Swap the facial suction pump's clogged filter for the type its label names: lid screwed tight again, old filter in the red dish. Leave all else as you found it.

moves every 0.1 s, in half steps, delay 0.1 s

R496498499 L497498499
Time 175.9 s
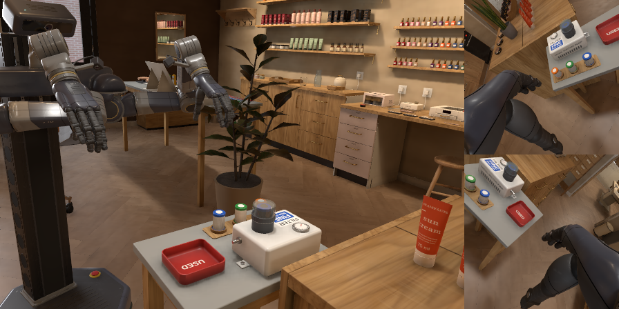C517 R415556457500600500576500435096t515488623i521606624m504606625r487607622l472604602e389552531 L483555523500600500424500565096t515512623i521394624m504394625r487393622l472396602e459550603

R496496501 L497494499
R498486501e500488500 L496484501e500488500
R497472499e500472500 L496472501e500474500
R496460499e501462497 L496460501e499464498
R496456501e501462496 L496456499e501462496
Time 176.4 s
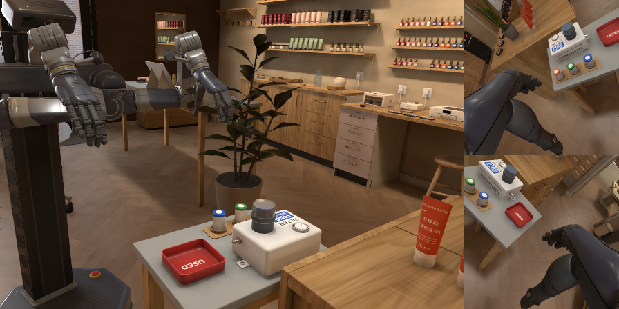C517 R415552457500600500576500435096t515488623i521606624m504606625r487607622l472604602e389549531 L483550523500600500424500565096t515512623i521394624m504394625r487393622l472396602e459547603

R498462501e501466497 L497462499e501466497
R497460499e501462497 L497458499e501462497
R497458499e501460497 L498456501e500460500
R496462499e502464499 L496462501e500462500
R496460499e500462500 L496460501e500462500
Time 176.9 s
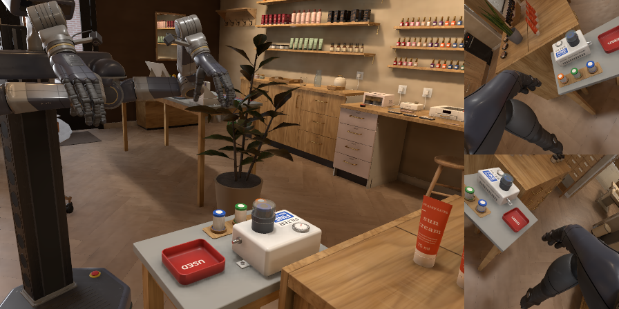C517 R415539457500600500576500435096t515488623i521606624m504606625r487607622l472604602e389536530 L483538523500600500424500565096t515512623i521394624m504394625r487393622l472396602e459534603

R496462499e500462500 L497460499e499464498
R498468501e500470500 L497468499e501470497
R498468501e502470499 L496468499e502470499
R496460499e501462497 L496460501e500462500
R496462499e499462498 L496460501e500462500
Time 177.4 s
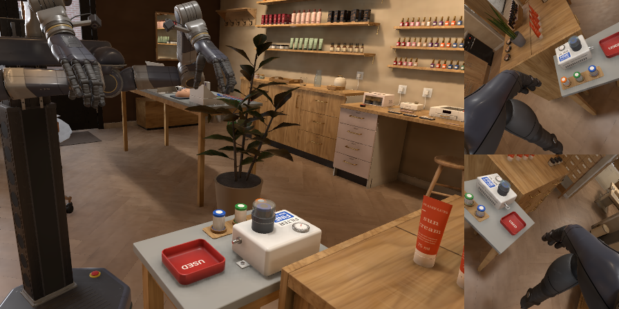C517 R416530457500600500576500435096t515488623i521606624m504606625r487607622l472604602e389528531 L483529523500600500424500565096t515512623i521394624m504394625r487393622l472396602e459526602

R496466499e500468500 L496464499e501466497
R498466501e500466500 L497464499e502466499
R497470499e501468502 L497470499e501468502
R496482499e501478502 L496482501e499480504
L496492501
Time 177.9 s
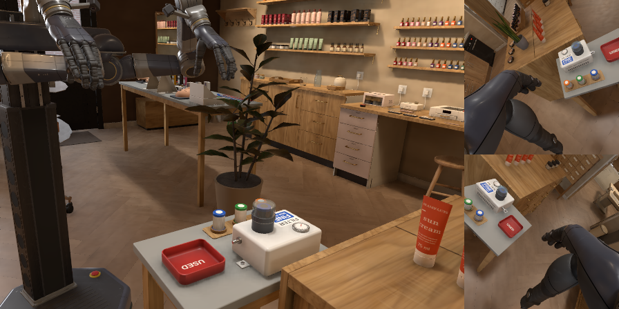C517 R415521457500600500576500435096t515488623i521606624m504606625r487607622l472604602e389518531 L483520523500600500424500565096t515512623i521394624m504394625r487393622l472396602e459516603

hold
R498498501
hold
hold
Le503508495
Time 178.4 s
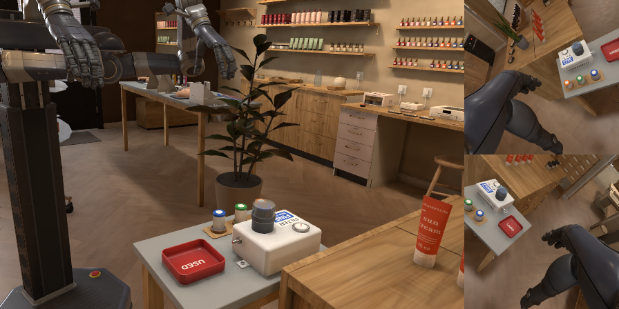C517 R415521457500600500576500435096t515488623i521606624m504606625r487607622l472604602e389517531 L483520523500600500424500565096t515512623i521394624m504394625r487393622l472396602e459515603

Le507522483
Le510530472
Le507524477
hold
hold
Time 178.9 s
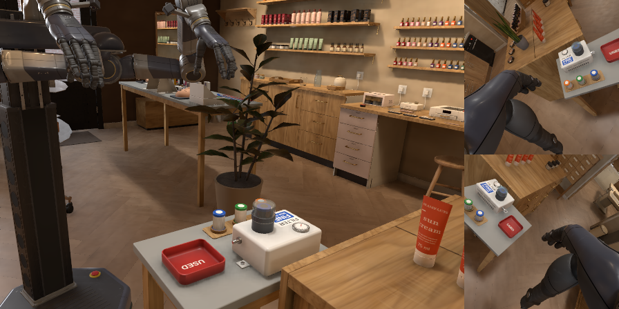C517 R416521457500600500576500435096t515488623i521606624m504606625r487607622l472604602e388517531 L483520523500600500424500565096t515512623i521394624m504394625r487393622l472396602e461520599

hold
hold
hold
Re504508492
Re509522482
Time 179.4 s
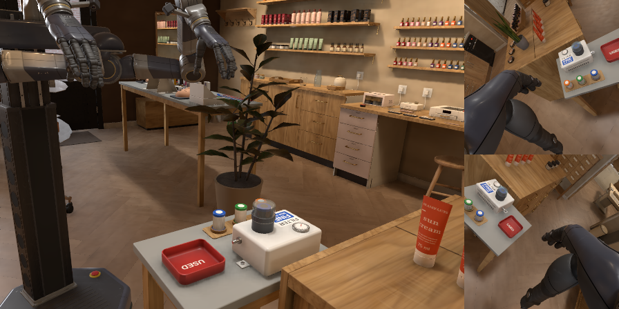C517 R415521457500600500576500435096t515488623i521606624m504606625r487607622l472604602e389517531 L483520523500600500424500565096t515512623i521394624m504394625r487393622l472396602e461520599

Re514534471
hold
hold
hold
hold
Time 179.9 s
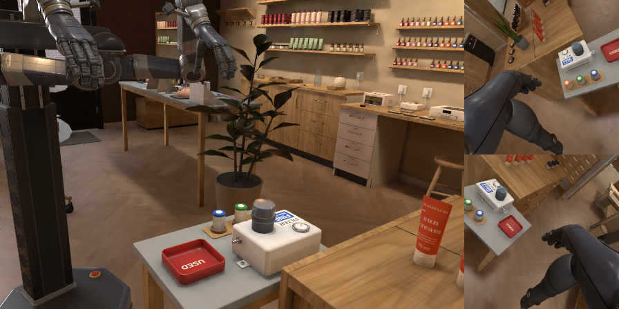C517 R415521457500600500576500435096t515488623i521606624m504606625r487607622l472604602e390522527 L483520523500600500424500565096t515512623i521394624m504394625r487393622l472396602e461520599

B504502498
B512506495
B521511491
B529515488
B537518485
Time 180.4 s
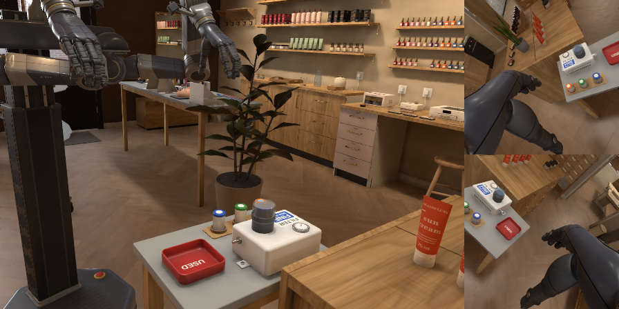C517 R422521453500600500574500433096t515488623i521606624m504606625r487607622l472604602e399522523 L490519518500600500425500567096t515512623i521394624m504394625r487393622l472396602e471520593

B543521483
B548523480
B551524478
B553525478
B553526478
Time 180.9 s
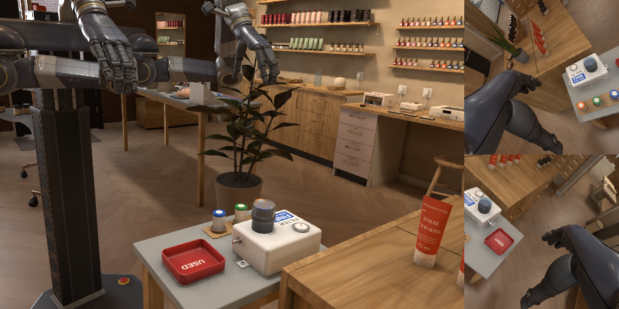C517 R441521440500600500570500428096t515488623i521606624m504606625r487607622l472604602e419522514 L514520500500600500430500572096t515512623i521394624m504394625r487393622l472396602e496520579

B552525479
B549524480
B545522481
B539519483
B532516487
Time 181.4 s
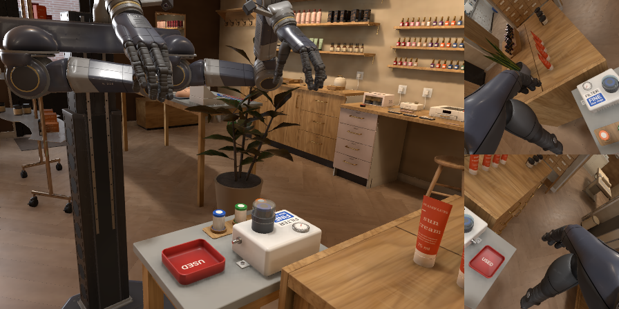C517 R461521424499600500564500423096t515488623i521606624m504606625r487607622l472604602e446521499 L539520478499600500436500577096t515512623i521394624m504394625r487393622l472396602e527520558

B525512490
B516508493
B507503497
hold
hold
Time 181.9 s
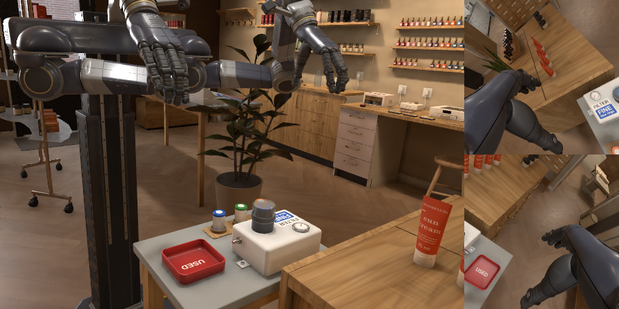C517 R468521418499600500562500421096t515488623i521606624m504606625r487607622l472604602e457521492 L547520470499600500438500579096t515512623i521394624m504394625r487393622l472396602e540520548

hold
hold
hold
hold
hold
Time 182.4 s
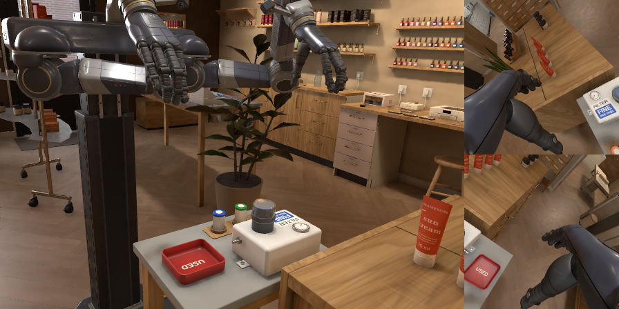C517 R467521418500600500562500421096t515488623i521606624m504606625r487607622l472604602e456521492 L546520470500600500438500579096t515512623i521394624m504394625r487393622l472396602e540520548

hold
R495510497500498500500t500506501i500494501m500493500r500493500l500495503e499496509 L491508497500510500500t500494501i500506501m500507500r500507500l500505503e500502506
R496528493500496500500t500512501i500488501m500488500r500488500l500491505e497494518 L488522489500522500500t500489501i500512501m500512500r500512500l500509505e499506517
R496550487500492500500t500512501i500487501m500488500r500488500l501491504e498510513 L481542479500538500500t500488501i500512501m500512500r500512500l500509504e502526512
R494568481500488500500t500512500i500489500m500488500r500488500l501490504 L470558471500554500500t500495500i500504500m500505500r500505500l500504502
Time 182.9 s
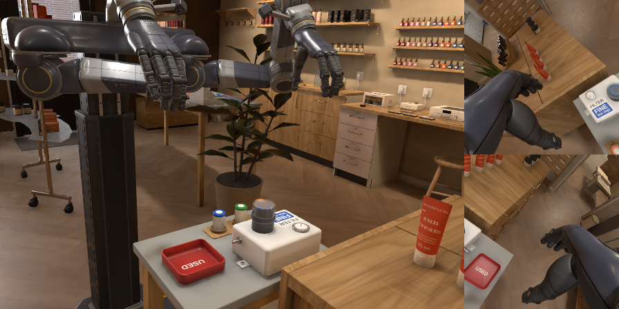C517 R467526417500600500564500423084t515497624i521596626m504597625r488597622l472597606e456521494 L545523468500600500448500585085t515503624i521404626m504403625r488403622l472403606e540521550

R493582477499486498500t500512500i500489500m500488500r500488500l500492503 L463574461500572500500r500504500l500503501
R492588473499484498500t500511500i500490500m500489500r500489500l500490502 L459586456500582500500t500493501i500503500m500502500r500502500
R492590473500484500500t500509500i500497500m500498500r500495500l500494500e499540490 L457590455498586501500t500498500i500502500l501500500
R492590475500484500500t500501500i500498500m500498500r500498500l500499500 L455590455498588501500t500494500i500502500l501500500
R491584478499486498500t500505500i500496500m500497500r500499500l500499500 L455590457499588498500t500502500i500499500e486544448
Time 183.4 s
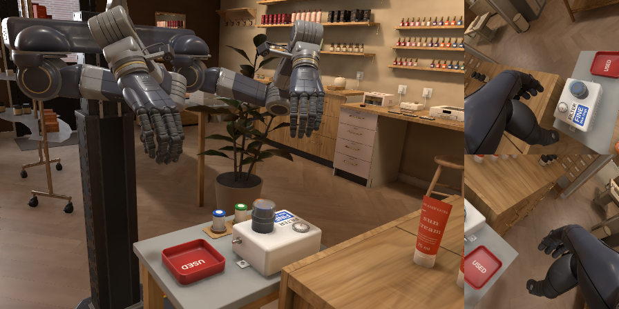C517 R466549410500600500574500433055t515513624i521582626m504584625r488582622l473584609e456531492 L535546457499600500519500598073t515496625i521409626m504408625r488408622l472406607e538539544

R492574480499488498500t501517498i500489499m500493499 L457588457499590498500t500502500i500500499l500501500e486528440
R493552485500490500500t500503500i500498500m500499500r500499500 L460580458497590499500i500500499e485514425
R495532491500494500500t500494500i500503500m500501500 L463570461498590501500i500501500e482500415
R497514497 L467554466500590500500i500500501
L470540470497588499500
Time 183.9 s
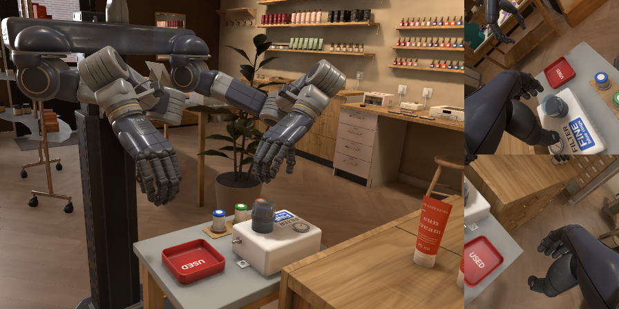C517 R465565406500600500580500440048t515516624i521579625m504580625r488581622l473583610e455539489 L524569445499600501587500549074t515498625i521409625m504408625r488408622l473407607e534545526

L474526477497578499500
R496498501 L480516483497566499500
L486510488499546498500
L491504492500528500500
L496500499500514500500
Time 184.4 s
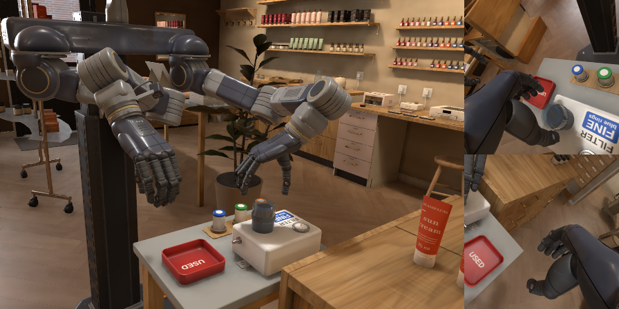C517 R465565406500600500580500440052t515513624i521580625m504581625r488581622l473583610e455540489 L519575439499600500599501488074t515498625i521409626m504408625r488408622l473407607e525538504

hold
hold
hold
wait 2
R496498501 L494498502
hold
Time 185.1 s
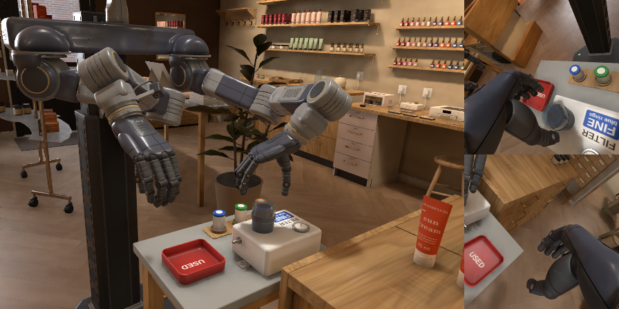C517 R465565406500600500580500440052t515513624i521580625m504581625r488581622l473583610e455540489 L519575439500600500599500487074t515498625i521409626m504408625r488408622l473407607e525538503

hold
hold
L500510500t500497500i500503500m500505500r500505500l500511502
L502524499
L502538499499502498500t500497500m500505500r500505500l500508501
L503544501t500497500i500503500m500505500r500505500l500505500e497510499
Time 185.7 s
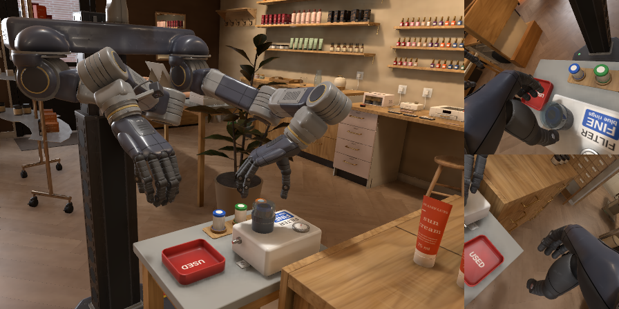C517 R465565406500600500580500440052t515513624i521580625m504581625r488581622l473583610e455540489 L519578439499600500599501487069t515496625i521411626m504412625r488412622l473416609e525539503

L501540502500500500500t500497500m500505500r500505500l500505500
L499528503t500497500i500503500m500505500r500505500l500505500
L496512501t500497500i500503500m500505500r500505500l500505500
Lt500496500i500503500m500505500r500505500l500505500
Lt500496500i500503500m500502500r500505500l500505500
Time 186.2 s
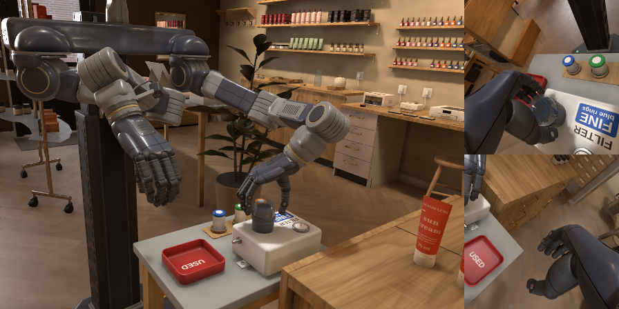C517 R465565406500600500580500440052t515513624i521580625m504581625r488581622l473583610e455540489 L519587439500600500599500486059t515492625i521415626m504419625r488419622l473424609e524542504

L498500501500498500500t500496500i500504500m500499500r500505500l500505500
Lt500496500i500504500m500499500r500505500l500505500
L499498503500496500500t500495500i500505500r500505500l500505500
L497498503499488498500t500495500i500506500r500505500l500505500
L496498501499478498500t500495500i500500499r500505500l500505500
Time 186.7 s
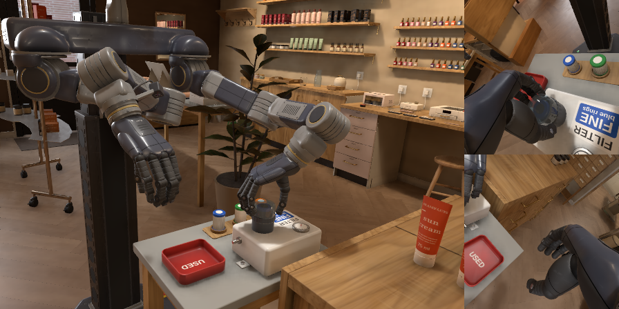C517 R465565406500600500580500440052t515513624i521580625m504581625r488581622l473583610e455540489 L519587439500600500599500488051t515485625i521420626m504419626r488427622l472432609e524542504

L496498501500460500500t501492499i500503499m500502499r500497500l500490500
L496498501500440500500t503479496i499511499m500506499
L496498501500420500500t505467491i499518497m500509498e521542575
L496498501500402500500t508465489i499520496m500510498r500499500
L496498499500392500500t509464488i498523495m500512497r500505499l500502500
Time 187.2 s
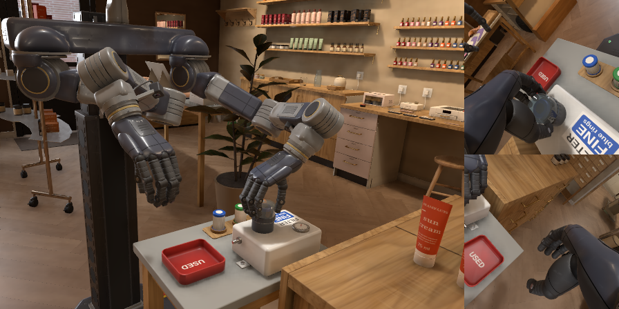C517 R465565406500600500580500440052t515513624i521580625m504581625r488581622l473583610e455540489 L519587439501600500594499534047t511482624i522421626m504420625r488426622l472425609e529550517

L494498500500392500500t509465489m500513497l500502500
L494498500500394500500e494536561
L493498498500398500500t505465489e481540535
L493498498500398500500
L495498497500398500500
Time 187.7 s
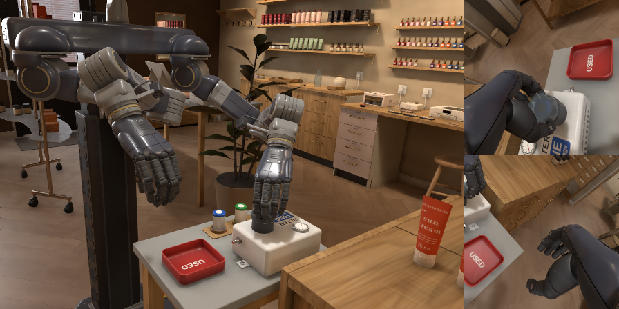C517 R465565406500600500580500440052t515513624i521580625m504581625r488581622l473583610e455540489 L519587439500600500521500598046t516482624i521420625m503422625r488431621l472426609e527564535

L497498497501396497500
L497498497501394497500
L499498496502392499500t502465489m501510498r500499500
L501498496502392499500e482484414
L501498496501392497500
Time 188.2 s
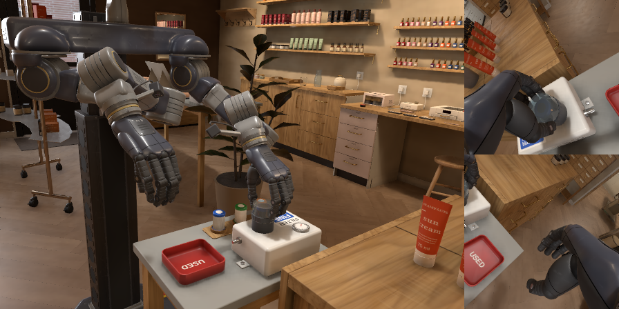C517 R465565406500600500580500440052t515513624i521580625m504581625r488581622l473583610e455540489 L519586439499600500429499571046t516482624i520420625m503422625r488431621l472426609e521568526

L503498497501394497500i500523495r500501500e471470406
L501498496502414499500e509422428
R498500501 L501498497502438499500e535390451
L503498501504452499500t507464488e528394462
L503498501504454499500e512410465
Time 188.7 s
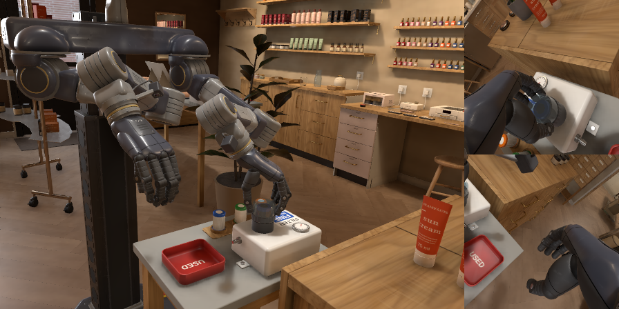C517 R464565406500600500580500440052t515513624i521580625m504581625r488581622l473583610e455540489 L519586438499600499400499494046t512482624i521421625m504421625r488430621l472426609e521553507

L503498501502452499500e500422465
L503498503503430501500e483416451
L505498503503408501500e468408443
L505498503502408499500e459426448
L505496503500422500500t506463489r500499500e462452457
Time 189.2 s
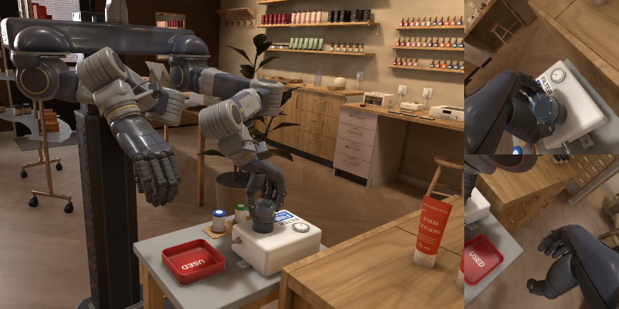C517 R464565406500600500580500440052t515513624i521580625m504581625r488581622l473583610e455540489 L519586438499600500421500439046t514483624i522421625m504422625r488431621l472426609e520529495

Re501498502 L503496503500442500500e470468471
L503496503500460500500e477482480
L503496503502474499500
L503496503502486499500t507463489r500501500e486492490
L503496503500494500500
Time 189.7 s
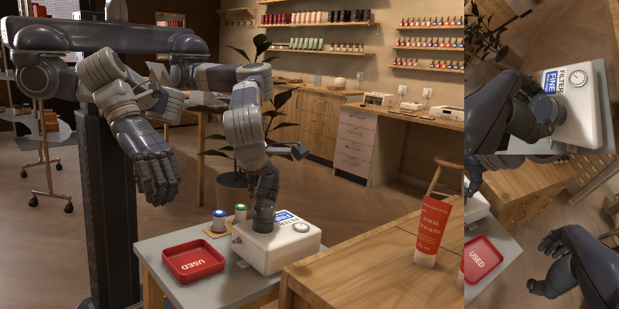C517 R464565406500600500580500440052t515513624i521580625m504581625r488581622l473583610e455539489 L519586438500600500460500408046t514483624i521421625m504422625r488430621l472426609e513522488

hold
hold
hold
L501500502500500500500
hold
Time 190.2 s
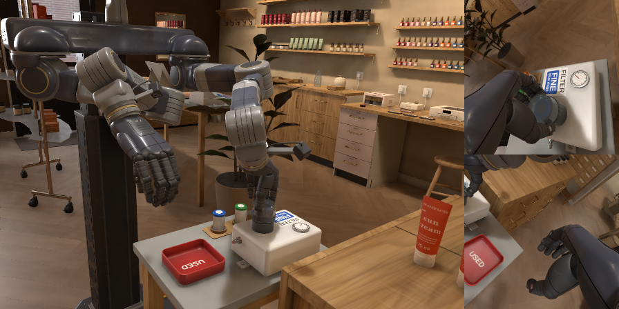C517 R464565406500600500580500440052t515513624i521580625m504581625r488581622l473583610e455539489 L519586438500600499462499407046t515483624i521421625m504422625r488431621l472426609e512521488

L501498502
hold
Lt504475495i499515498m500507499r500499500
L503498503t501494500i500504500m500502500r500499500
L503498503502504499500t500501500i500499500m500499500l500499500
L503498503502514499500t500502500i500497500m500497500r500498500l500497500
L501496502500526500500t501502500i500496500m500496500r500496500l500496500
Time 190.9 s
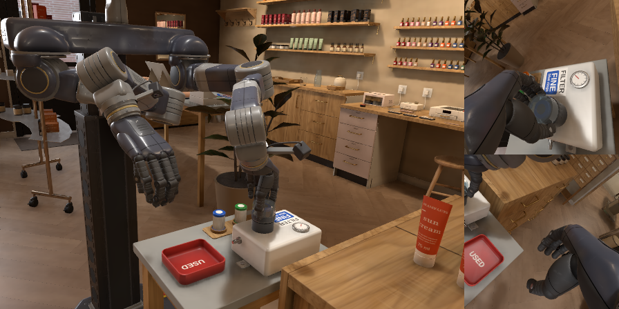C517 R464565406500600500580500440052t515513624i521580625m504581625r488581622l473583610e455539489 L519586438500600500459500409050t514485625i521420625m503421625r488430621l472425609e513520488

L499496503500542500500t501505499i500495500m500495500r500493500l500493500
L496496501500562500500t500507499r500489500l500491500
L496496501500586500500t500504500i499500500m501499500e525462528
L496496499500600500500t500500501i500501500
L496498501502604499500t500498500r500498501
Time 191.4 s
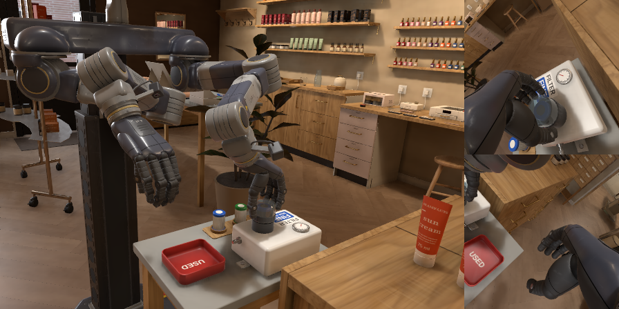C517 R464565406500600500580500440052t515513624i521580625m504581625r488581622l473583610e455539489 L520586438500600499421500439061t515492624i521415625m504416625r487418621l472415609e518515494

L496498501502606499500t500498500e540466561
L496498501500606500500
L494498502500606500500e542472581
L494500502501606502500e540478588
L495500504501604502500e533486588
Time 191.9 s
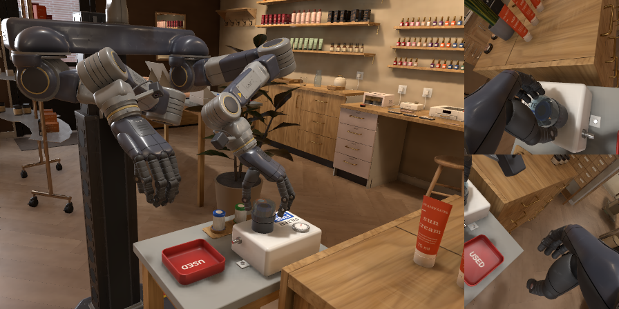C517 R464565406500600500580500440052t515513624i521580625m504581625r488581622l473583610e455539489 L519586438500600501407500536059t515490624i521416626m504416625r487416622l472414609e529506512

L495498504498596501500
L496498501498588501500e516490564
L498498501499576503500
L500498500498564501500
L500498500500558500500
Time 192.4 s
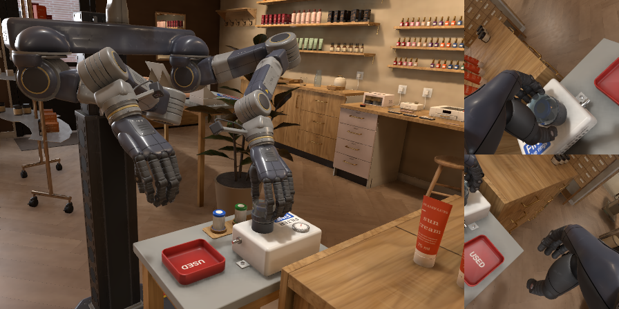C517 R465565406500600500580500440052t515513624i521580625m504581625r488581622l473583610e455539489 L518586439500600501469499595059t515490624i521416626m504416625r487416622l472414609e535502531

L500498500500556500500
L498498501498560501500e519582528
L498500501500562500500
L499500503500564500500
L496498501499574498500
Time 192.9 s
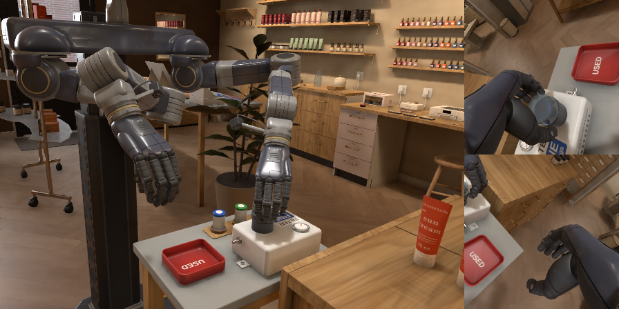C517 R465565406500600500580500440052t515513624i521580625m504581625r488581622l473583610e455539489 L519586439500600500524500597059t515490624i521416626m504416625r487416622l472414609e539518538

L496498501499584498500e492558454
L498500501500594500500e485534431
L501500502500602500500
L499498503499600498500
L497498503499586498500e465494406
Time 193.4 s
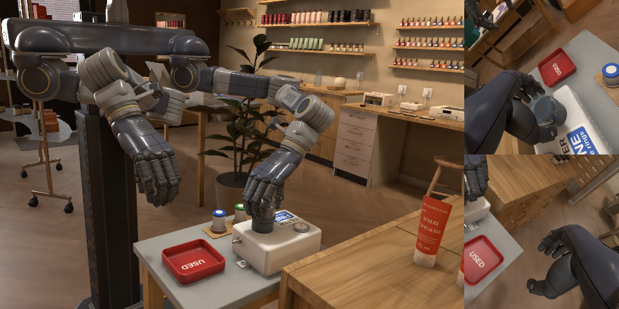C517 R465565406500600500580500440052t515513624i521580625m504581625r488581622l473583610e455540489 L519586439500600500588500548059t515490624i521416626m504416625r487416622l472414609e536531524

L499498503499568498500
L498498501499548498500
L498500501501532497500
L501500502501520497500
L499498503502510499500
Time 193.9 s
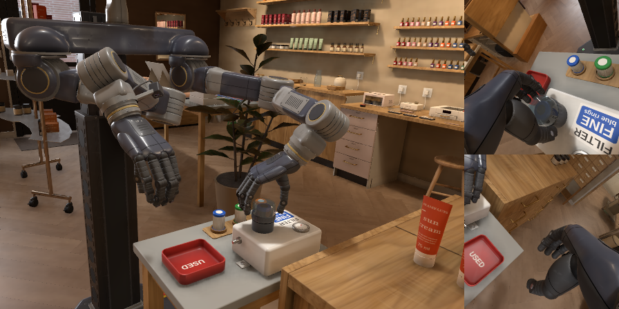C517 R464565406500600500580500440052t515513624i521580625m504581625r488581622l473583610e455539489 L519586439500600499600500491059t515490624i521416626m504416625r487416622l472414609e528530507

L499498503500504500500
hold
hold
hold
hold
Le496510495
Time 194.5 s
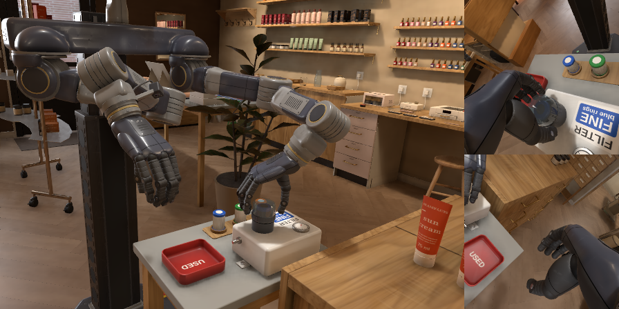C517 R464565406500600500580500440052t515513624i521580625m504581625r488581622l473583610e455539489 L519586439500600500599500486059t515490624i521416626m504416625r487416622l472414609e527530505

hold
Lt500495500i500505500m500505500r500505500l500505500e494516495
L496498501501498497500
L496500501501492497500t500495500i500505500m500505500r500505500l500504500
L496500501500484500500t500496500i500505500m499500500r500505500l500504500
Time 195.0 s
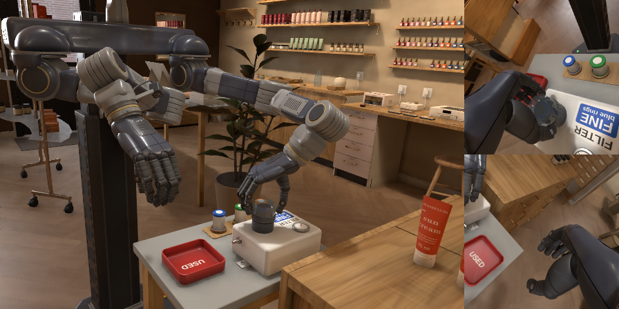C517 R464565406500600500580500440052t515513624i521580625m504581625r488581622l473583610e455539489 L519586439500600500599500488051t515486624i521420626m504420625r487421622l472419609e527533505

L498498501500470500500i500502500m500501500r500505500l500505500
L498498501500452500500t501483497i499508499m500505499
L498500501500432500500t503470493i499515497m500509498e531518572
L496500501500412500500t503466490i499519496m500510497
L496498501500400500500m500511498e530510597
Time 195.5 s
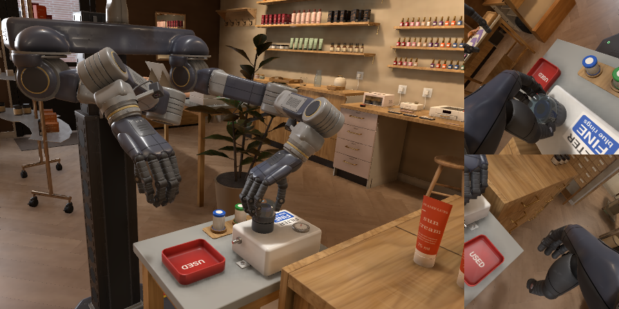C517 R465565406500600500580500440052t515513624i521580625m504581625r488581622l473583610e455539489 L519586439501600501594499533046t515482624i522422625m504421625r488426622l472424609e533536517

L496498499498398501500t503466490i499522495m501513497r500502500l500502500
L496498499497404499500e516484572
L497498497500414500500
L497498497500422500500
L497498497500426500500e506442513
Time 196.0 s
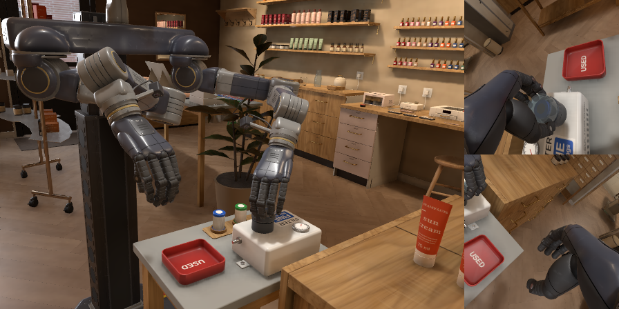C517 R464565406500600500580500440052t515513624i521580625m504581625r488581622l473583610e455539489 L519586439501600501527499596046t516482624i522422625m504421625r488428622l472426609e539532540

L499498498500428500500e505434494
L497498499500430500500
L497498499500428500500e497474471
L499500498500422500500e495484456
L501498497500416500500
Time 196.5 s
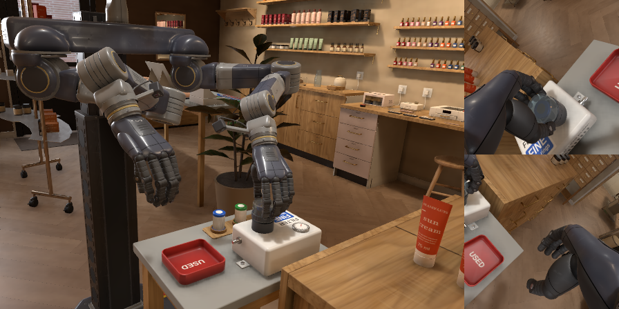C517 R465565406500600500580500440052t515513624i521580625m504581625r488581622l473583610e455539489 L518586439500600501466499594046t516482624i522422625m504421625r488428622l472426609e539521537

L501498497500406500500e482500422
L501498497500398500500
L504498499500394500500e463510400
L504498499500392500500
L504498501502390499500e453518410
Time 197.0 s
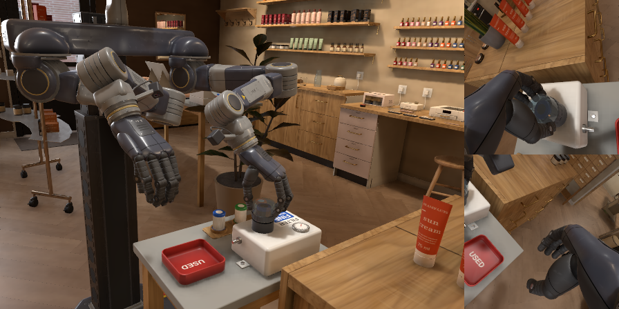C517 R464565406500600500580500440052t515513624i521580625m504581625r488581622l473583610e455540489 L519586438499600500404499529046t516483624i522423625m504422625r488428622l472426609e534522516

L503500501502390499500e449506415
Re499498498 L503500503502392499500e443478423
L504500505502394499500e442460434
L502500506500404500500e447468445
L501498504500420500500e459492462
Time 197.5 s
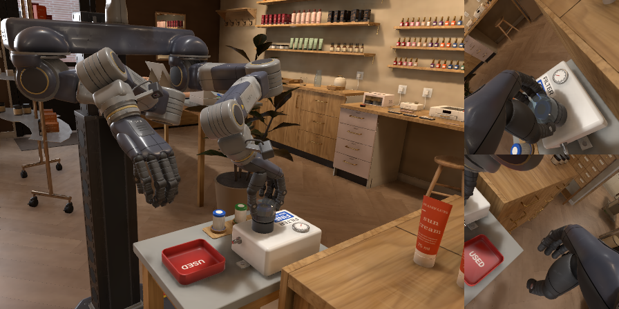C517 R464565406500600500580500440052t515513624i521580625m504581625r488581622l473583610e455539489 L519586438500600500425500434046t515483624i522423625m504422625r488428622l472426609e519519494

L501498504500440500500
L502498506501456502500
L499498504501472502500
L499498504500484500500
L499498504500492500500
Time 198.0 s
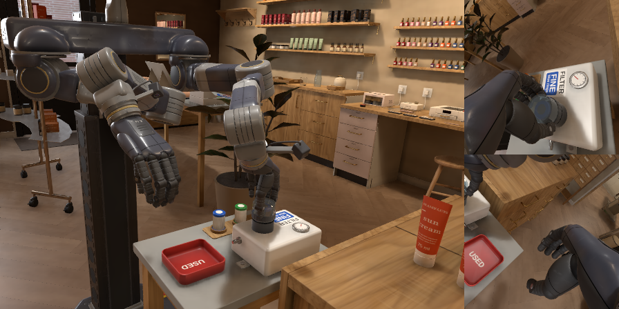C517 R464565406500600500580500440052t515513624i521580625m504581625r488581622l473583610e455539489 L520586438501600500461500408046t515483624i522423625m504422625r488428622l472426609e512520488

hold
hold
L499498503500500500500
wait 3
L499498504501502502500t503473493i498515497m500509498
L499498504501504502500t501491499i499505500m500503500
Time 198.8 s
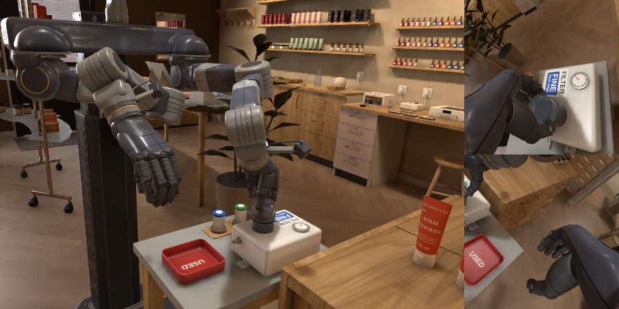C517 R464565406500600500580500440052t515513624i521580625m504581625r488581622l473583610e455539489 L520586438501600500462500407046t515483624i522423625m504422625r488428622l472426609e512521488

L499498504501512502500t500501500i500499500m500499500r500499500l500499500
L499500504500522500500t500502500i501498500m500498500r500497500l500497500
L499500503500540500500t499502500i501497500m500496500r500496500l500496500
L496500501500558500500t499502500i500496500m500495500r500495500l500495500
L496498501500580500500t499506500i499496500r500490500l500491500e526466530
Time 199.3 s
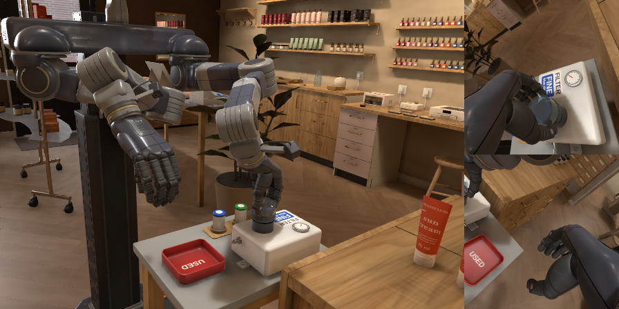C517 R464565406500600500580500440052t515513624i521580625m504581625r488581622l473583610e455539489 L520586438500600500441500419053t516487625i522420626m503418625r487425622l472422609e514519490

L496498499500598500500i499498500m501499500
L496498501500606500500t500502500r500495499e539462551
L496498501501606502500t500499500m500501500l501499500
L496498501501606502500t500498500e543468571
L494500502500606500500
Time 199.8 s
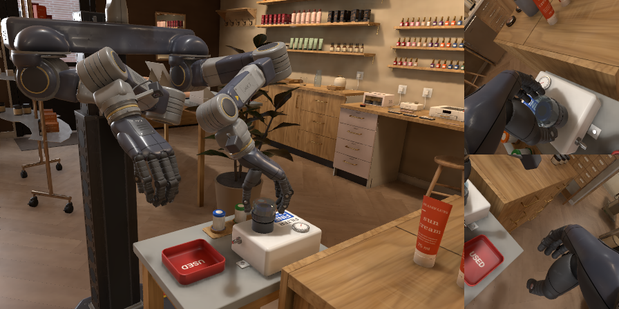C517 R464565406500600500580500440052t515513624i521580625m504581625r488581622l473583610e455539489 L519586438499600500400499502059t515491625i521417625m504416625r487416621l472414609e524509502

L494500502500606500500e539480586
L494498502498604501500e533484588
L497498503498598501500
L497498503501590502500e516488566
L498498501501578502500
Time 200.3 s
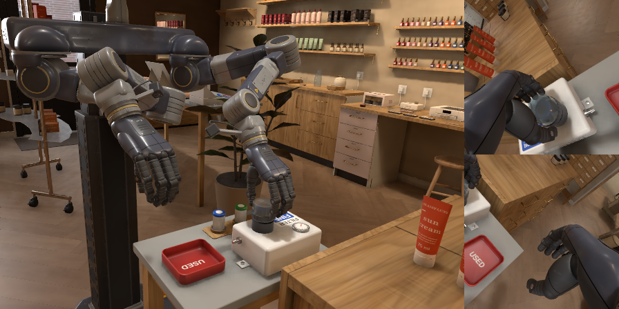C517 R465565406500600500580500440052t515513624i521580625m504581625r488581622l473583610e455539489 L518586439500600501453499589058t515490625i521417625m504417625r487416621l473414609e535503528

L500496500498566501500e509504535
L500498500498558501500
L500498500500556500500
L498498501500560500500e519580528
L498498501500562500500
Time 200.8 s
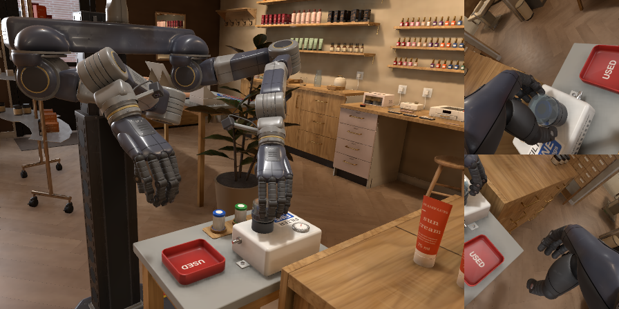C517 R464565406500600500580500440052t515513624i521580625m504581625r488581622l473583610e455539489 L519586439500600501505499600058t515490625i521417625m504417625r487416621l473414609e537507536

L499500503498564501500
L497500503498570501500
L499500503499582498500
L498498501499592498500e486542435
L498500501499600498500
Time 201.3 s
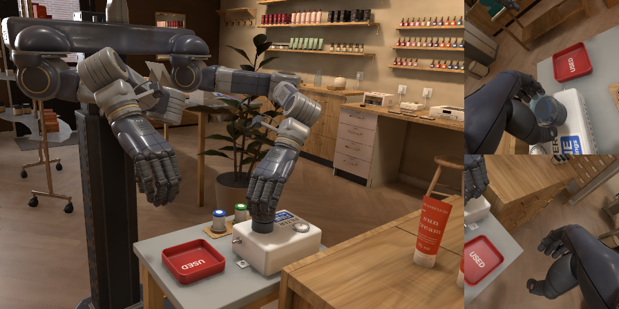C517 R465565406500600500580500440052t515513624i521580625m504581625r488581622l473583610e455539489 L519586439500600500567500574058t515490625i521417625m504417625r487416621l473414609e539529535

L498500501499602498500e470504394
L498498501502590499500
L499496503501572497500
L499498503499552498500
L499498503499536498500
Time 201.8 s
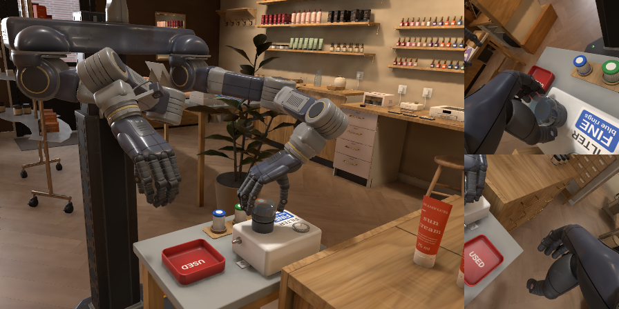C517 R464565406500600500580500440052t515513624i521580625m504581625r488581622l473583610e455539489 L519586439500600500600500502058t515490625i521417625m504417625r487416621l473414609e531531511

L499498503501522497500
L499500503501512497500
L498500501
hold
L498498501500500500500
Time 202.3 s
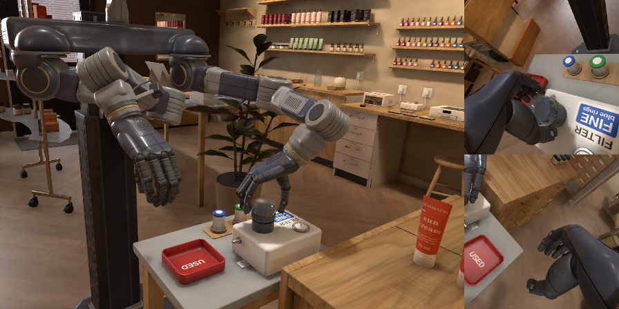C517 R464565406500600500580500440052t515513624i521580625m504581625r488581622l473583610e455539489 L519586439500600500599500486058t515490625i521417625m504417625r487416621l473414609e527530505

hold
hold
L497498503500498500500t500495500i500505500m500505500r500505500l500504500e500494500
L497498503500494500500
L496498501500488500500i500505500m500505500r500505500l500504500
L496500501500478500500t500496500i500505500m500501500r500505500l500503500
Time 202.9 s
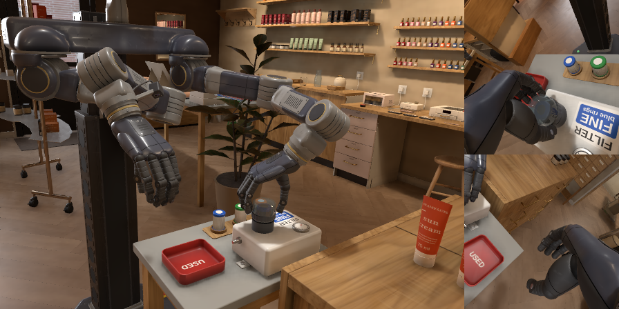C517 R464565406500600500580500440052t515513624i521580625m504581625r488581622l473583610e455539489 L519586439500600500599500488051t515487625i521420626m504420626r487420621l473418610e528529505

L498500501499460498500t500501500i499500500r500505500l500504500
L498498501499440498500t501487498i499506499m500504499r500505500l500505500e531506561
L498498501500418500500t502474495i499513498m500508498
L498498501500402500500t503465490i499519496m500511497e534500596
L498498501498396501500t502467491i499520496
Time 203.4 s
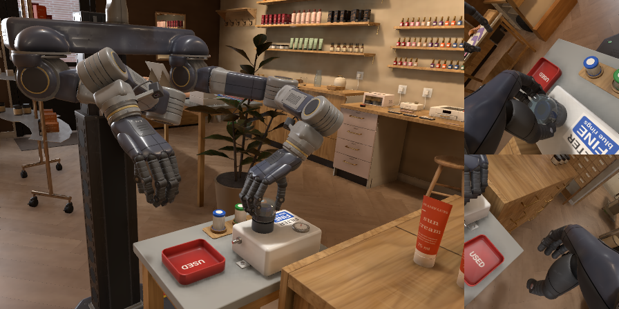C517 R464565406500600500580500440052t515513624i521580625m504581625r488581622l473583610e455539489 L519586439501600501594499535047t516483624i521422625m504421625r488427621l473424610e535531520

L497498499498398501500t502466490i499522495m501514497r500502500l500503500e518462580
Re500500500 L497498499498412501500e511434549
L497498499499426498500
L499498498502430499500
L499498498500436500500
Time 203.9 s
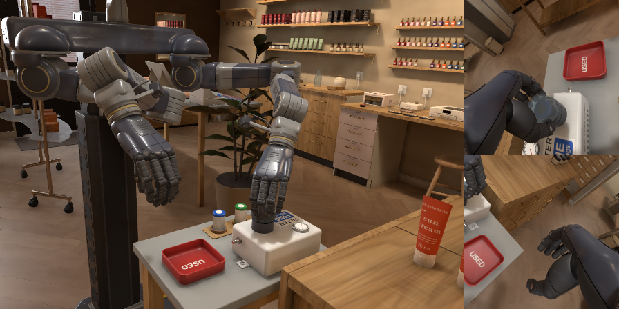C517 R464565406500600500580500440052t515513624i521580625m504581625r488581622l473583610e455539489 L519586439500600501533499594046t516482624i521422625m504421625r488429621l473427610e539519538

L499498498500440500500
L499498498500442500500e485454473
L500500500500442500500
L500500500500434500500
L499498498500426500500
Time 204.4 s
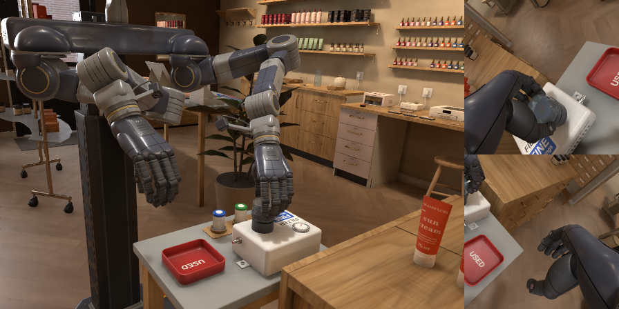C517 R464565406500600500580500440052t515513624i521580625m504581625r488581622l473583610e455539489 L518585439500600501477499597046t516482624i521422625m504421625r488429621l473427610e536503533

L502498499500420500500e484500442
L502498499500408500500t500466490
L502498499499398498500e469510411
L502498499499394498500
L504498501500392500500e458524412
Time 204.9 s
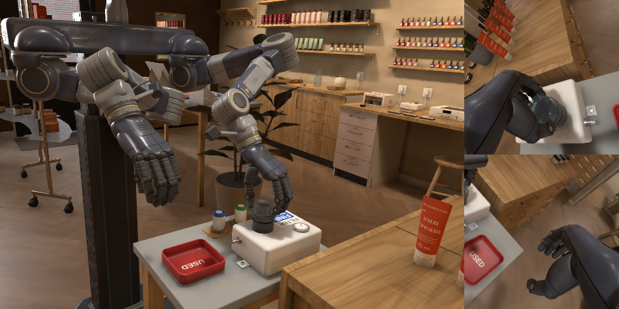C517 R464565406500600500580500440052t515513624i521580625m504581625r488581622l473583610e455539489 L519585438499600500413500549046t516483624i521423625m504422625r488429621l473427610e530503515

L505498503500390500500
L503496503502392499500e455534428
L504496505503392501500
L502496506500396500500e461542447
L500494506500410500500
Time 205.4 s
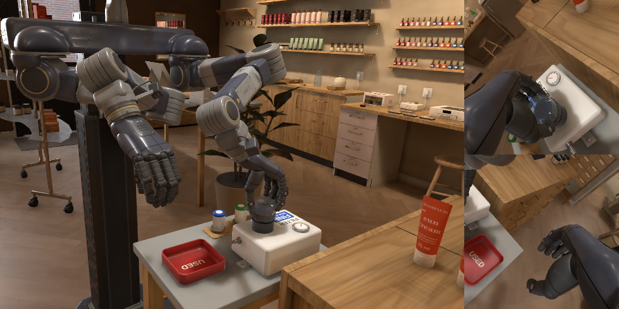C517 R464565406500600500580500440052t515513624i521580625m504581625r488581622l473583610e455539489 L519585438500600500413500451046t514483624i521423625m504422626r488429621l473427610e519512495

L500494506501428502500
L497498505501448502500e480520481
L499500503500464500500
L498500501500478500500t504465490
L498498501500490500500
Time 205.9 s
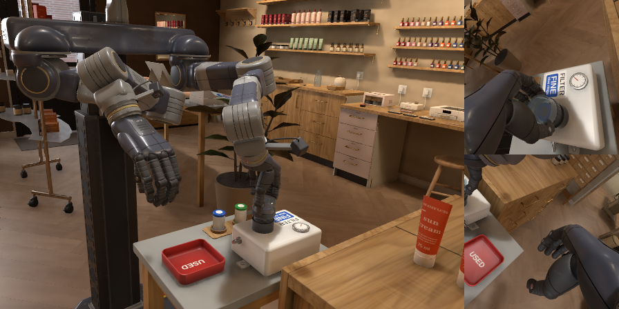C517 R464565406500600500580500440052t515513624i521580625m504581625r488581622l473583610e455539489 L520584439500600500458500409046t513483624i521423625m504421626r487429621l473427610e513518488

hold
hold
L496496501
L496486501e495488497
L499470503e494468500
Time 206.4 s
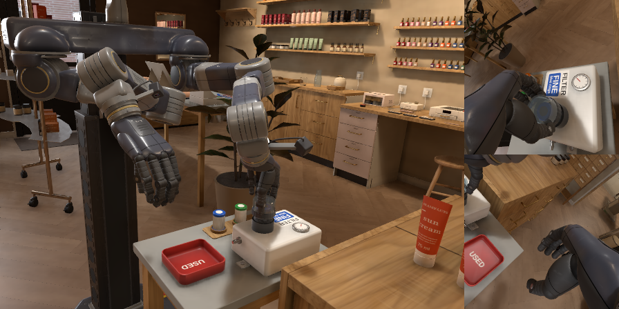C517 R464565406500600500580500440052t515513624i521580625m504581625r488581622l473583610e455539489 L520584438500600500462500407046t514483624i521423625m504422626r488429621l473427610e512519488

L501448502e488446502
L506432505e484434503
L533440519500508500500e503444518
R501500502 L564458532500516500500e526460536
R511500509500498500500 L586478542501520502500e539476546
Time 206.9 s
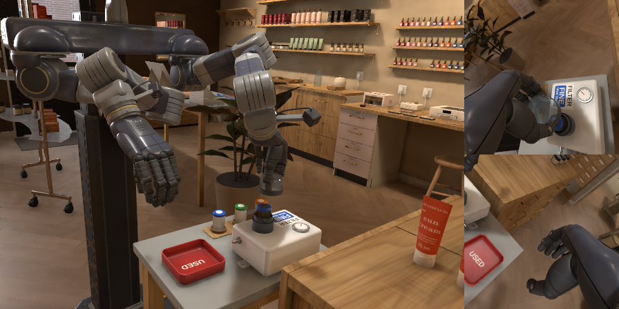C517 R464565406500600500580500440052t515513624i521580625m504581625r488581622l473583610e455539489 L525570441500600500458500409046t514483624i521423625m504422626r488429621l473427610e511505490

R524502518500494500500 L594494546500520500500e540484548
R542504529498492501500 L594500548500522500500e538488549
R558506539498490501500 L594498546500522500500e534490548
R571506547500486500500 L591500545499522498500e531494547
R578508549499486498500 L591500545499522498500e527494546
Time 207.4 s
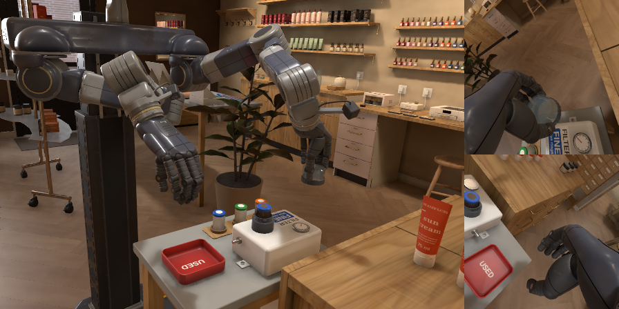C517 R476566413500600500584500446052t515513624i521580625m504581625r488581622l473583610e454541495 L552569453499600500441499419046t514483624i521423625m504422626r488429621l473427610e522499504

R579510551499486498500 L593500545500522500500e524496543
R579510551500484500500 L593500545500522500500e524504543
R578508549500484500500 L586500542499520498500e528518544
R578508549501486497500 L577500539499518498500t504465490
R579508551501486497500 L557498529499514498500
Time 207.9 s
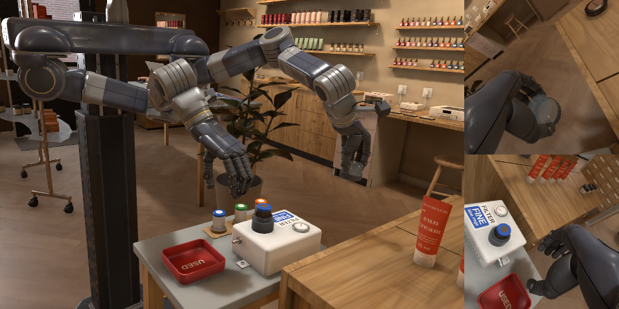C517 R499569427499600500591500459052t515513624i521580625m504581625r488581622l473583610e452542503 L578569465499600500425499433046t514483624i521423625m504422626r488429621l473427610e530499518

R576510550499486498500e498498507 L535498519499510498500
R566516545499486498500e499498504 L515498508
R555524537500488500500e499504498
R534528523500494500500e499510496
R513524509499498498500e497510499
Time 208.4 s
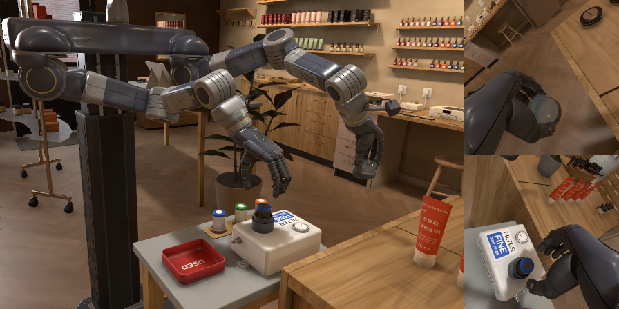C517 R518574439499600500595501470052t515513624i521580625m504581625r488581622l473583610e451542505 L585569468500600500421500438046t515483624i521423625m504422626r488429621l473427610e532500522

R501514504
L496496501
hold
hold
R498508501t500505500i500496500m500496500r500496500l500497500
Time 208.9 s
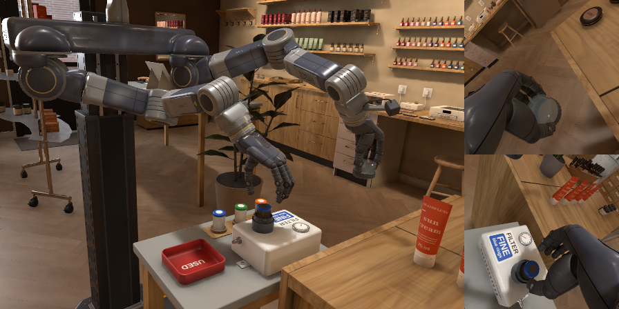C517 R519577439500600500596500471052t515513624i521580625m504581625r488581622l473583610e450544506 L585569468500600500422500438046t515483624i521423625m504422626r488429621l473427610e532500522

R497518499i500495500m500495500r500495500
R497528499t500505500i500495500m500495500r500495500l500497500
R496534501t500504500i500495500m500495500r500495500l500497500
R496530501t500504500i500495500m500495500r500495500l500497500
R496520501i500495500m500495500r500495500l500497500
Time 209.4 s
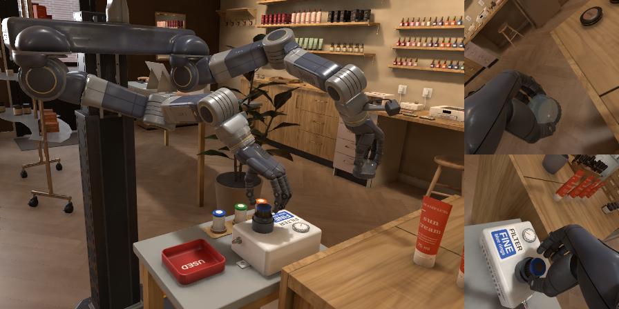C517 R519584439500600500596500471039t515519624i521573625m504573625r488574622l473578610e449547506 L585569468500600500422500438046t515483624i521423625m504422626r488429621l473427610e532500522

R496510501t500504500i500495500m500495500r500495500l500497500
R498502501t500504500i500495500m500495500r500495500l500496500
Rt500504500i500495500m500495500r500495500
R498494501t499499500i500495500m499500500r500495500l500496500
R496486501i500494500m500501500r500495500l500496500
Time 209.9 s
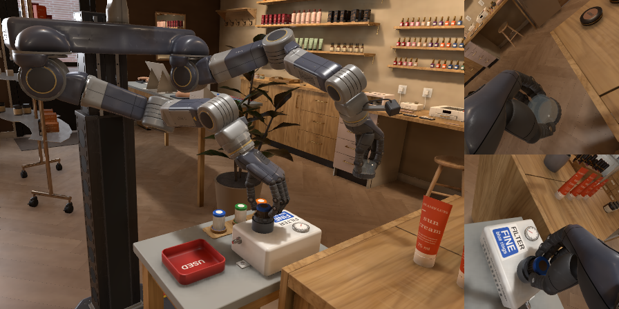C517 R519586439500600500596500471028t516523625i521566626m504567626r488566622l473573610e449549505 L585569468500600500422500438046t515483624i521423625m504422626r488429621l473427610e532500522

R496472499t500508498i500497499m500498499r500495500l500490500
R493450498t502516497i500496498m501495499e511470496
R484438495500502500500t501510498m500496499
R452460486500508500500t500509498i500495498m500494498
R418492471500516500500t499510498i499494498m500493498l500499500
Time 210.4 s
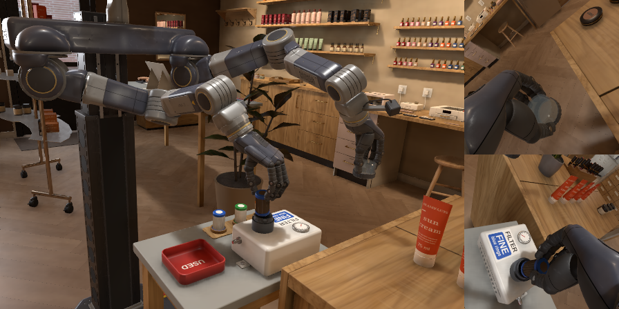C517 R517575438500600500595500469024t516527624i521563625m504568626r488560622l472563610e450544506 L585569468500600500422500438046t515483624i521423625m504422626r488429621l473427610e532500522

R403512465500518500500t499512497i499493498e489518512
R403520463500518500500t500514496m501492497e490518509
R406532466501516502500t500516495i500493498e490526501
R413544468501514502500t500517495i500492498m501491497r500499500e489532497
R427556472500510500500t500513496i500494498m500492497e485536498
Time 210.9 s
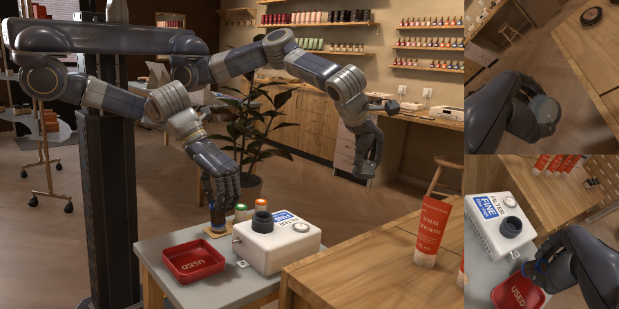C517 R491581429500600500589500454022t516527624i521561625m504568626r488560622l472562610e447549509 L585569468500600500422500438046t515483624i521423625m504422626r488429621l473427610e532500522

R441562478500508500500t500510498i499495499m500493498
R462552486r500498499
R479536494
R491518499i500496498
hold
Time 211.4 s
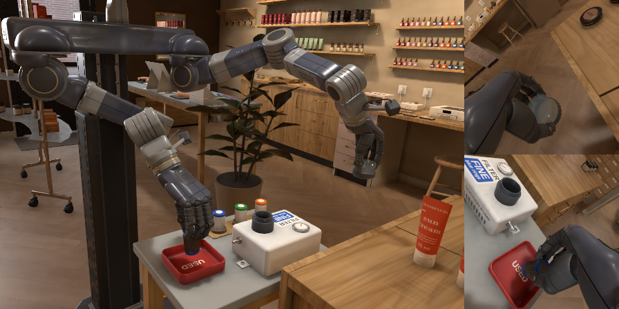C517 R480594425500600500587500450023t515526624i521561625m503567626r487559621l472562610e443558509 L585569468500600500422500438046t515483624i521423625m504422626r488429621l473427610e532500522

Rt499512497
hold
R497500499
R496508499
R496520501
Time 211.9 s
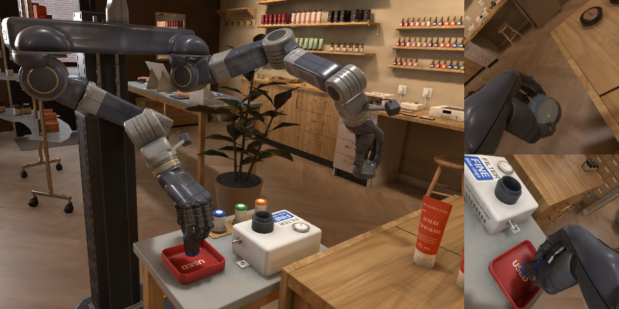C517 R480595425500600500587500450022t515526624i521561624m503567626r487559621l472562610e442559509 L585569468500600500422500438046t515483624i521423625m504422626r488429621l473427610e532500522

R499530503
R498536501e494512500
R497530499
R496520501
R496510501t499513497i500496499m501493497
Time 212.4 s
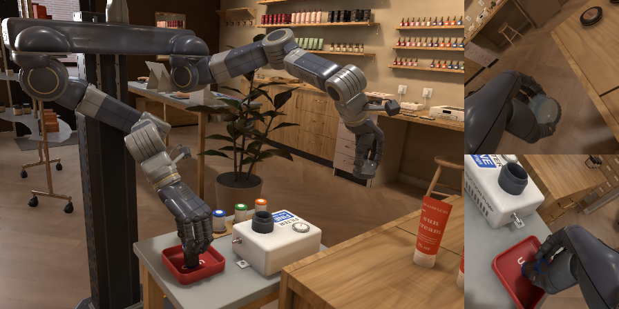C517 R481603425500600500587499450022t516527624i521561624m503567626r487559621l472562610e440562509 L585569468500600500422500438046t515483624i521423625m504422626r488429621l473427610e532500522

Rt498514496i500495499m501492497
Rt498516496i499494499 Li500520496m500513497
Rt499517495i499494498m501491497
Rt499513497i500495499m500493498
Rt499504499i500498499m500498499
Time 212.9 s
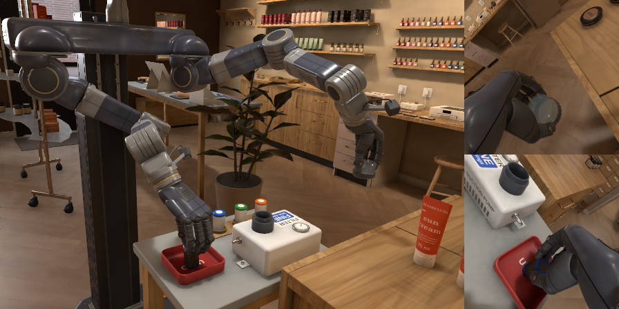C517 R481603425500600500587499450022t516527624i521561625m504567625r487559621l472562610e440562509 L585569468500600500422500438046t515483624i522423625m503422626r488429621l473427610e532500522

R494504500t500499500i500501500m500501500r500501500l500501500
Rt500498500i500502500m500502500r500503500l500503500
R496500499t500497500i500504500m500503500r500504500l500504500
R497486499t500496500i500504500m500504500r500505500l500505500
R497470503t500489500i500515500m500511500r500513500l499517500
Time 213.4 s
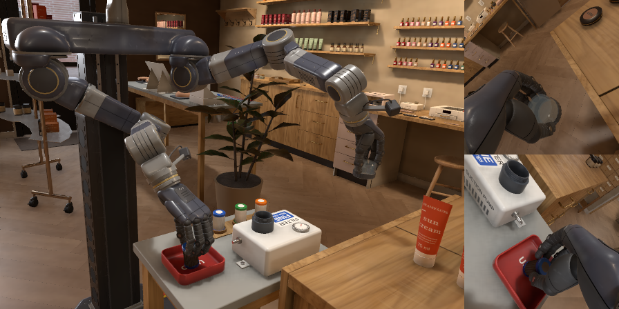C517 R480603425500600500587500450028t516524624i521564625m504570625r487562621l472565610e440562509 L585569468500600500422500438045t515483624i522423625m503422626r488429621l473427610e532500522

R496452514500498500500t499490500i500514500l499517500
R496442528500494500500i500511500r500512500l501512499e509472514
R496458556500488500500r500508500e492482534
R498482580500482500500e470498551
R501496592500478500500r500503500e460506554
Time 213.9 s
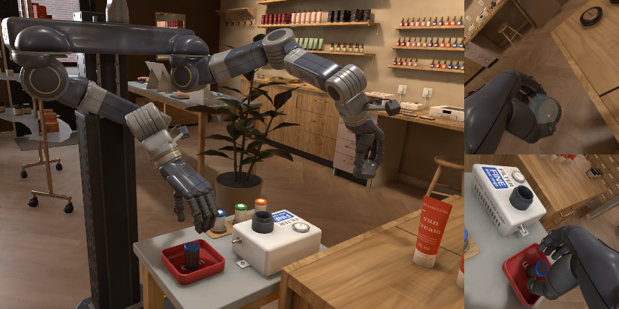C517 R480592434500600500590500456052t515513624i521580625m504580625r487579621l473583609e440558514 L585569468500600500422500438045t515483624i522423625m503422626r488429621l473427610e532500522

R507500592502476499500e460504552
R525500587502476499500
R541498579500476500500
R547502571500478500500
R544508560502480499500e491494513
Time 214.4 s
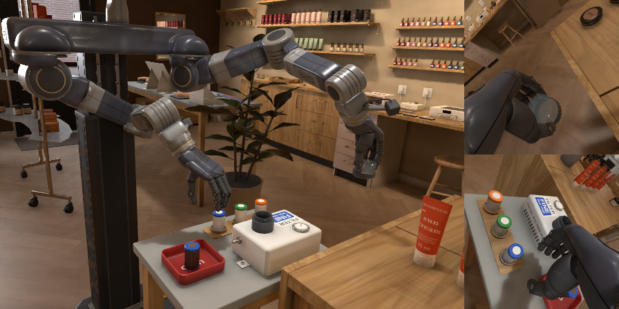C517 R488592458500600500597500477052t515513624i521580625m504581625r487581621l473583609e430559527 L585569468500600500422500438045t515483624i522423625m503422626r488429621l473427610e532500522

R529514539502488499500
R514516519500494500500
R504512507
hold
hold
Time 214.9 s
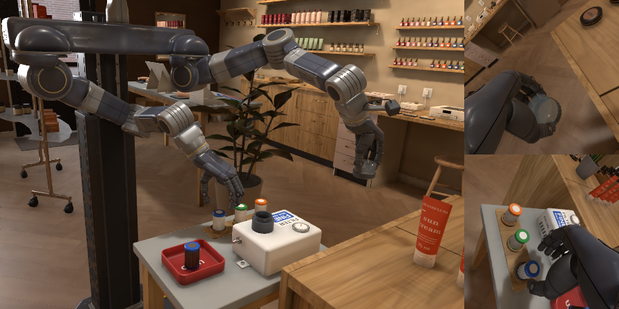C517 R494595465500600500599500486052t515513624i521580625m504581625r487581621l473583609e427559529 L585569468500600500422500438045t515483624i522423625m503422626r488429621l473427610e532500522

hold
R497506499t500505500i500495500m500495500r500495500l500495500
R497516499
R496526499t500505500i500496500m500495500r500495500l500495500
R496532501t500504500i500496500m500495500r500495500l500495500
R498528501i500496500m500495500r500495500l500495500
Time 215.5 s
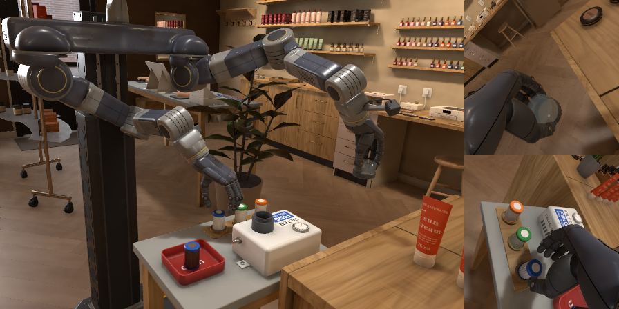C517 R494599465500600500599500485043t515518624i521575625m504576625r487576621l473578609e426561529 L585569468500600500422500438045t515483624i522423625m503422626r488429621l473427610e532500522

R498520501t500503500m500495500r500495500l500495500
R498510501t500503500i500497500m500495500r500495500l500495500
Rt500503500i500497500m500495500r500495500l500495500
Rt500503500i500497500m500495500r500495500l500495500
R496496501t500504500i500497500m500495500r500496500l500495500
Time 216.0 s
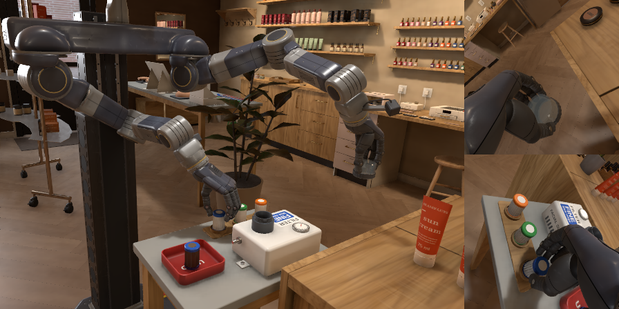C517 R494604465500600500599500485032t515522624i521570625m504567625r487568621l473570609e425564528 L585569468500600500422500438045t515483624i522423625m503422626r488429621l473427610e532500522

R496486501t500499501i500497501m500501500r500495500l500495500
R498472501t500499500i500497500m500501499r500495500l500495500e513482502
R497448499i500496500r500495500l500495500e522472504
R499426498i500495500r500495500l500495500e528464502
R504410492r500495500l500495500e538454495
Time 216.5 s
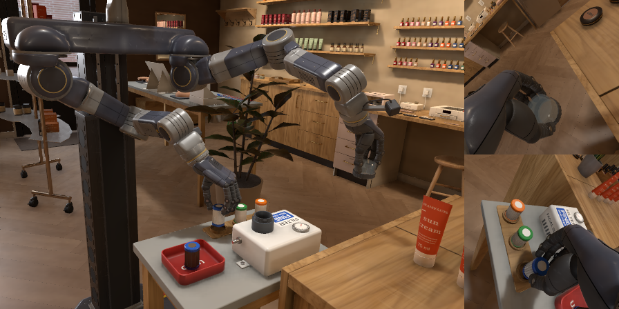C517 R494597465500600500599500485030t515521624i521565625m504567625r487560621l472562609e427560529 L585569468500600500422500438045t515483624i522423625m503422626r488429621l473427610e532500522

R512402484500502500500i500495500r500495500l500495500e546448486
R531416465500506500500t500508499i499498499m500499500r500503500l500504500e556448470
R551436447500510500500t501513498i499497498m500498500e562452451
R564462434500512500500e559462440
R570484428499512498500t501511498i500493498m500497499r500501500l501500500e553470434
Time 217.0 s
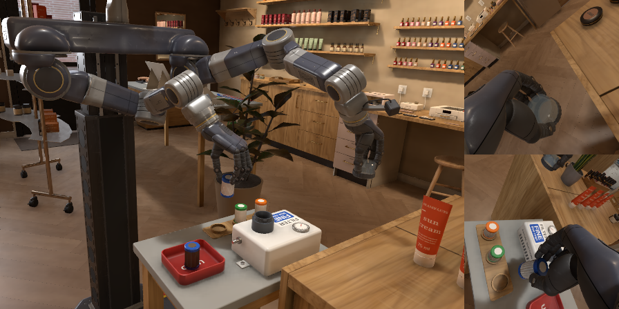C517 R501575458500600500598500481026t515524624i521563626m504567625r487559621l472561609e440547523 L585569468500600500422500438045t515483624i522423625m503422626r488429621l473427610e532500522

R569496431499512498500t501511498i500490498m501495499r500499500l500499500
R562502437499510498500t501513497m501495498
R541512458499508498500t501516496i499489497m500495498
R519522480t502518495m500495498
R505516494t502516496i499490497
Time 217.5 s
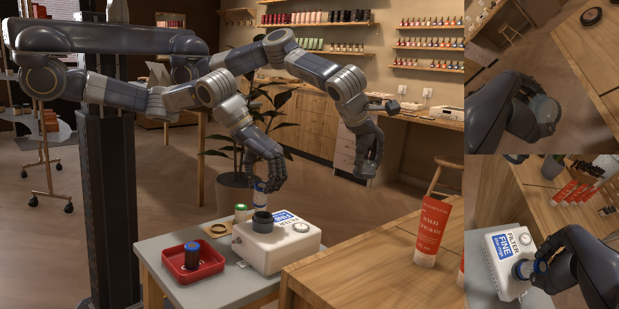C517 R519575439499600500596501471025t515524624i521562626m504566625r487559621l472561609e451542505 L585569468500600500422500438045t515483624i522423625m503422626r488429621l473427610e532500522

Rt501514497i500491497m500496499
R499500503
hold
hold
R497500503493500498500
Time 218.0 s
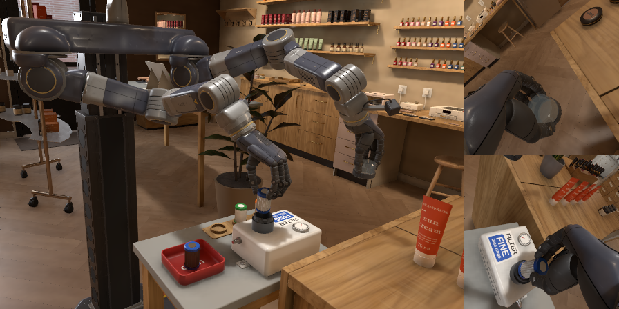C517 R520576439500600500596500471025t515524624i522562626m504566625r487559621l472561609e451543505 L585569468500600500422500438045t515483624i522423625m503422626r488429621l473427610e532500522

R497500503487500498500
R498502507479500498500
R498504507475500499500e479526527
R498514507479500498500
R497524503487502498500
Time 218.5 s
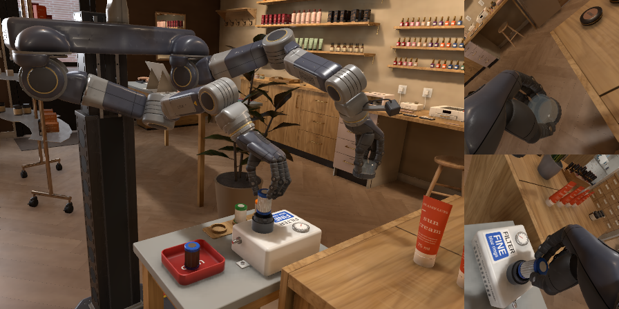C517 R520577440501599485596495471025t515524624i522562626m504566625r487559621l472561609e447548510 L585569468500600500422500438045t515483624i522423625m503422626r488429621l473427610e532500522

R496530501
R496532501
R498526501
R498518501
hold
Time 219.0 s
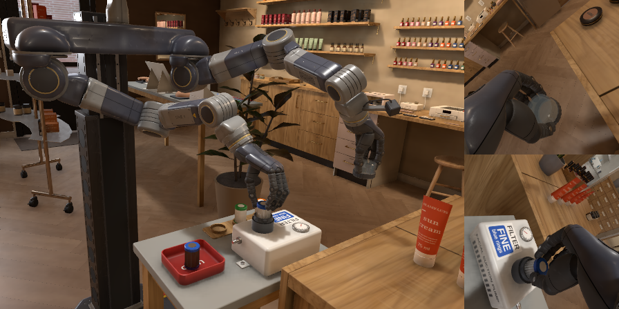C517 R520585440501598479595493471025t515524624i522562626m504566625r487559621l472561609e444554512 L585569468500600500422500438045t515483624i522423625m503422626r488429621l473427610e532500522

hold
hold
Rt501507499i499496499m500498499
Rt500499500i500499500m500499500 L494498500
R496496501t500499500i500501500m500502500r500502500l500502500 L484498495500498500500
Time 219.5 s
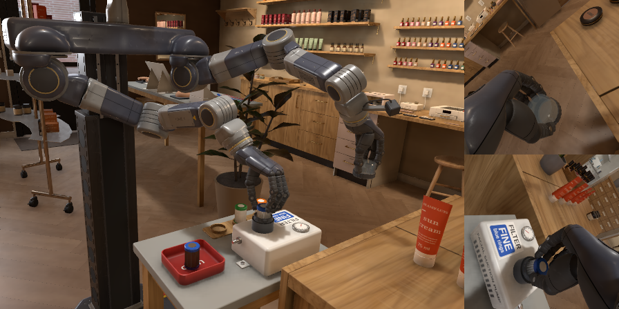C517 R520586440501598479595493471026t515524624i521563626m504566625r487559621l472561609e443555512 L585569468500600500422500438045t515483624i522423625m503422626r488429621l473427610e532500522

R496492501t500498500i500503500m500503500r500503500l500503500 L469498487500494500500
R497480499t500497500i500504500m500504500r500505500l500505500 L442500476500488500500
R495466497t500493500i500511500m500508500r500512500l500510500e510478499 L422502465500482500500e486502460
R480448489502502499500t500486500i500518500m500515500r500519500l498519501e515468500 L410502459500480500500i498521495m501514496e481502451
R462438480504506501500t500490500i500516500l500516500 L403502457500478500500e478506448
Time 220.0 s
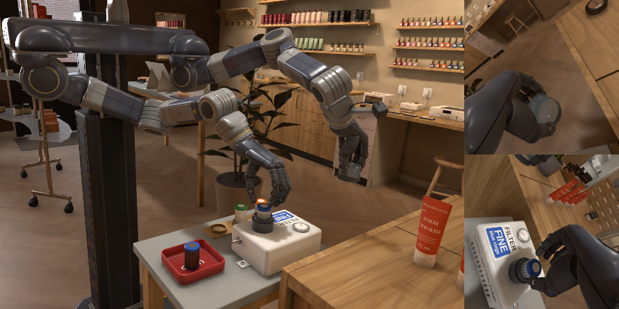C517 R519580439501598480595493471041t515517625i521572626m503574625r487569622l472570609e444552512 L571570462500600500429500430045t515483624i522423625m503422626r488429621l473427610e530500517

R440452462506510500500r500512500l502509499 L401502457500478500500e476510449
R422474451508514500500l502506499 L403502457500478500500e473514446
R412484445509516501500 L403502457501478502500e470518442
R411484444509516501500 L403502457501478502500e466520444
R411486444510516499500 L403504457500480500500e463524442
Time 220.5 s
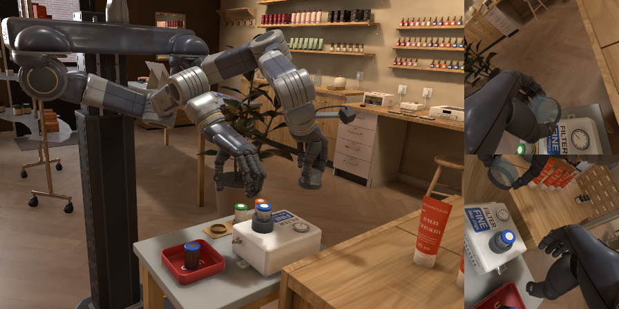C517 R500571428499599486591495459060t514509624i521585626m503584625r487584622l473587609e448547510 L545571450500600500445500416046t515483624i521423625m503422625r488429621l473427610e523502504

R410486446510516499500 L405504458500480500500e460524443
R410486446510516499500 L410508461500480500500e456524446
R412486445510516499500 L420512464500482500500e453522450
R416486446508514500500 L445520477500488500500e464518465
R425486452508512500500 L472524490e482516483
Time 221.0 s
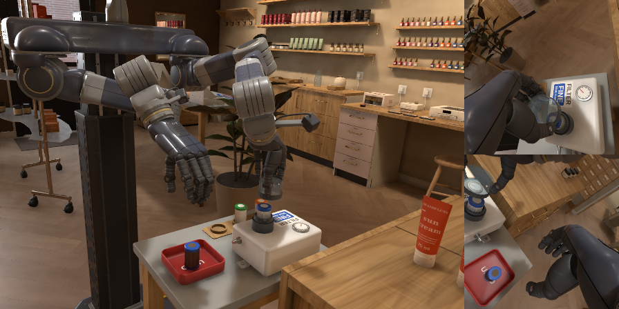C517 R476567413500600496584498446060t514509624i521585626m503584625r487584622l473587609e453542500 L521574439500600500461500408046t515483625i521423625m503422625r488429621l473427610e512508489

R444490467506510498500 L491516499
R464494480502508499500
R482496491
hold
L499498503500498500500
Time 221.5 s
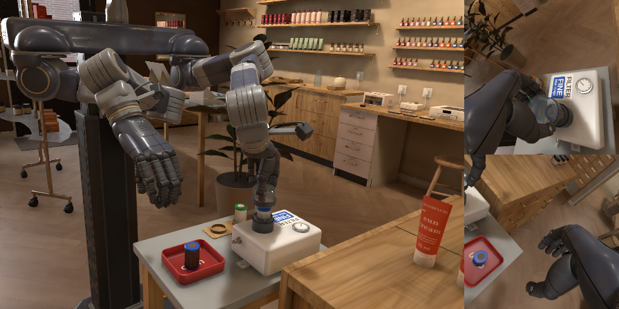C517 R465565406500600499580499440060t514509624i521585626m503584625r487584622l473587609e455539490 L519577438500600500462500407046t515483625i521423625m503422625r488429621l473427610e510510487

R499500503
hold
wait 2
R498498501502500499500 L499506503
L499514503
R498500501 L499522503
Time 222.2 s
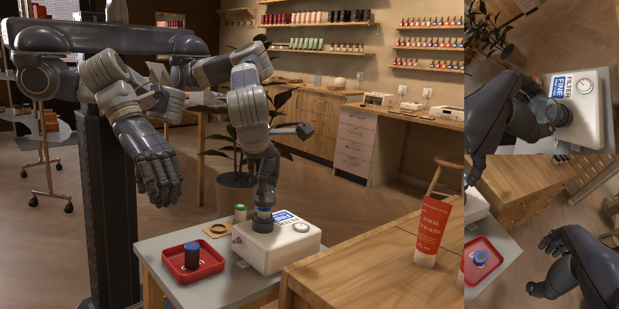C517 R465565406500600500580500440060t514509624i521585626m503584625r487584622l473587609e455539490 L519577438500600500463500407046t515483624i521423625m503422625r488429621l473427610e510510487

L498526501t502466489
L498524501
L499520503
L497514503
L497510503
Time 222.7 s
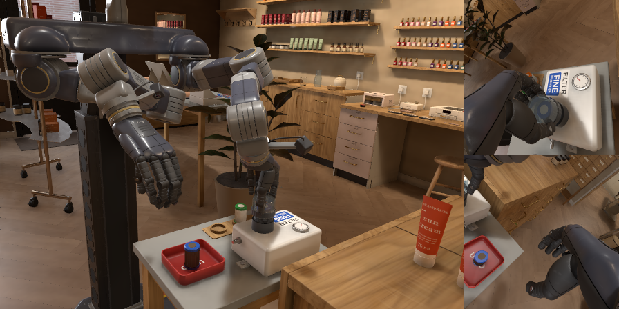C517 R465565406500600500580500440060t514509624i521585626m503584625r487584622l473587609e455539489 L519584438500600500463500407045t515483624i521423625m503422625r488429621l473427610e510514486

L496506501
L496502501
hold
hold
L497502503500504500500
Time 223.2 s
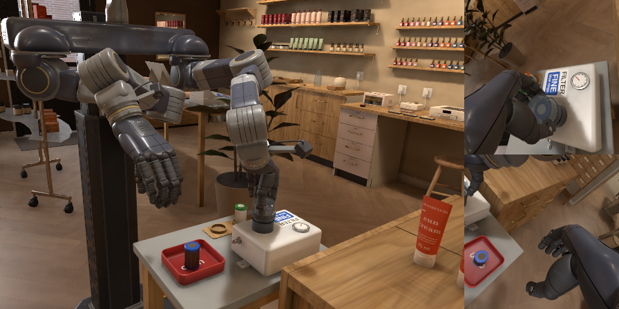C517 R465565406500600500580500440060t514509624i521585626m503584625r487584622l473587609e455539489 L520585438500600500463500407045t516483624i521423625m504422625r488429621l473427610e510515486

L499500504500506500500t501466490
L499500504501512502500
L499500504501522502500
R499498503 L499500503500540500500e507480508
L497500503500560500500
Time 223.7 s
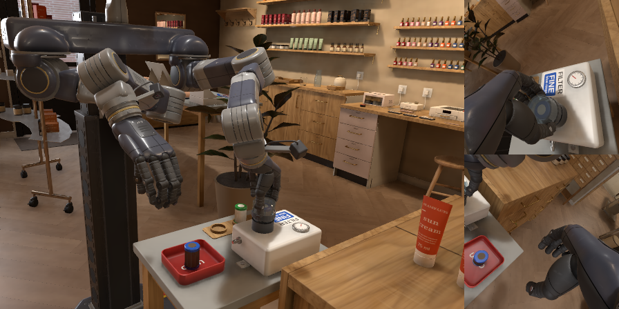C517 R465565406500600500580500440060t514509624i521585626m503584625r487584622l473587609e455539489 L520585438500600500450500413045t515483624i520423625m503422625r488429621l473427610e511513488

L497500503500582500500e521462527
L499500503500598500500e526454538
L499500503500606500500
L499502504500608500500
L499502504500608500500
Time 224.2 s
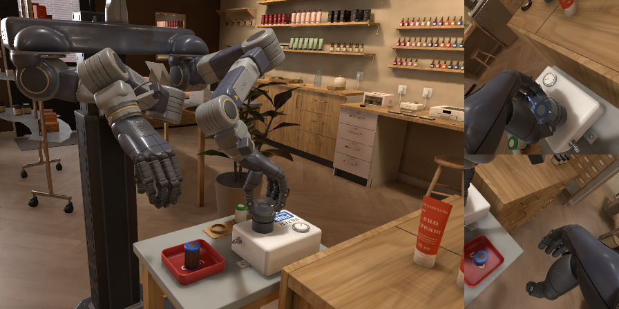C517 R465565406500600500580500440060t514509624i521585626m503584625r487584622l473587609e455539489 L519585438499600500402499481045t515483624i520423625m503422625r488429621l473427610e518502497

L499500504500606500500
L499502504500606500500t500465490i500520496
L499502504500606500500
L499500504499594498500e544522587
L499502504498580501500
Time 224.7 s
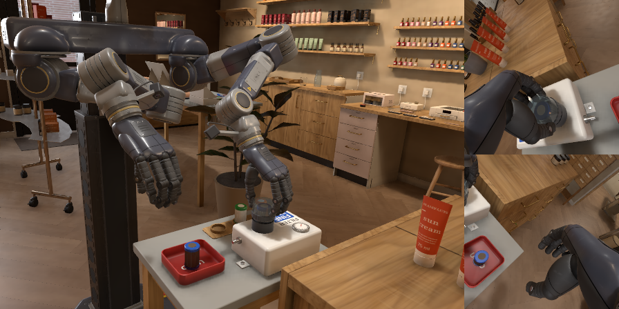C517 R465565406500600500580500440060t514509624i521585626m503584625r487584622l473587609e455539489 L518586438500600501431499573045t515483624i521423625m504422625r488429621l473427610e530498519

L501502504500574500500e528534565
L501502504500568500500
L501502504500560500500
L501502504500558500500
L503502503500558500500
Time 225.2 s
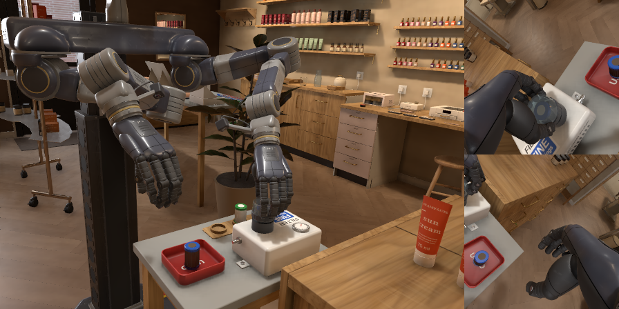C517 R465565406500600500580500440060t514509624i521585626m503584625r487584622l473587609e455539489 L518586439500600501490499599045t514483624i521423625m504422625r488429621l473427610e537505534

L503502503500560500500
L503500503500562500500
L503500501500566500500
L503502501500576500500
L503502501500588500500e489556445
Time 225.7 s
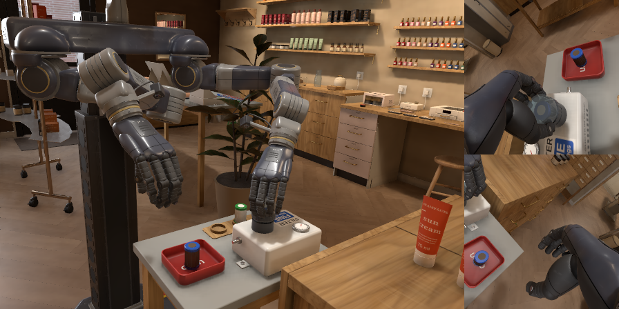C517 R465565406500600500580500440060t514509624i521585626m503584625r487584622l473587609e455539489 L518586439500600501548499588046t514483624i521423625m504421625r488429621l473427610e539523538

L503502501500598500500
L503502501500604500500e473512398
L503502501500596500500
L500500500500580500500
L500500500500560500500
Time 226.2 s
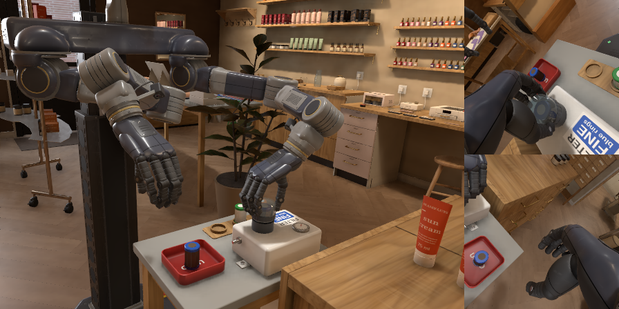C517 R465565406500600500580500440060t514509624i521585626m503584625r487584622l473587609e455539489 L519586439500600499599500517045t514483624i521423625m504421625r488429621l473427610e534531517

L498500501502542499500
L498500501502528499500
L498500501500516500500t503466490
L498500501500508500500e491492486
hold
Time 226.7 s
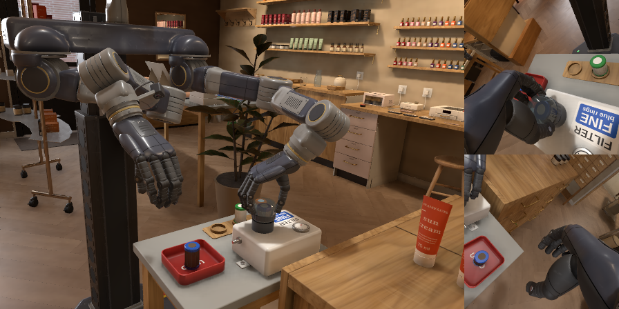C517 R465565406500600500580500440060t514509624i521585626m503584625r487584622l473587609e455539489 L519586439500600500599500487045t514483624i521423625m504421625r488429621l473427610e528530505

hold
L498500501500498500500t502469492i499519496m501513497
L498498501500494500500t501486498i500509499m500506499
L496498501500486500500t500501500i500499500m499500500
L496498501500478500500t500502500i500498500m500498500r500498500l500498500
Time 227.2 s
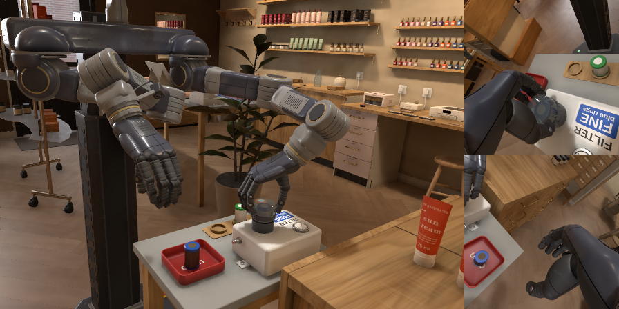C517 R465565406500600500580500440060t514509624i521585626m503584625r487584622l473587609e455539489 L519586439500600500599500489047t514484624i522423626m504421626r488429621l473427610e528529505

L498498501500460500500t500502500i500497500m500497500r500496500l500496500
L498500501500442500500t500503500i500496500m500496500r500495500l500495500
L496500501500420500500t501507500i499494500m500495500r500490500l501492500e535506586
L496498501499402498500t501505500m500498500r500491500
L496496501500396500500t501502500i499500500m500501500l500494500e527488594
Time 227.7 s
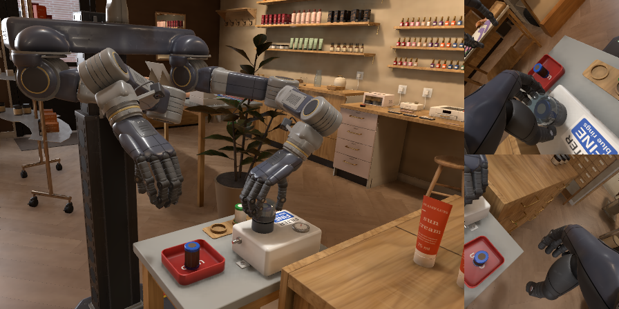C517 R465565406500600500580500440060t514509624i521585626m503584625r487584622l473587609e455538489 L519586439501600501590499543060t514490624i521416626m504415626r487420621l473419610e535531520

L494496500498398501500i500502500e519458576
L494498500498412501500t500499500e510434553
L496500499500426500500
L497498499500430500500
L497500499500436500500
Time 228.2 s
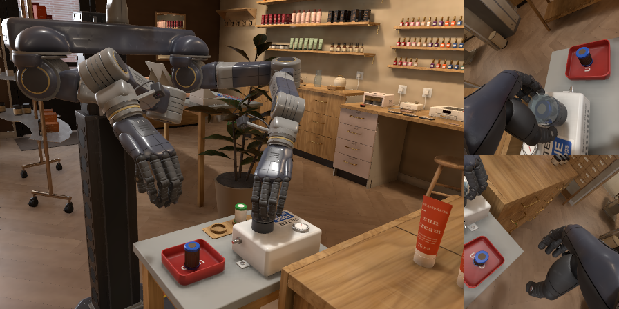C517 R465565406500600500580500440060t514509624i521585626m503584625r487584622l473587609e455539489 L519586439500600501527499596058t515490624i521417626m504417626r487416621l473415610e539518538

L496498499498442501500
L496498499498442501500e489462476
L496498499500442500500e498502480
L497498499500434500500
L499498498500426500500
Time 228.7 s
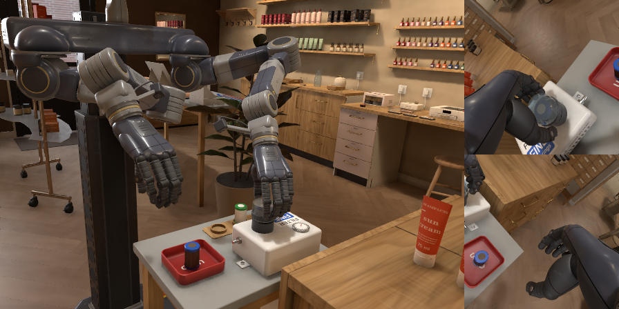C517 R465565406500600500580500440060t514509624i521585626m503584625r487584622l473587609e455539489 L519586439500600501464499593058t515490624i521417626m504417626r487416621l473415610e536505532

L499498496500420500500
L499498496500408500500e478508423
L499498498500398500500
L500498500499394498500e460516404
L500500500502392499500
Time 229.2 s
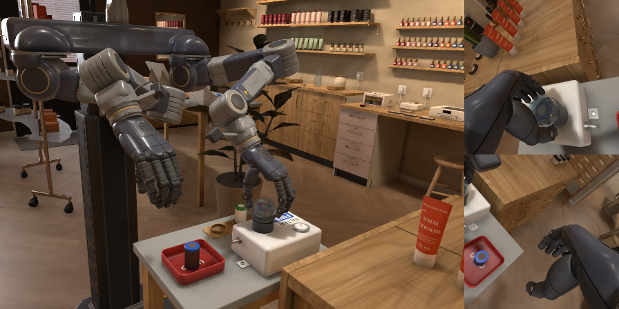C517 R465565406500600500580500440060t514509624i521585626m503584625r487584622l473587609e455539489 L519586438499600500408500540058t515490624i521417626m504417626r487416621l473415610e532507517

L498500501502392499500e453530414
L499500503501392502500
L499500503501392502500e456538438
L499500504502396499500
L497500503502412499500e460524458
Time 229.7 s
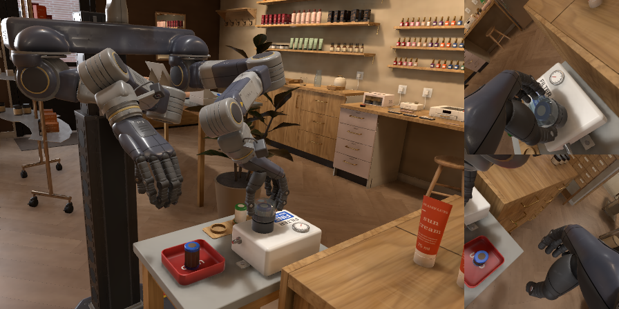C517 R465565406500600500580500440060t514509624i521585626m503584625r487584622l473587609e455539489 L520586438500600500419499442058t515490624i521417626m504417626r487416621l473415610e520515496

L499500503500430500500e467510468
L501498502500450500500
L499498503500466500500
L499500503500480500500
L499500503500488500500
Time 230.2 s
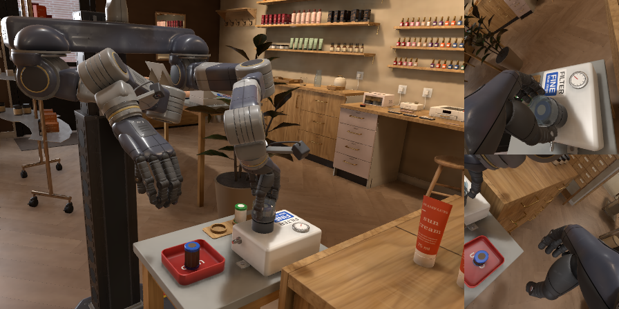C517 R465565406500600500580500440060t514509624i521585626m503584625r487584622l473587609e455538490 L520586438500600500460500408058t515490624i521417626m504417626r487416621l473415610e513520488

hold
hold
L498498501497504499500t500495500i500505500m500505500r500505500l500503500
L498498501497506499500
L499498503500512500500t500495500i500505500m500506500r500505500l500503499
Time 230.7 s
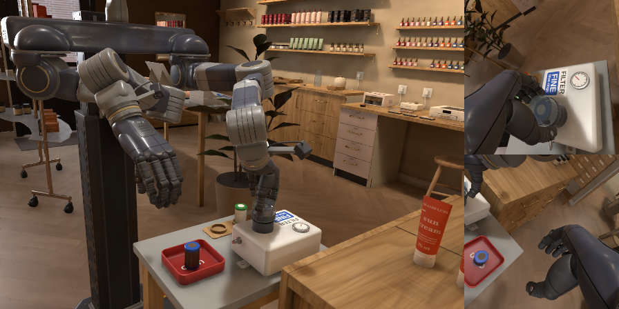C517 R465565406500600500580500440060t514509624i521585626m503584625r487584622l473587609e455538490 L520586438500600499461499408053t515488624i521420626m504420626r487419621l473417610e512520488

L499498503500522500500t500496500i500505500m500506500r500505500l500503499e502488499
L498498501500540500500t500501500i500506500m500500499r500505500l500504500
L498498501500560500500t500494499i500503499m501502499r500506500l500507500
L497498499500580500500t501480497i500509498m501506498e526470530
L496498499500598500500t502467492i499515497m501510498
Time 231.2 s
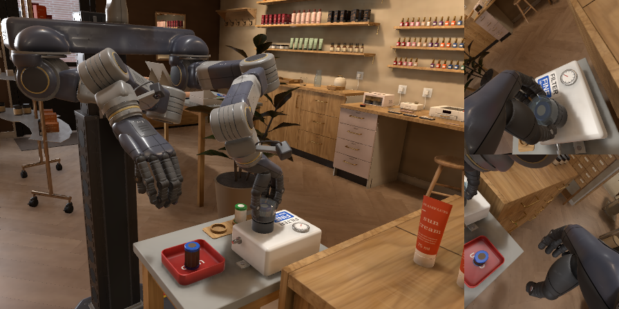C517 R465565406500600500580500440060t514509624i521585626m503584625r487584622l473587609e455539489 L520586438500600500429499429048t516486624i521423625m504422625r487427621l473424609e516516491

L496498501500606500500t502464490i499518496m500511497e537458551
L498498501500606500500i499520496m500513497r500501500l500502500
L499498503500606500500t502465490e540466569
L499498503498606501500
L499498503498606501500t501465490e542482588
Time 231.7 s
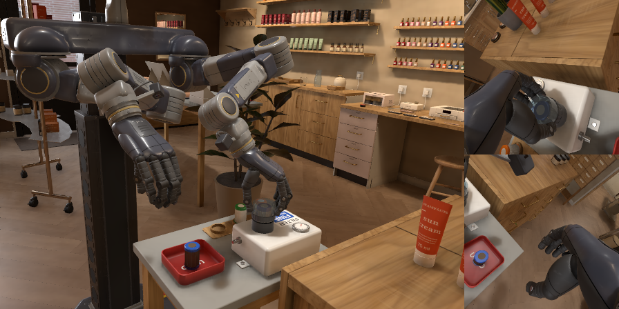C517 R465565406500600500580500440060t514509624i521585626m503584625r487584622l473587609e455539489 L519586438499600500403499523046t517484624i521423625m503423625r488429621l473428609e526506506

L499498504500604500500e536486589
L499498504500596500500e527492582
L499498504500588500500
L499498504498578501500e515502554
L501498504499566503500
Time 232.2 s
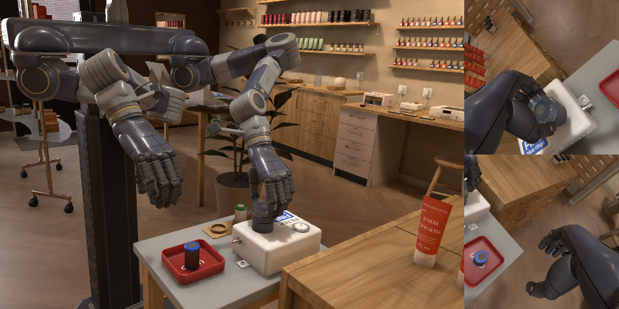C517 R465565406500600500580500440060t514509624i521585626m503584625r487584622l473587609e455539489 L518586438500600501460499592045t517483624i521423626m503422626r488429621l473428609e535502528

L501498502501558502500
L501498502500554500500t500467490i500522495m501514496
L501498502500556500500e520580530
L503498501501560502500e517610522
L501498502499562503500
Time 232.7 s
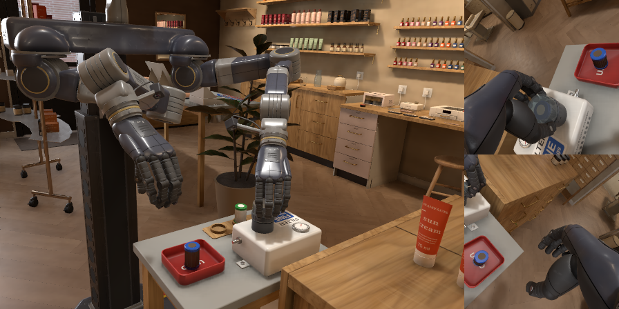C517 R465565406500600500580500440060t514509624i521585626m503584625r487584622l473587609e455539489 L518586439501600501516499599045t516483624i522423626m504422626r488429621l473428609e538512537

L501498502501568502500
L501498502502578499500
L501498502500590500500e487538437
L501498502501600502500
L501498502503602501500
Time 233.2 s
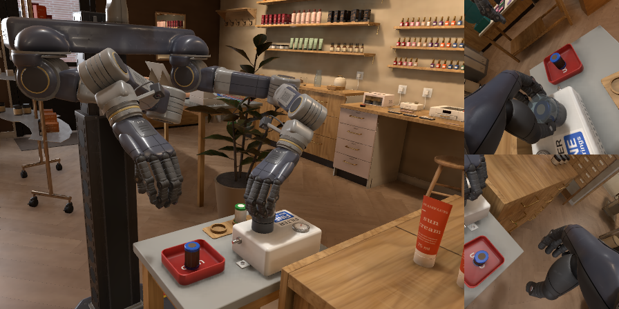C517 R465565406500600500580500440060t514509624i521585626m503584625r487584622l473587609e455539489 L519586439501600500579500561045t516482624i522423626m504421626r488429621l473428609e538531531

L501498502502590499500e464494396
L500498500500574500500
L498498501500554500500
L499498503502536499500
L499498503502522499500
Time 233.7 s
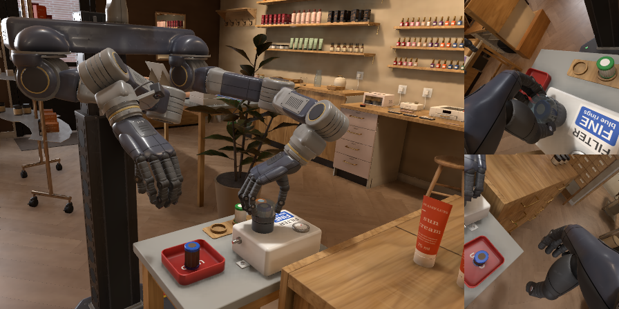C517 R465565406500600500580500440060t514509624i521585626m503584625r487584622l473587609e455539489 L519586439500600499600500495045t516483624i522423626m504421626r488429621l473428609e530531509

L498498501502512499500
L498498501502506499500
hold
hold
L499498503499498498500t500475494i499516497m501511498
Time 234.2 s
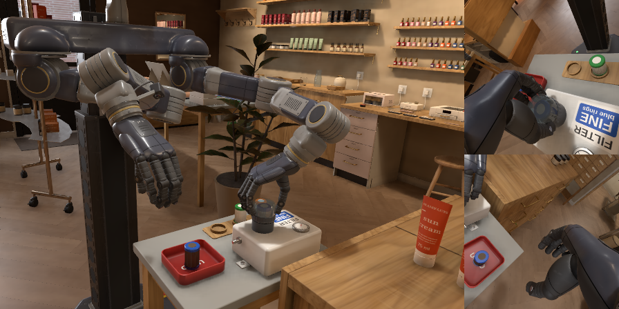C517 R465565406500600500580500440060t514509624i521585626m503584625r487584622l473587609e455539489 L519586439500600500599500486045t515483624i522423626m504421626r488429621l473428609e527531504

L499498503499494498500t500491499i500506500m500504500
L498498501500488500500t500501500i500499500m500499500r500499500l500499500e505494509
L498498501500478500500t501502500i500498500m500498500r500498500l500497500
L496498501500460500500t501503500i500497500m500497500r500496500l500496500
L496500501500442500500t500504500i500497500m500497500r500495500l500495500
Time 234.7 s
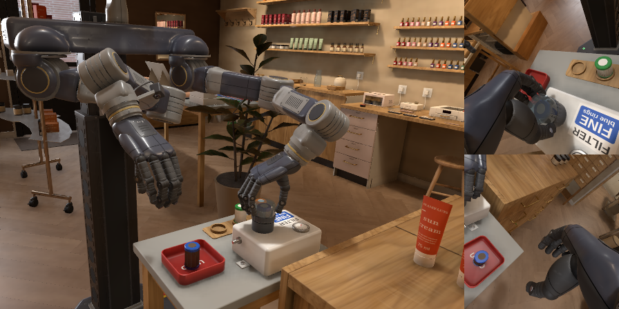C517 R465565406500600500580500440060t514509624i521585626m503584625r487584622l473587609e455539489 L519586439500600500600500500051t515485624i522420626m504419626r487428621l473426609e529530508

L496500501500420500500t500507500i499494500m500496500r500489500l500489500e535512586
L496498501500402500500t500504500i499497499m500499499e535500600
L496496501498396501500i499500499
L494496500497398499500t500499500e519468582
L494498500498412501500i500501500e511442551
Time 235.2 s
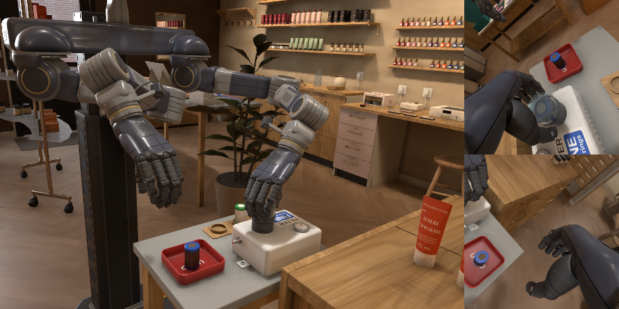C517 R465565406500600500580500440060t514509624i521585626m503584625r487584622l473587609e455539489 L519586439500600501566499575059t515491624i521416625m504416625r487416621l473414609e538531531

L496498499500426500500
L497500499500430500500
L497498497500436500500e491418490
L496498499500440500500
L496498499500442500500e488456474
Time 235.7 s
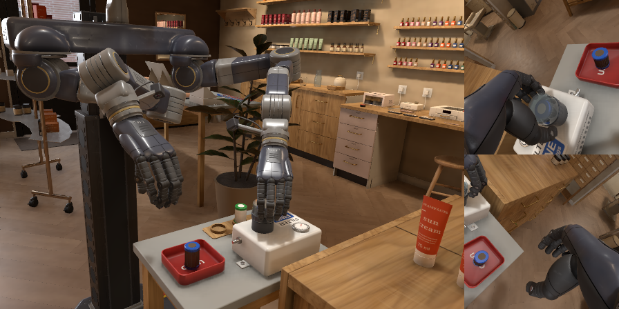C517 R465565406500600500580500440060t514509624i521585626m503584625r487584622l473587609e455539489 L519586439500600501504499600058t515490624i521417625m504416625r487416621l473414609e538512537

L496498499499440503500
L497498499498432501500
L499498498500426500500
L499498498500420500500
L499498498500406500500e478510421
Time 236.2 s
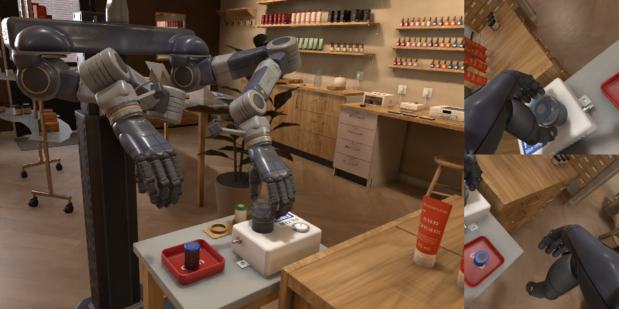C517 R465565406500600500580500440060t514509624i521585626m503584625r487584622l473587609e455539489 L519586439499600500444499583058t515490624i521417625m504416625r487416621l473414609e535505529

L499498496500396500500
L499500498502394499500e460518404
L498500501502392499500
L498500501502392499500e453532416
L499500503500392500500
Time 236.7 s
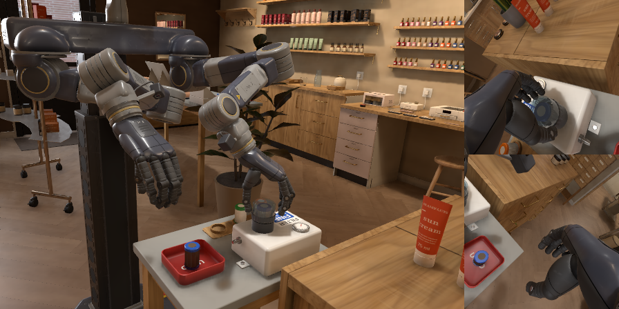C517 R465565406500600500580500440060t514509624i521585626m503584625r487584622l473587609e455539489 L520586438500600499400500498058t515490624i521417625m504416625r487416621l473414609e527509506

L499500503500392500500e456542438
L497500503501398502500
L497500505503414501500e462528459
L499500504502432499500
L499498503499450498500e477510480
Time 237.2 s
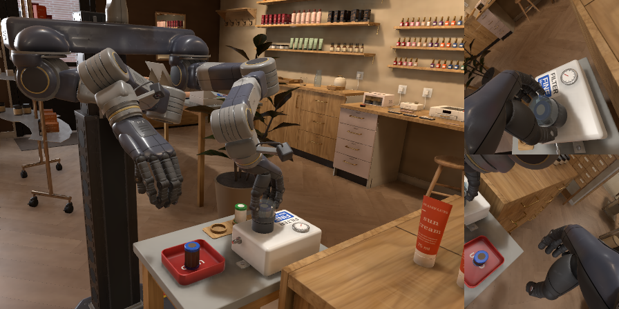C517 R465565406500600500580500440060t514509624i521585626m503584625r487584622l473587609e455539489 L520586438500600500441500419058t515490624i521417625m504416625r487416621l473414609e516519491

L499500503500466500500
L500498500500482500500
L499498503500490500500
hold
hold
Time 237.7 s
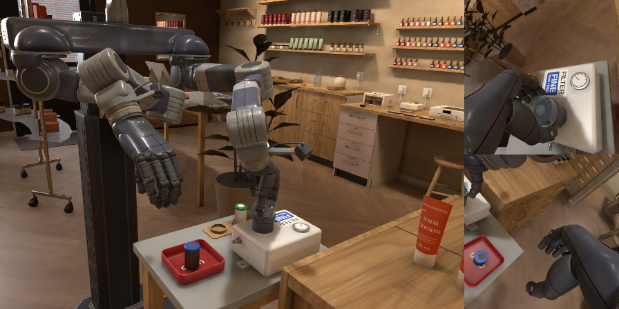C517 R465565406500600500580500440060t514509624i521585626m503584625r487584622l473587609e455539489 L520586438500600500463500407058t515490624i521417625m504416625r487416621l473414609e512521488

L498500501498502501500t500498500i500502500m500502500r500502500l500502500
L498500501498506501500t500495500i500505500m500505500r500505500l500505500
L498498501500514500500i500505500r500505500l500505500
L499498503500522500500t500495500i500505500m500505500r500505500l500505500
L499498503499540498500t500501500i500505500m500505500r500505500l500505500
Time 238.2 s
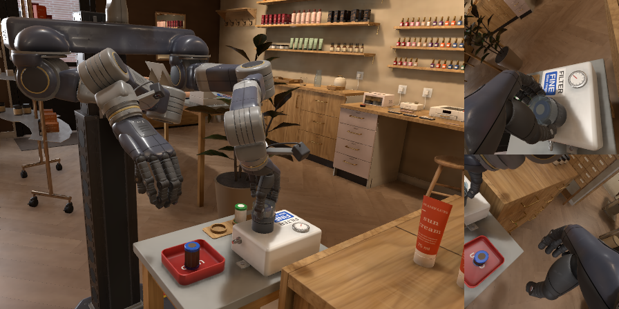C517 R465565406500600500580500440060t514509624i521585626m503584625r487584622l473587609e455539489 L520586438500600500456500410050t516486624i521421625m504421625r487421621l473419609e513520488

L498498501500558500500t500494500i500502500m500501500r500505500e519480519
L498498501500576500500t500480497i500508499m500503499
L496498499500590500500t502466492i499514497m500506498e530464537
L496500501500594500500t502464490i499517497m500509498
L499498503500596500500t502464489i499520495m501512497r500502500l500502500e538464555
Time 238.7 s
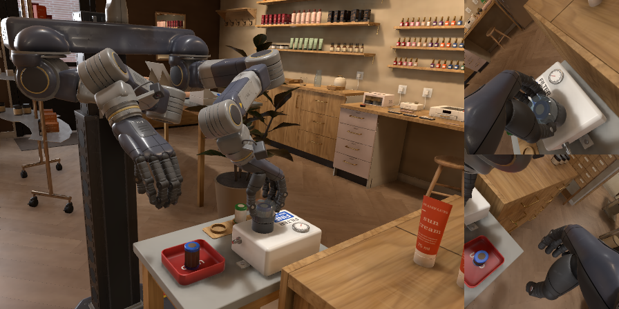C517 R465565406500600500580500440060t514509624i521585626m503584625r487584622l473587609e455539489 L519586438499600500409499458046t516483624i521423625m504421625r488426621l473424609e519514495

L499498504500596500500t501465489i500521495m501513497r500503500l500503500
L501498504500596500500r500502500e538472568
L501498502500596500500
L501498504498596501500e536484583
L501500504498596501500
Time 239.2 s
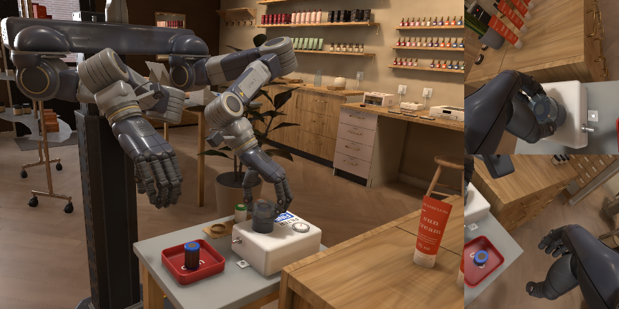C517 R465565406500600500580500440060t514509624i521585626m503584625r487584622l473587609e455539489 L519587438499600501412499548045t517483624i522423625m504422625r488429621l473427609e530506512

L501500504500594500500e527496580
L501498504500582500500e514490560
L501500504498570501500e507488544
L501500502498562501500
L503498501500558500500
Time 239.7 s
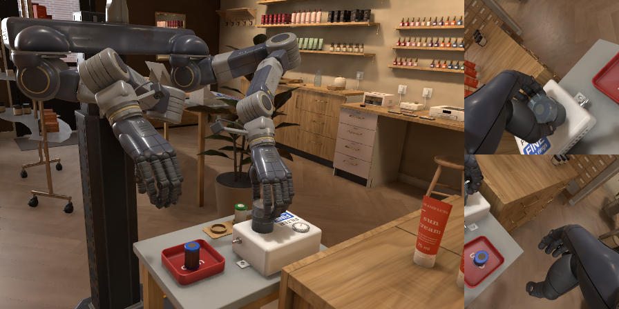C517 R465565406500600500580500440060t514509624i521585626m503584625r487584622l473587609e455539489 L518587439500600501473499596045t517482624i522422625m504421625r488429621l473427609e535503531

L503498501501556502500
L503498501499554503500e520582531
L503498501498558501500
L503498501500564500500
L502498499500570500500t500466490
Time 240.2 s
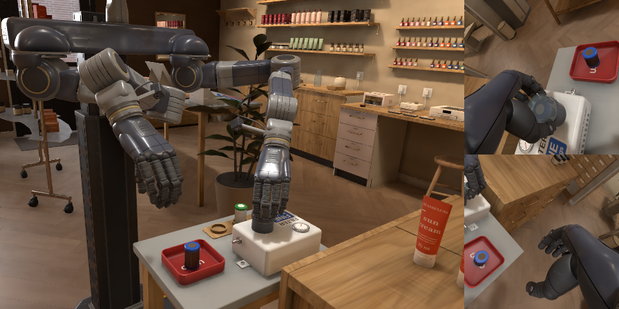C517 R465565406500600500580500440060t514509624i521585626m503584625r487584622l473587609e455539489 L518587439500600500528500596045t517482624i522422625m504421625r488429621l473427609e539517538

L500498500500570500500
L500498500501568502500e491534450
L500498500501560502500
L500498500500548500500
L500498500502536499500
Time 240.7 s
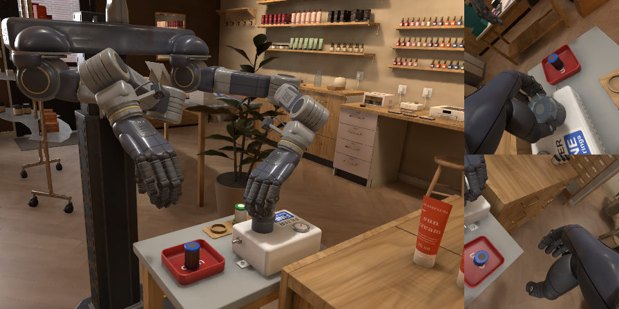C517 R465565406500600500580500440060t514509624i521585626m503584625r487584622l473587609e455539489 L519587439500600500579500562045t517482624i522422625m504421625r488429621l473427609e538530530

L500498500502528499500
L500498500500524500500
L498498501500524500500
L498498501500524500500t497466490
L498498501500522500500e491494471
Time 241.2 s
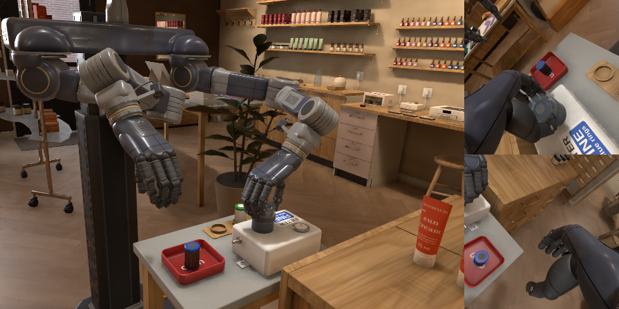C517 R465565406500600500580500440060t514509624i521585626m503584625r487584622l473587609e455539489 L519587439500600500592500540045t518482624i521422625m504422625r488429621l473427609e536532523

L498498501502522499500
L498498501502524499500
L498498501500524500500
L499498503500524500500t494467490i500523496m502513497
L497498503500522500500t491467489i500523495m502512497
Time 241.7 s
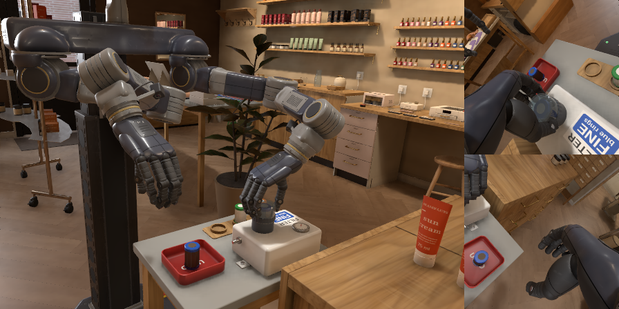C517 R465565406500600500580500440060t514509624i521585626m503584625r487584622l473587609e455539489 L519587439500600500598500520044t522481624i521421625m503422625r488429621l473427609e533531516

L497498503500516500500
L497498505500512500500t487467489
L497498503500498500500
Lt485468489i501524495
hold
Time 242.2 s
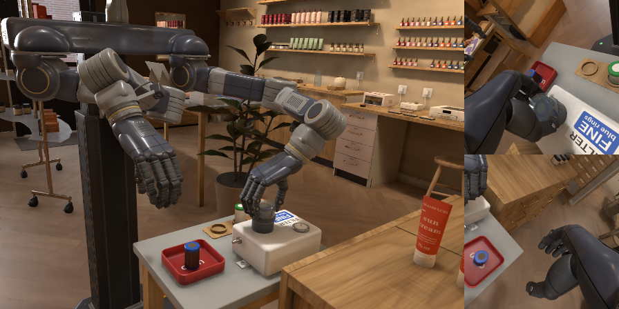C517 R465565406500600500580500440060t514509624i521585626m503584625r487584622l473587609e455539489 L519587439500600500599500517044t523481624i520421625m503423625r488429621l473427609e532532514

Lt485467489
hold
Lt492480495i501515498m502508498
L498496501500502500500t498497500i500503500m500501500
L498494501500500500500t500501500i500499500m500499500r500499500l500499500
L497492503499500498500t499502500i500498500m500497500r500497500l500497500
L497488503499500498500t499503500i500497500m500497500r500495500l500495500
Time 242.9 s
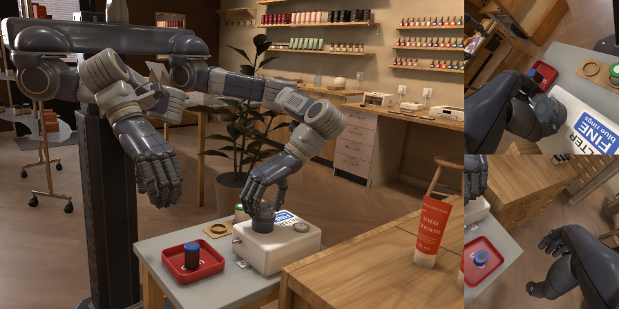C517 R465565406500600500580500440060t514509624i521585626m503584625r487584622l473587609e455539489 L519586439500600500598500518048t523483625i520419626m502421626r488428621l473426609e533532515

L498480501500500500500t498508500i500494500m500494500r500491500l500491500
L496466501t496515500i501486500m501487500r500483500l500486500
L497446503500498500500t495517500i501484500m501485500r500483500l500484498
L502438512500492500500t495511500i501491500m501490500r500486500e509468514
Re501498497 L507446529500482500500i501499499l500494497e517470543
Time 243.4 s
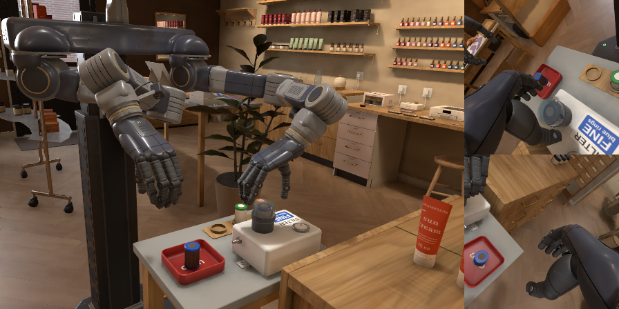C517 R465565406500600500580500440060t514509624i521585626m503584625r487584622l473587609e455539489 L520577439500600499598500520082t518500625i520402626m503405626r487408622l472407608e533528516

L514460544500472500500t498501500
L515470548500468500500i500501500
L515474548500468500500
L515478548500468500500
L512480546500468500500t499500500e507488571
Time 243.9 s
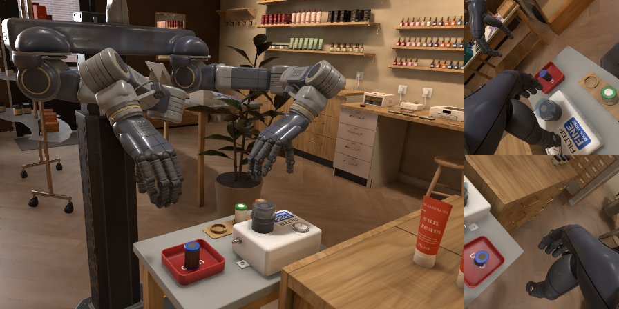C517 R465565406500600500580500440060t514509624i521585626m503584625r487584622l473587609e455538489 L524567451501600500589500545085t516503625i521403626m504403626r487404622l473406607e539523533

L511482543500470500500e503484564
L509484537500476500500
L506488525500484500500
L502492514500490500500
hold
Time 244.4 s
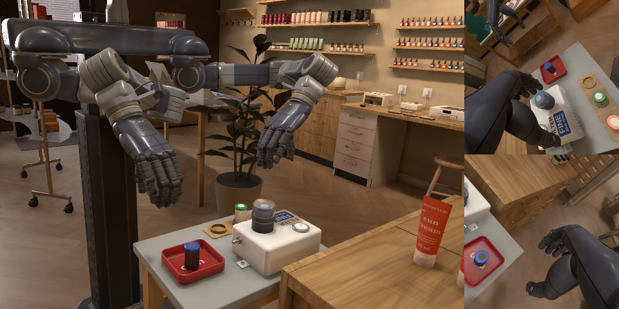C517 R465565406500600500580500440060t514509624i521585626m503584625r487584622l473587609e455538489 L527563461501600499576500565085t515503625i521404626m504403626r487404622l473406607e540520551

hold
hold
hold
hold
hold
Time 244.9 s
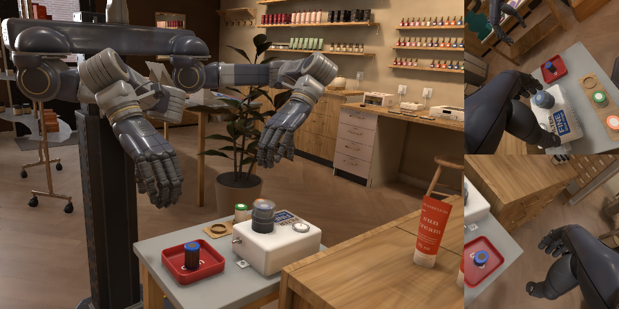C517 R465565406500600500580500440060t514509624i521585626m503584625r487584622l473587609e455538489 L527563461501600500576500565085t515503625i521404626m504403626r487404622l473406607e540520551

hold
hold
hold
hold
hold
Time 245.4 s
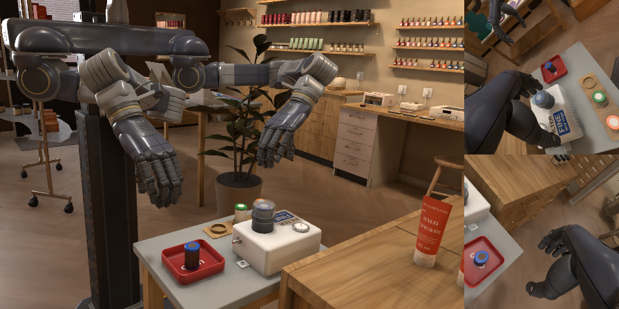C517 R465565406500600500580500440060t514509624i521585626m503584625r487584622l473587609e455538489 L527563461501600500576500565085t515503625i521404626m504403626r487404622l473406607e540520551

done
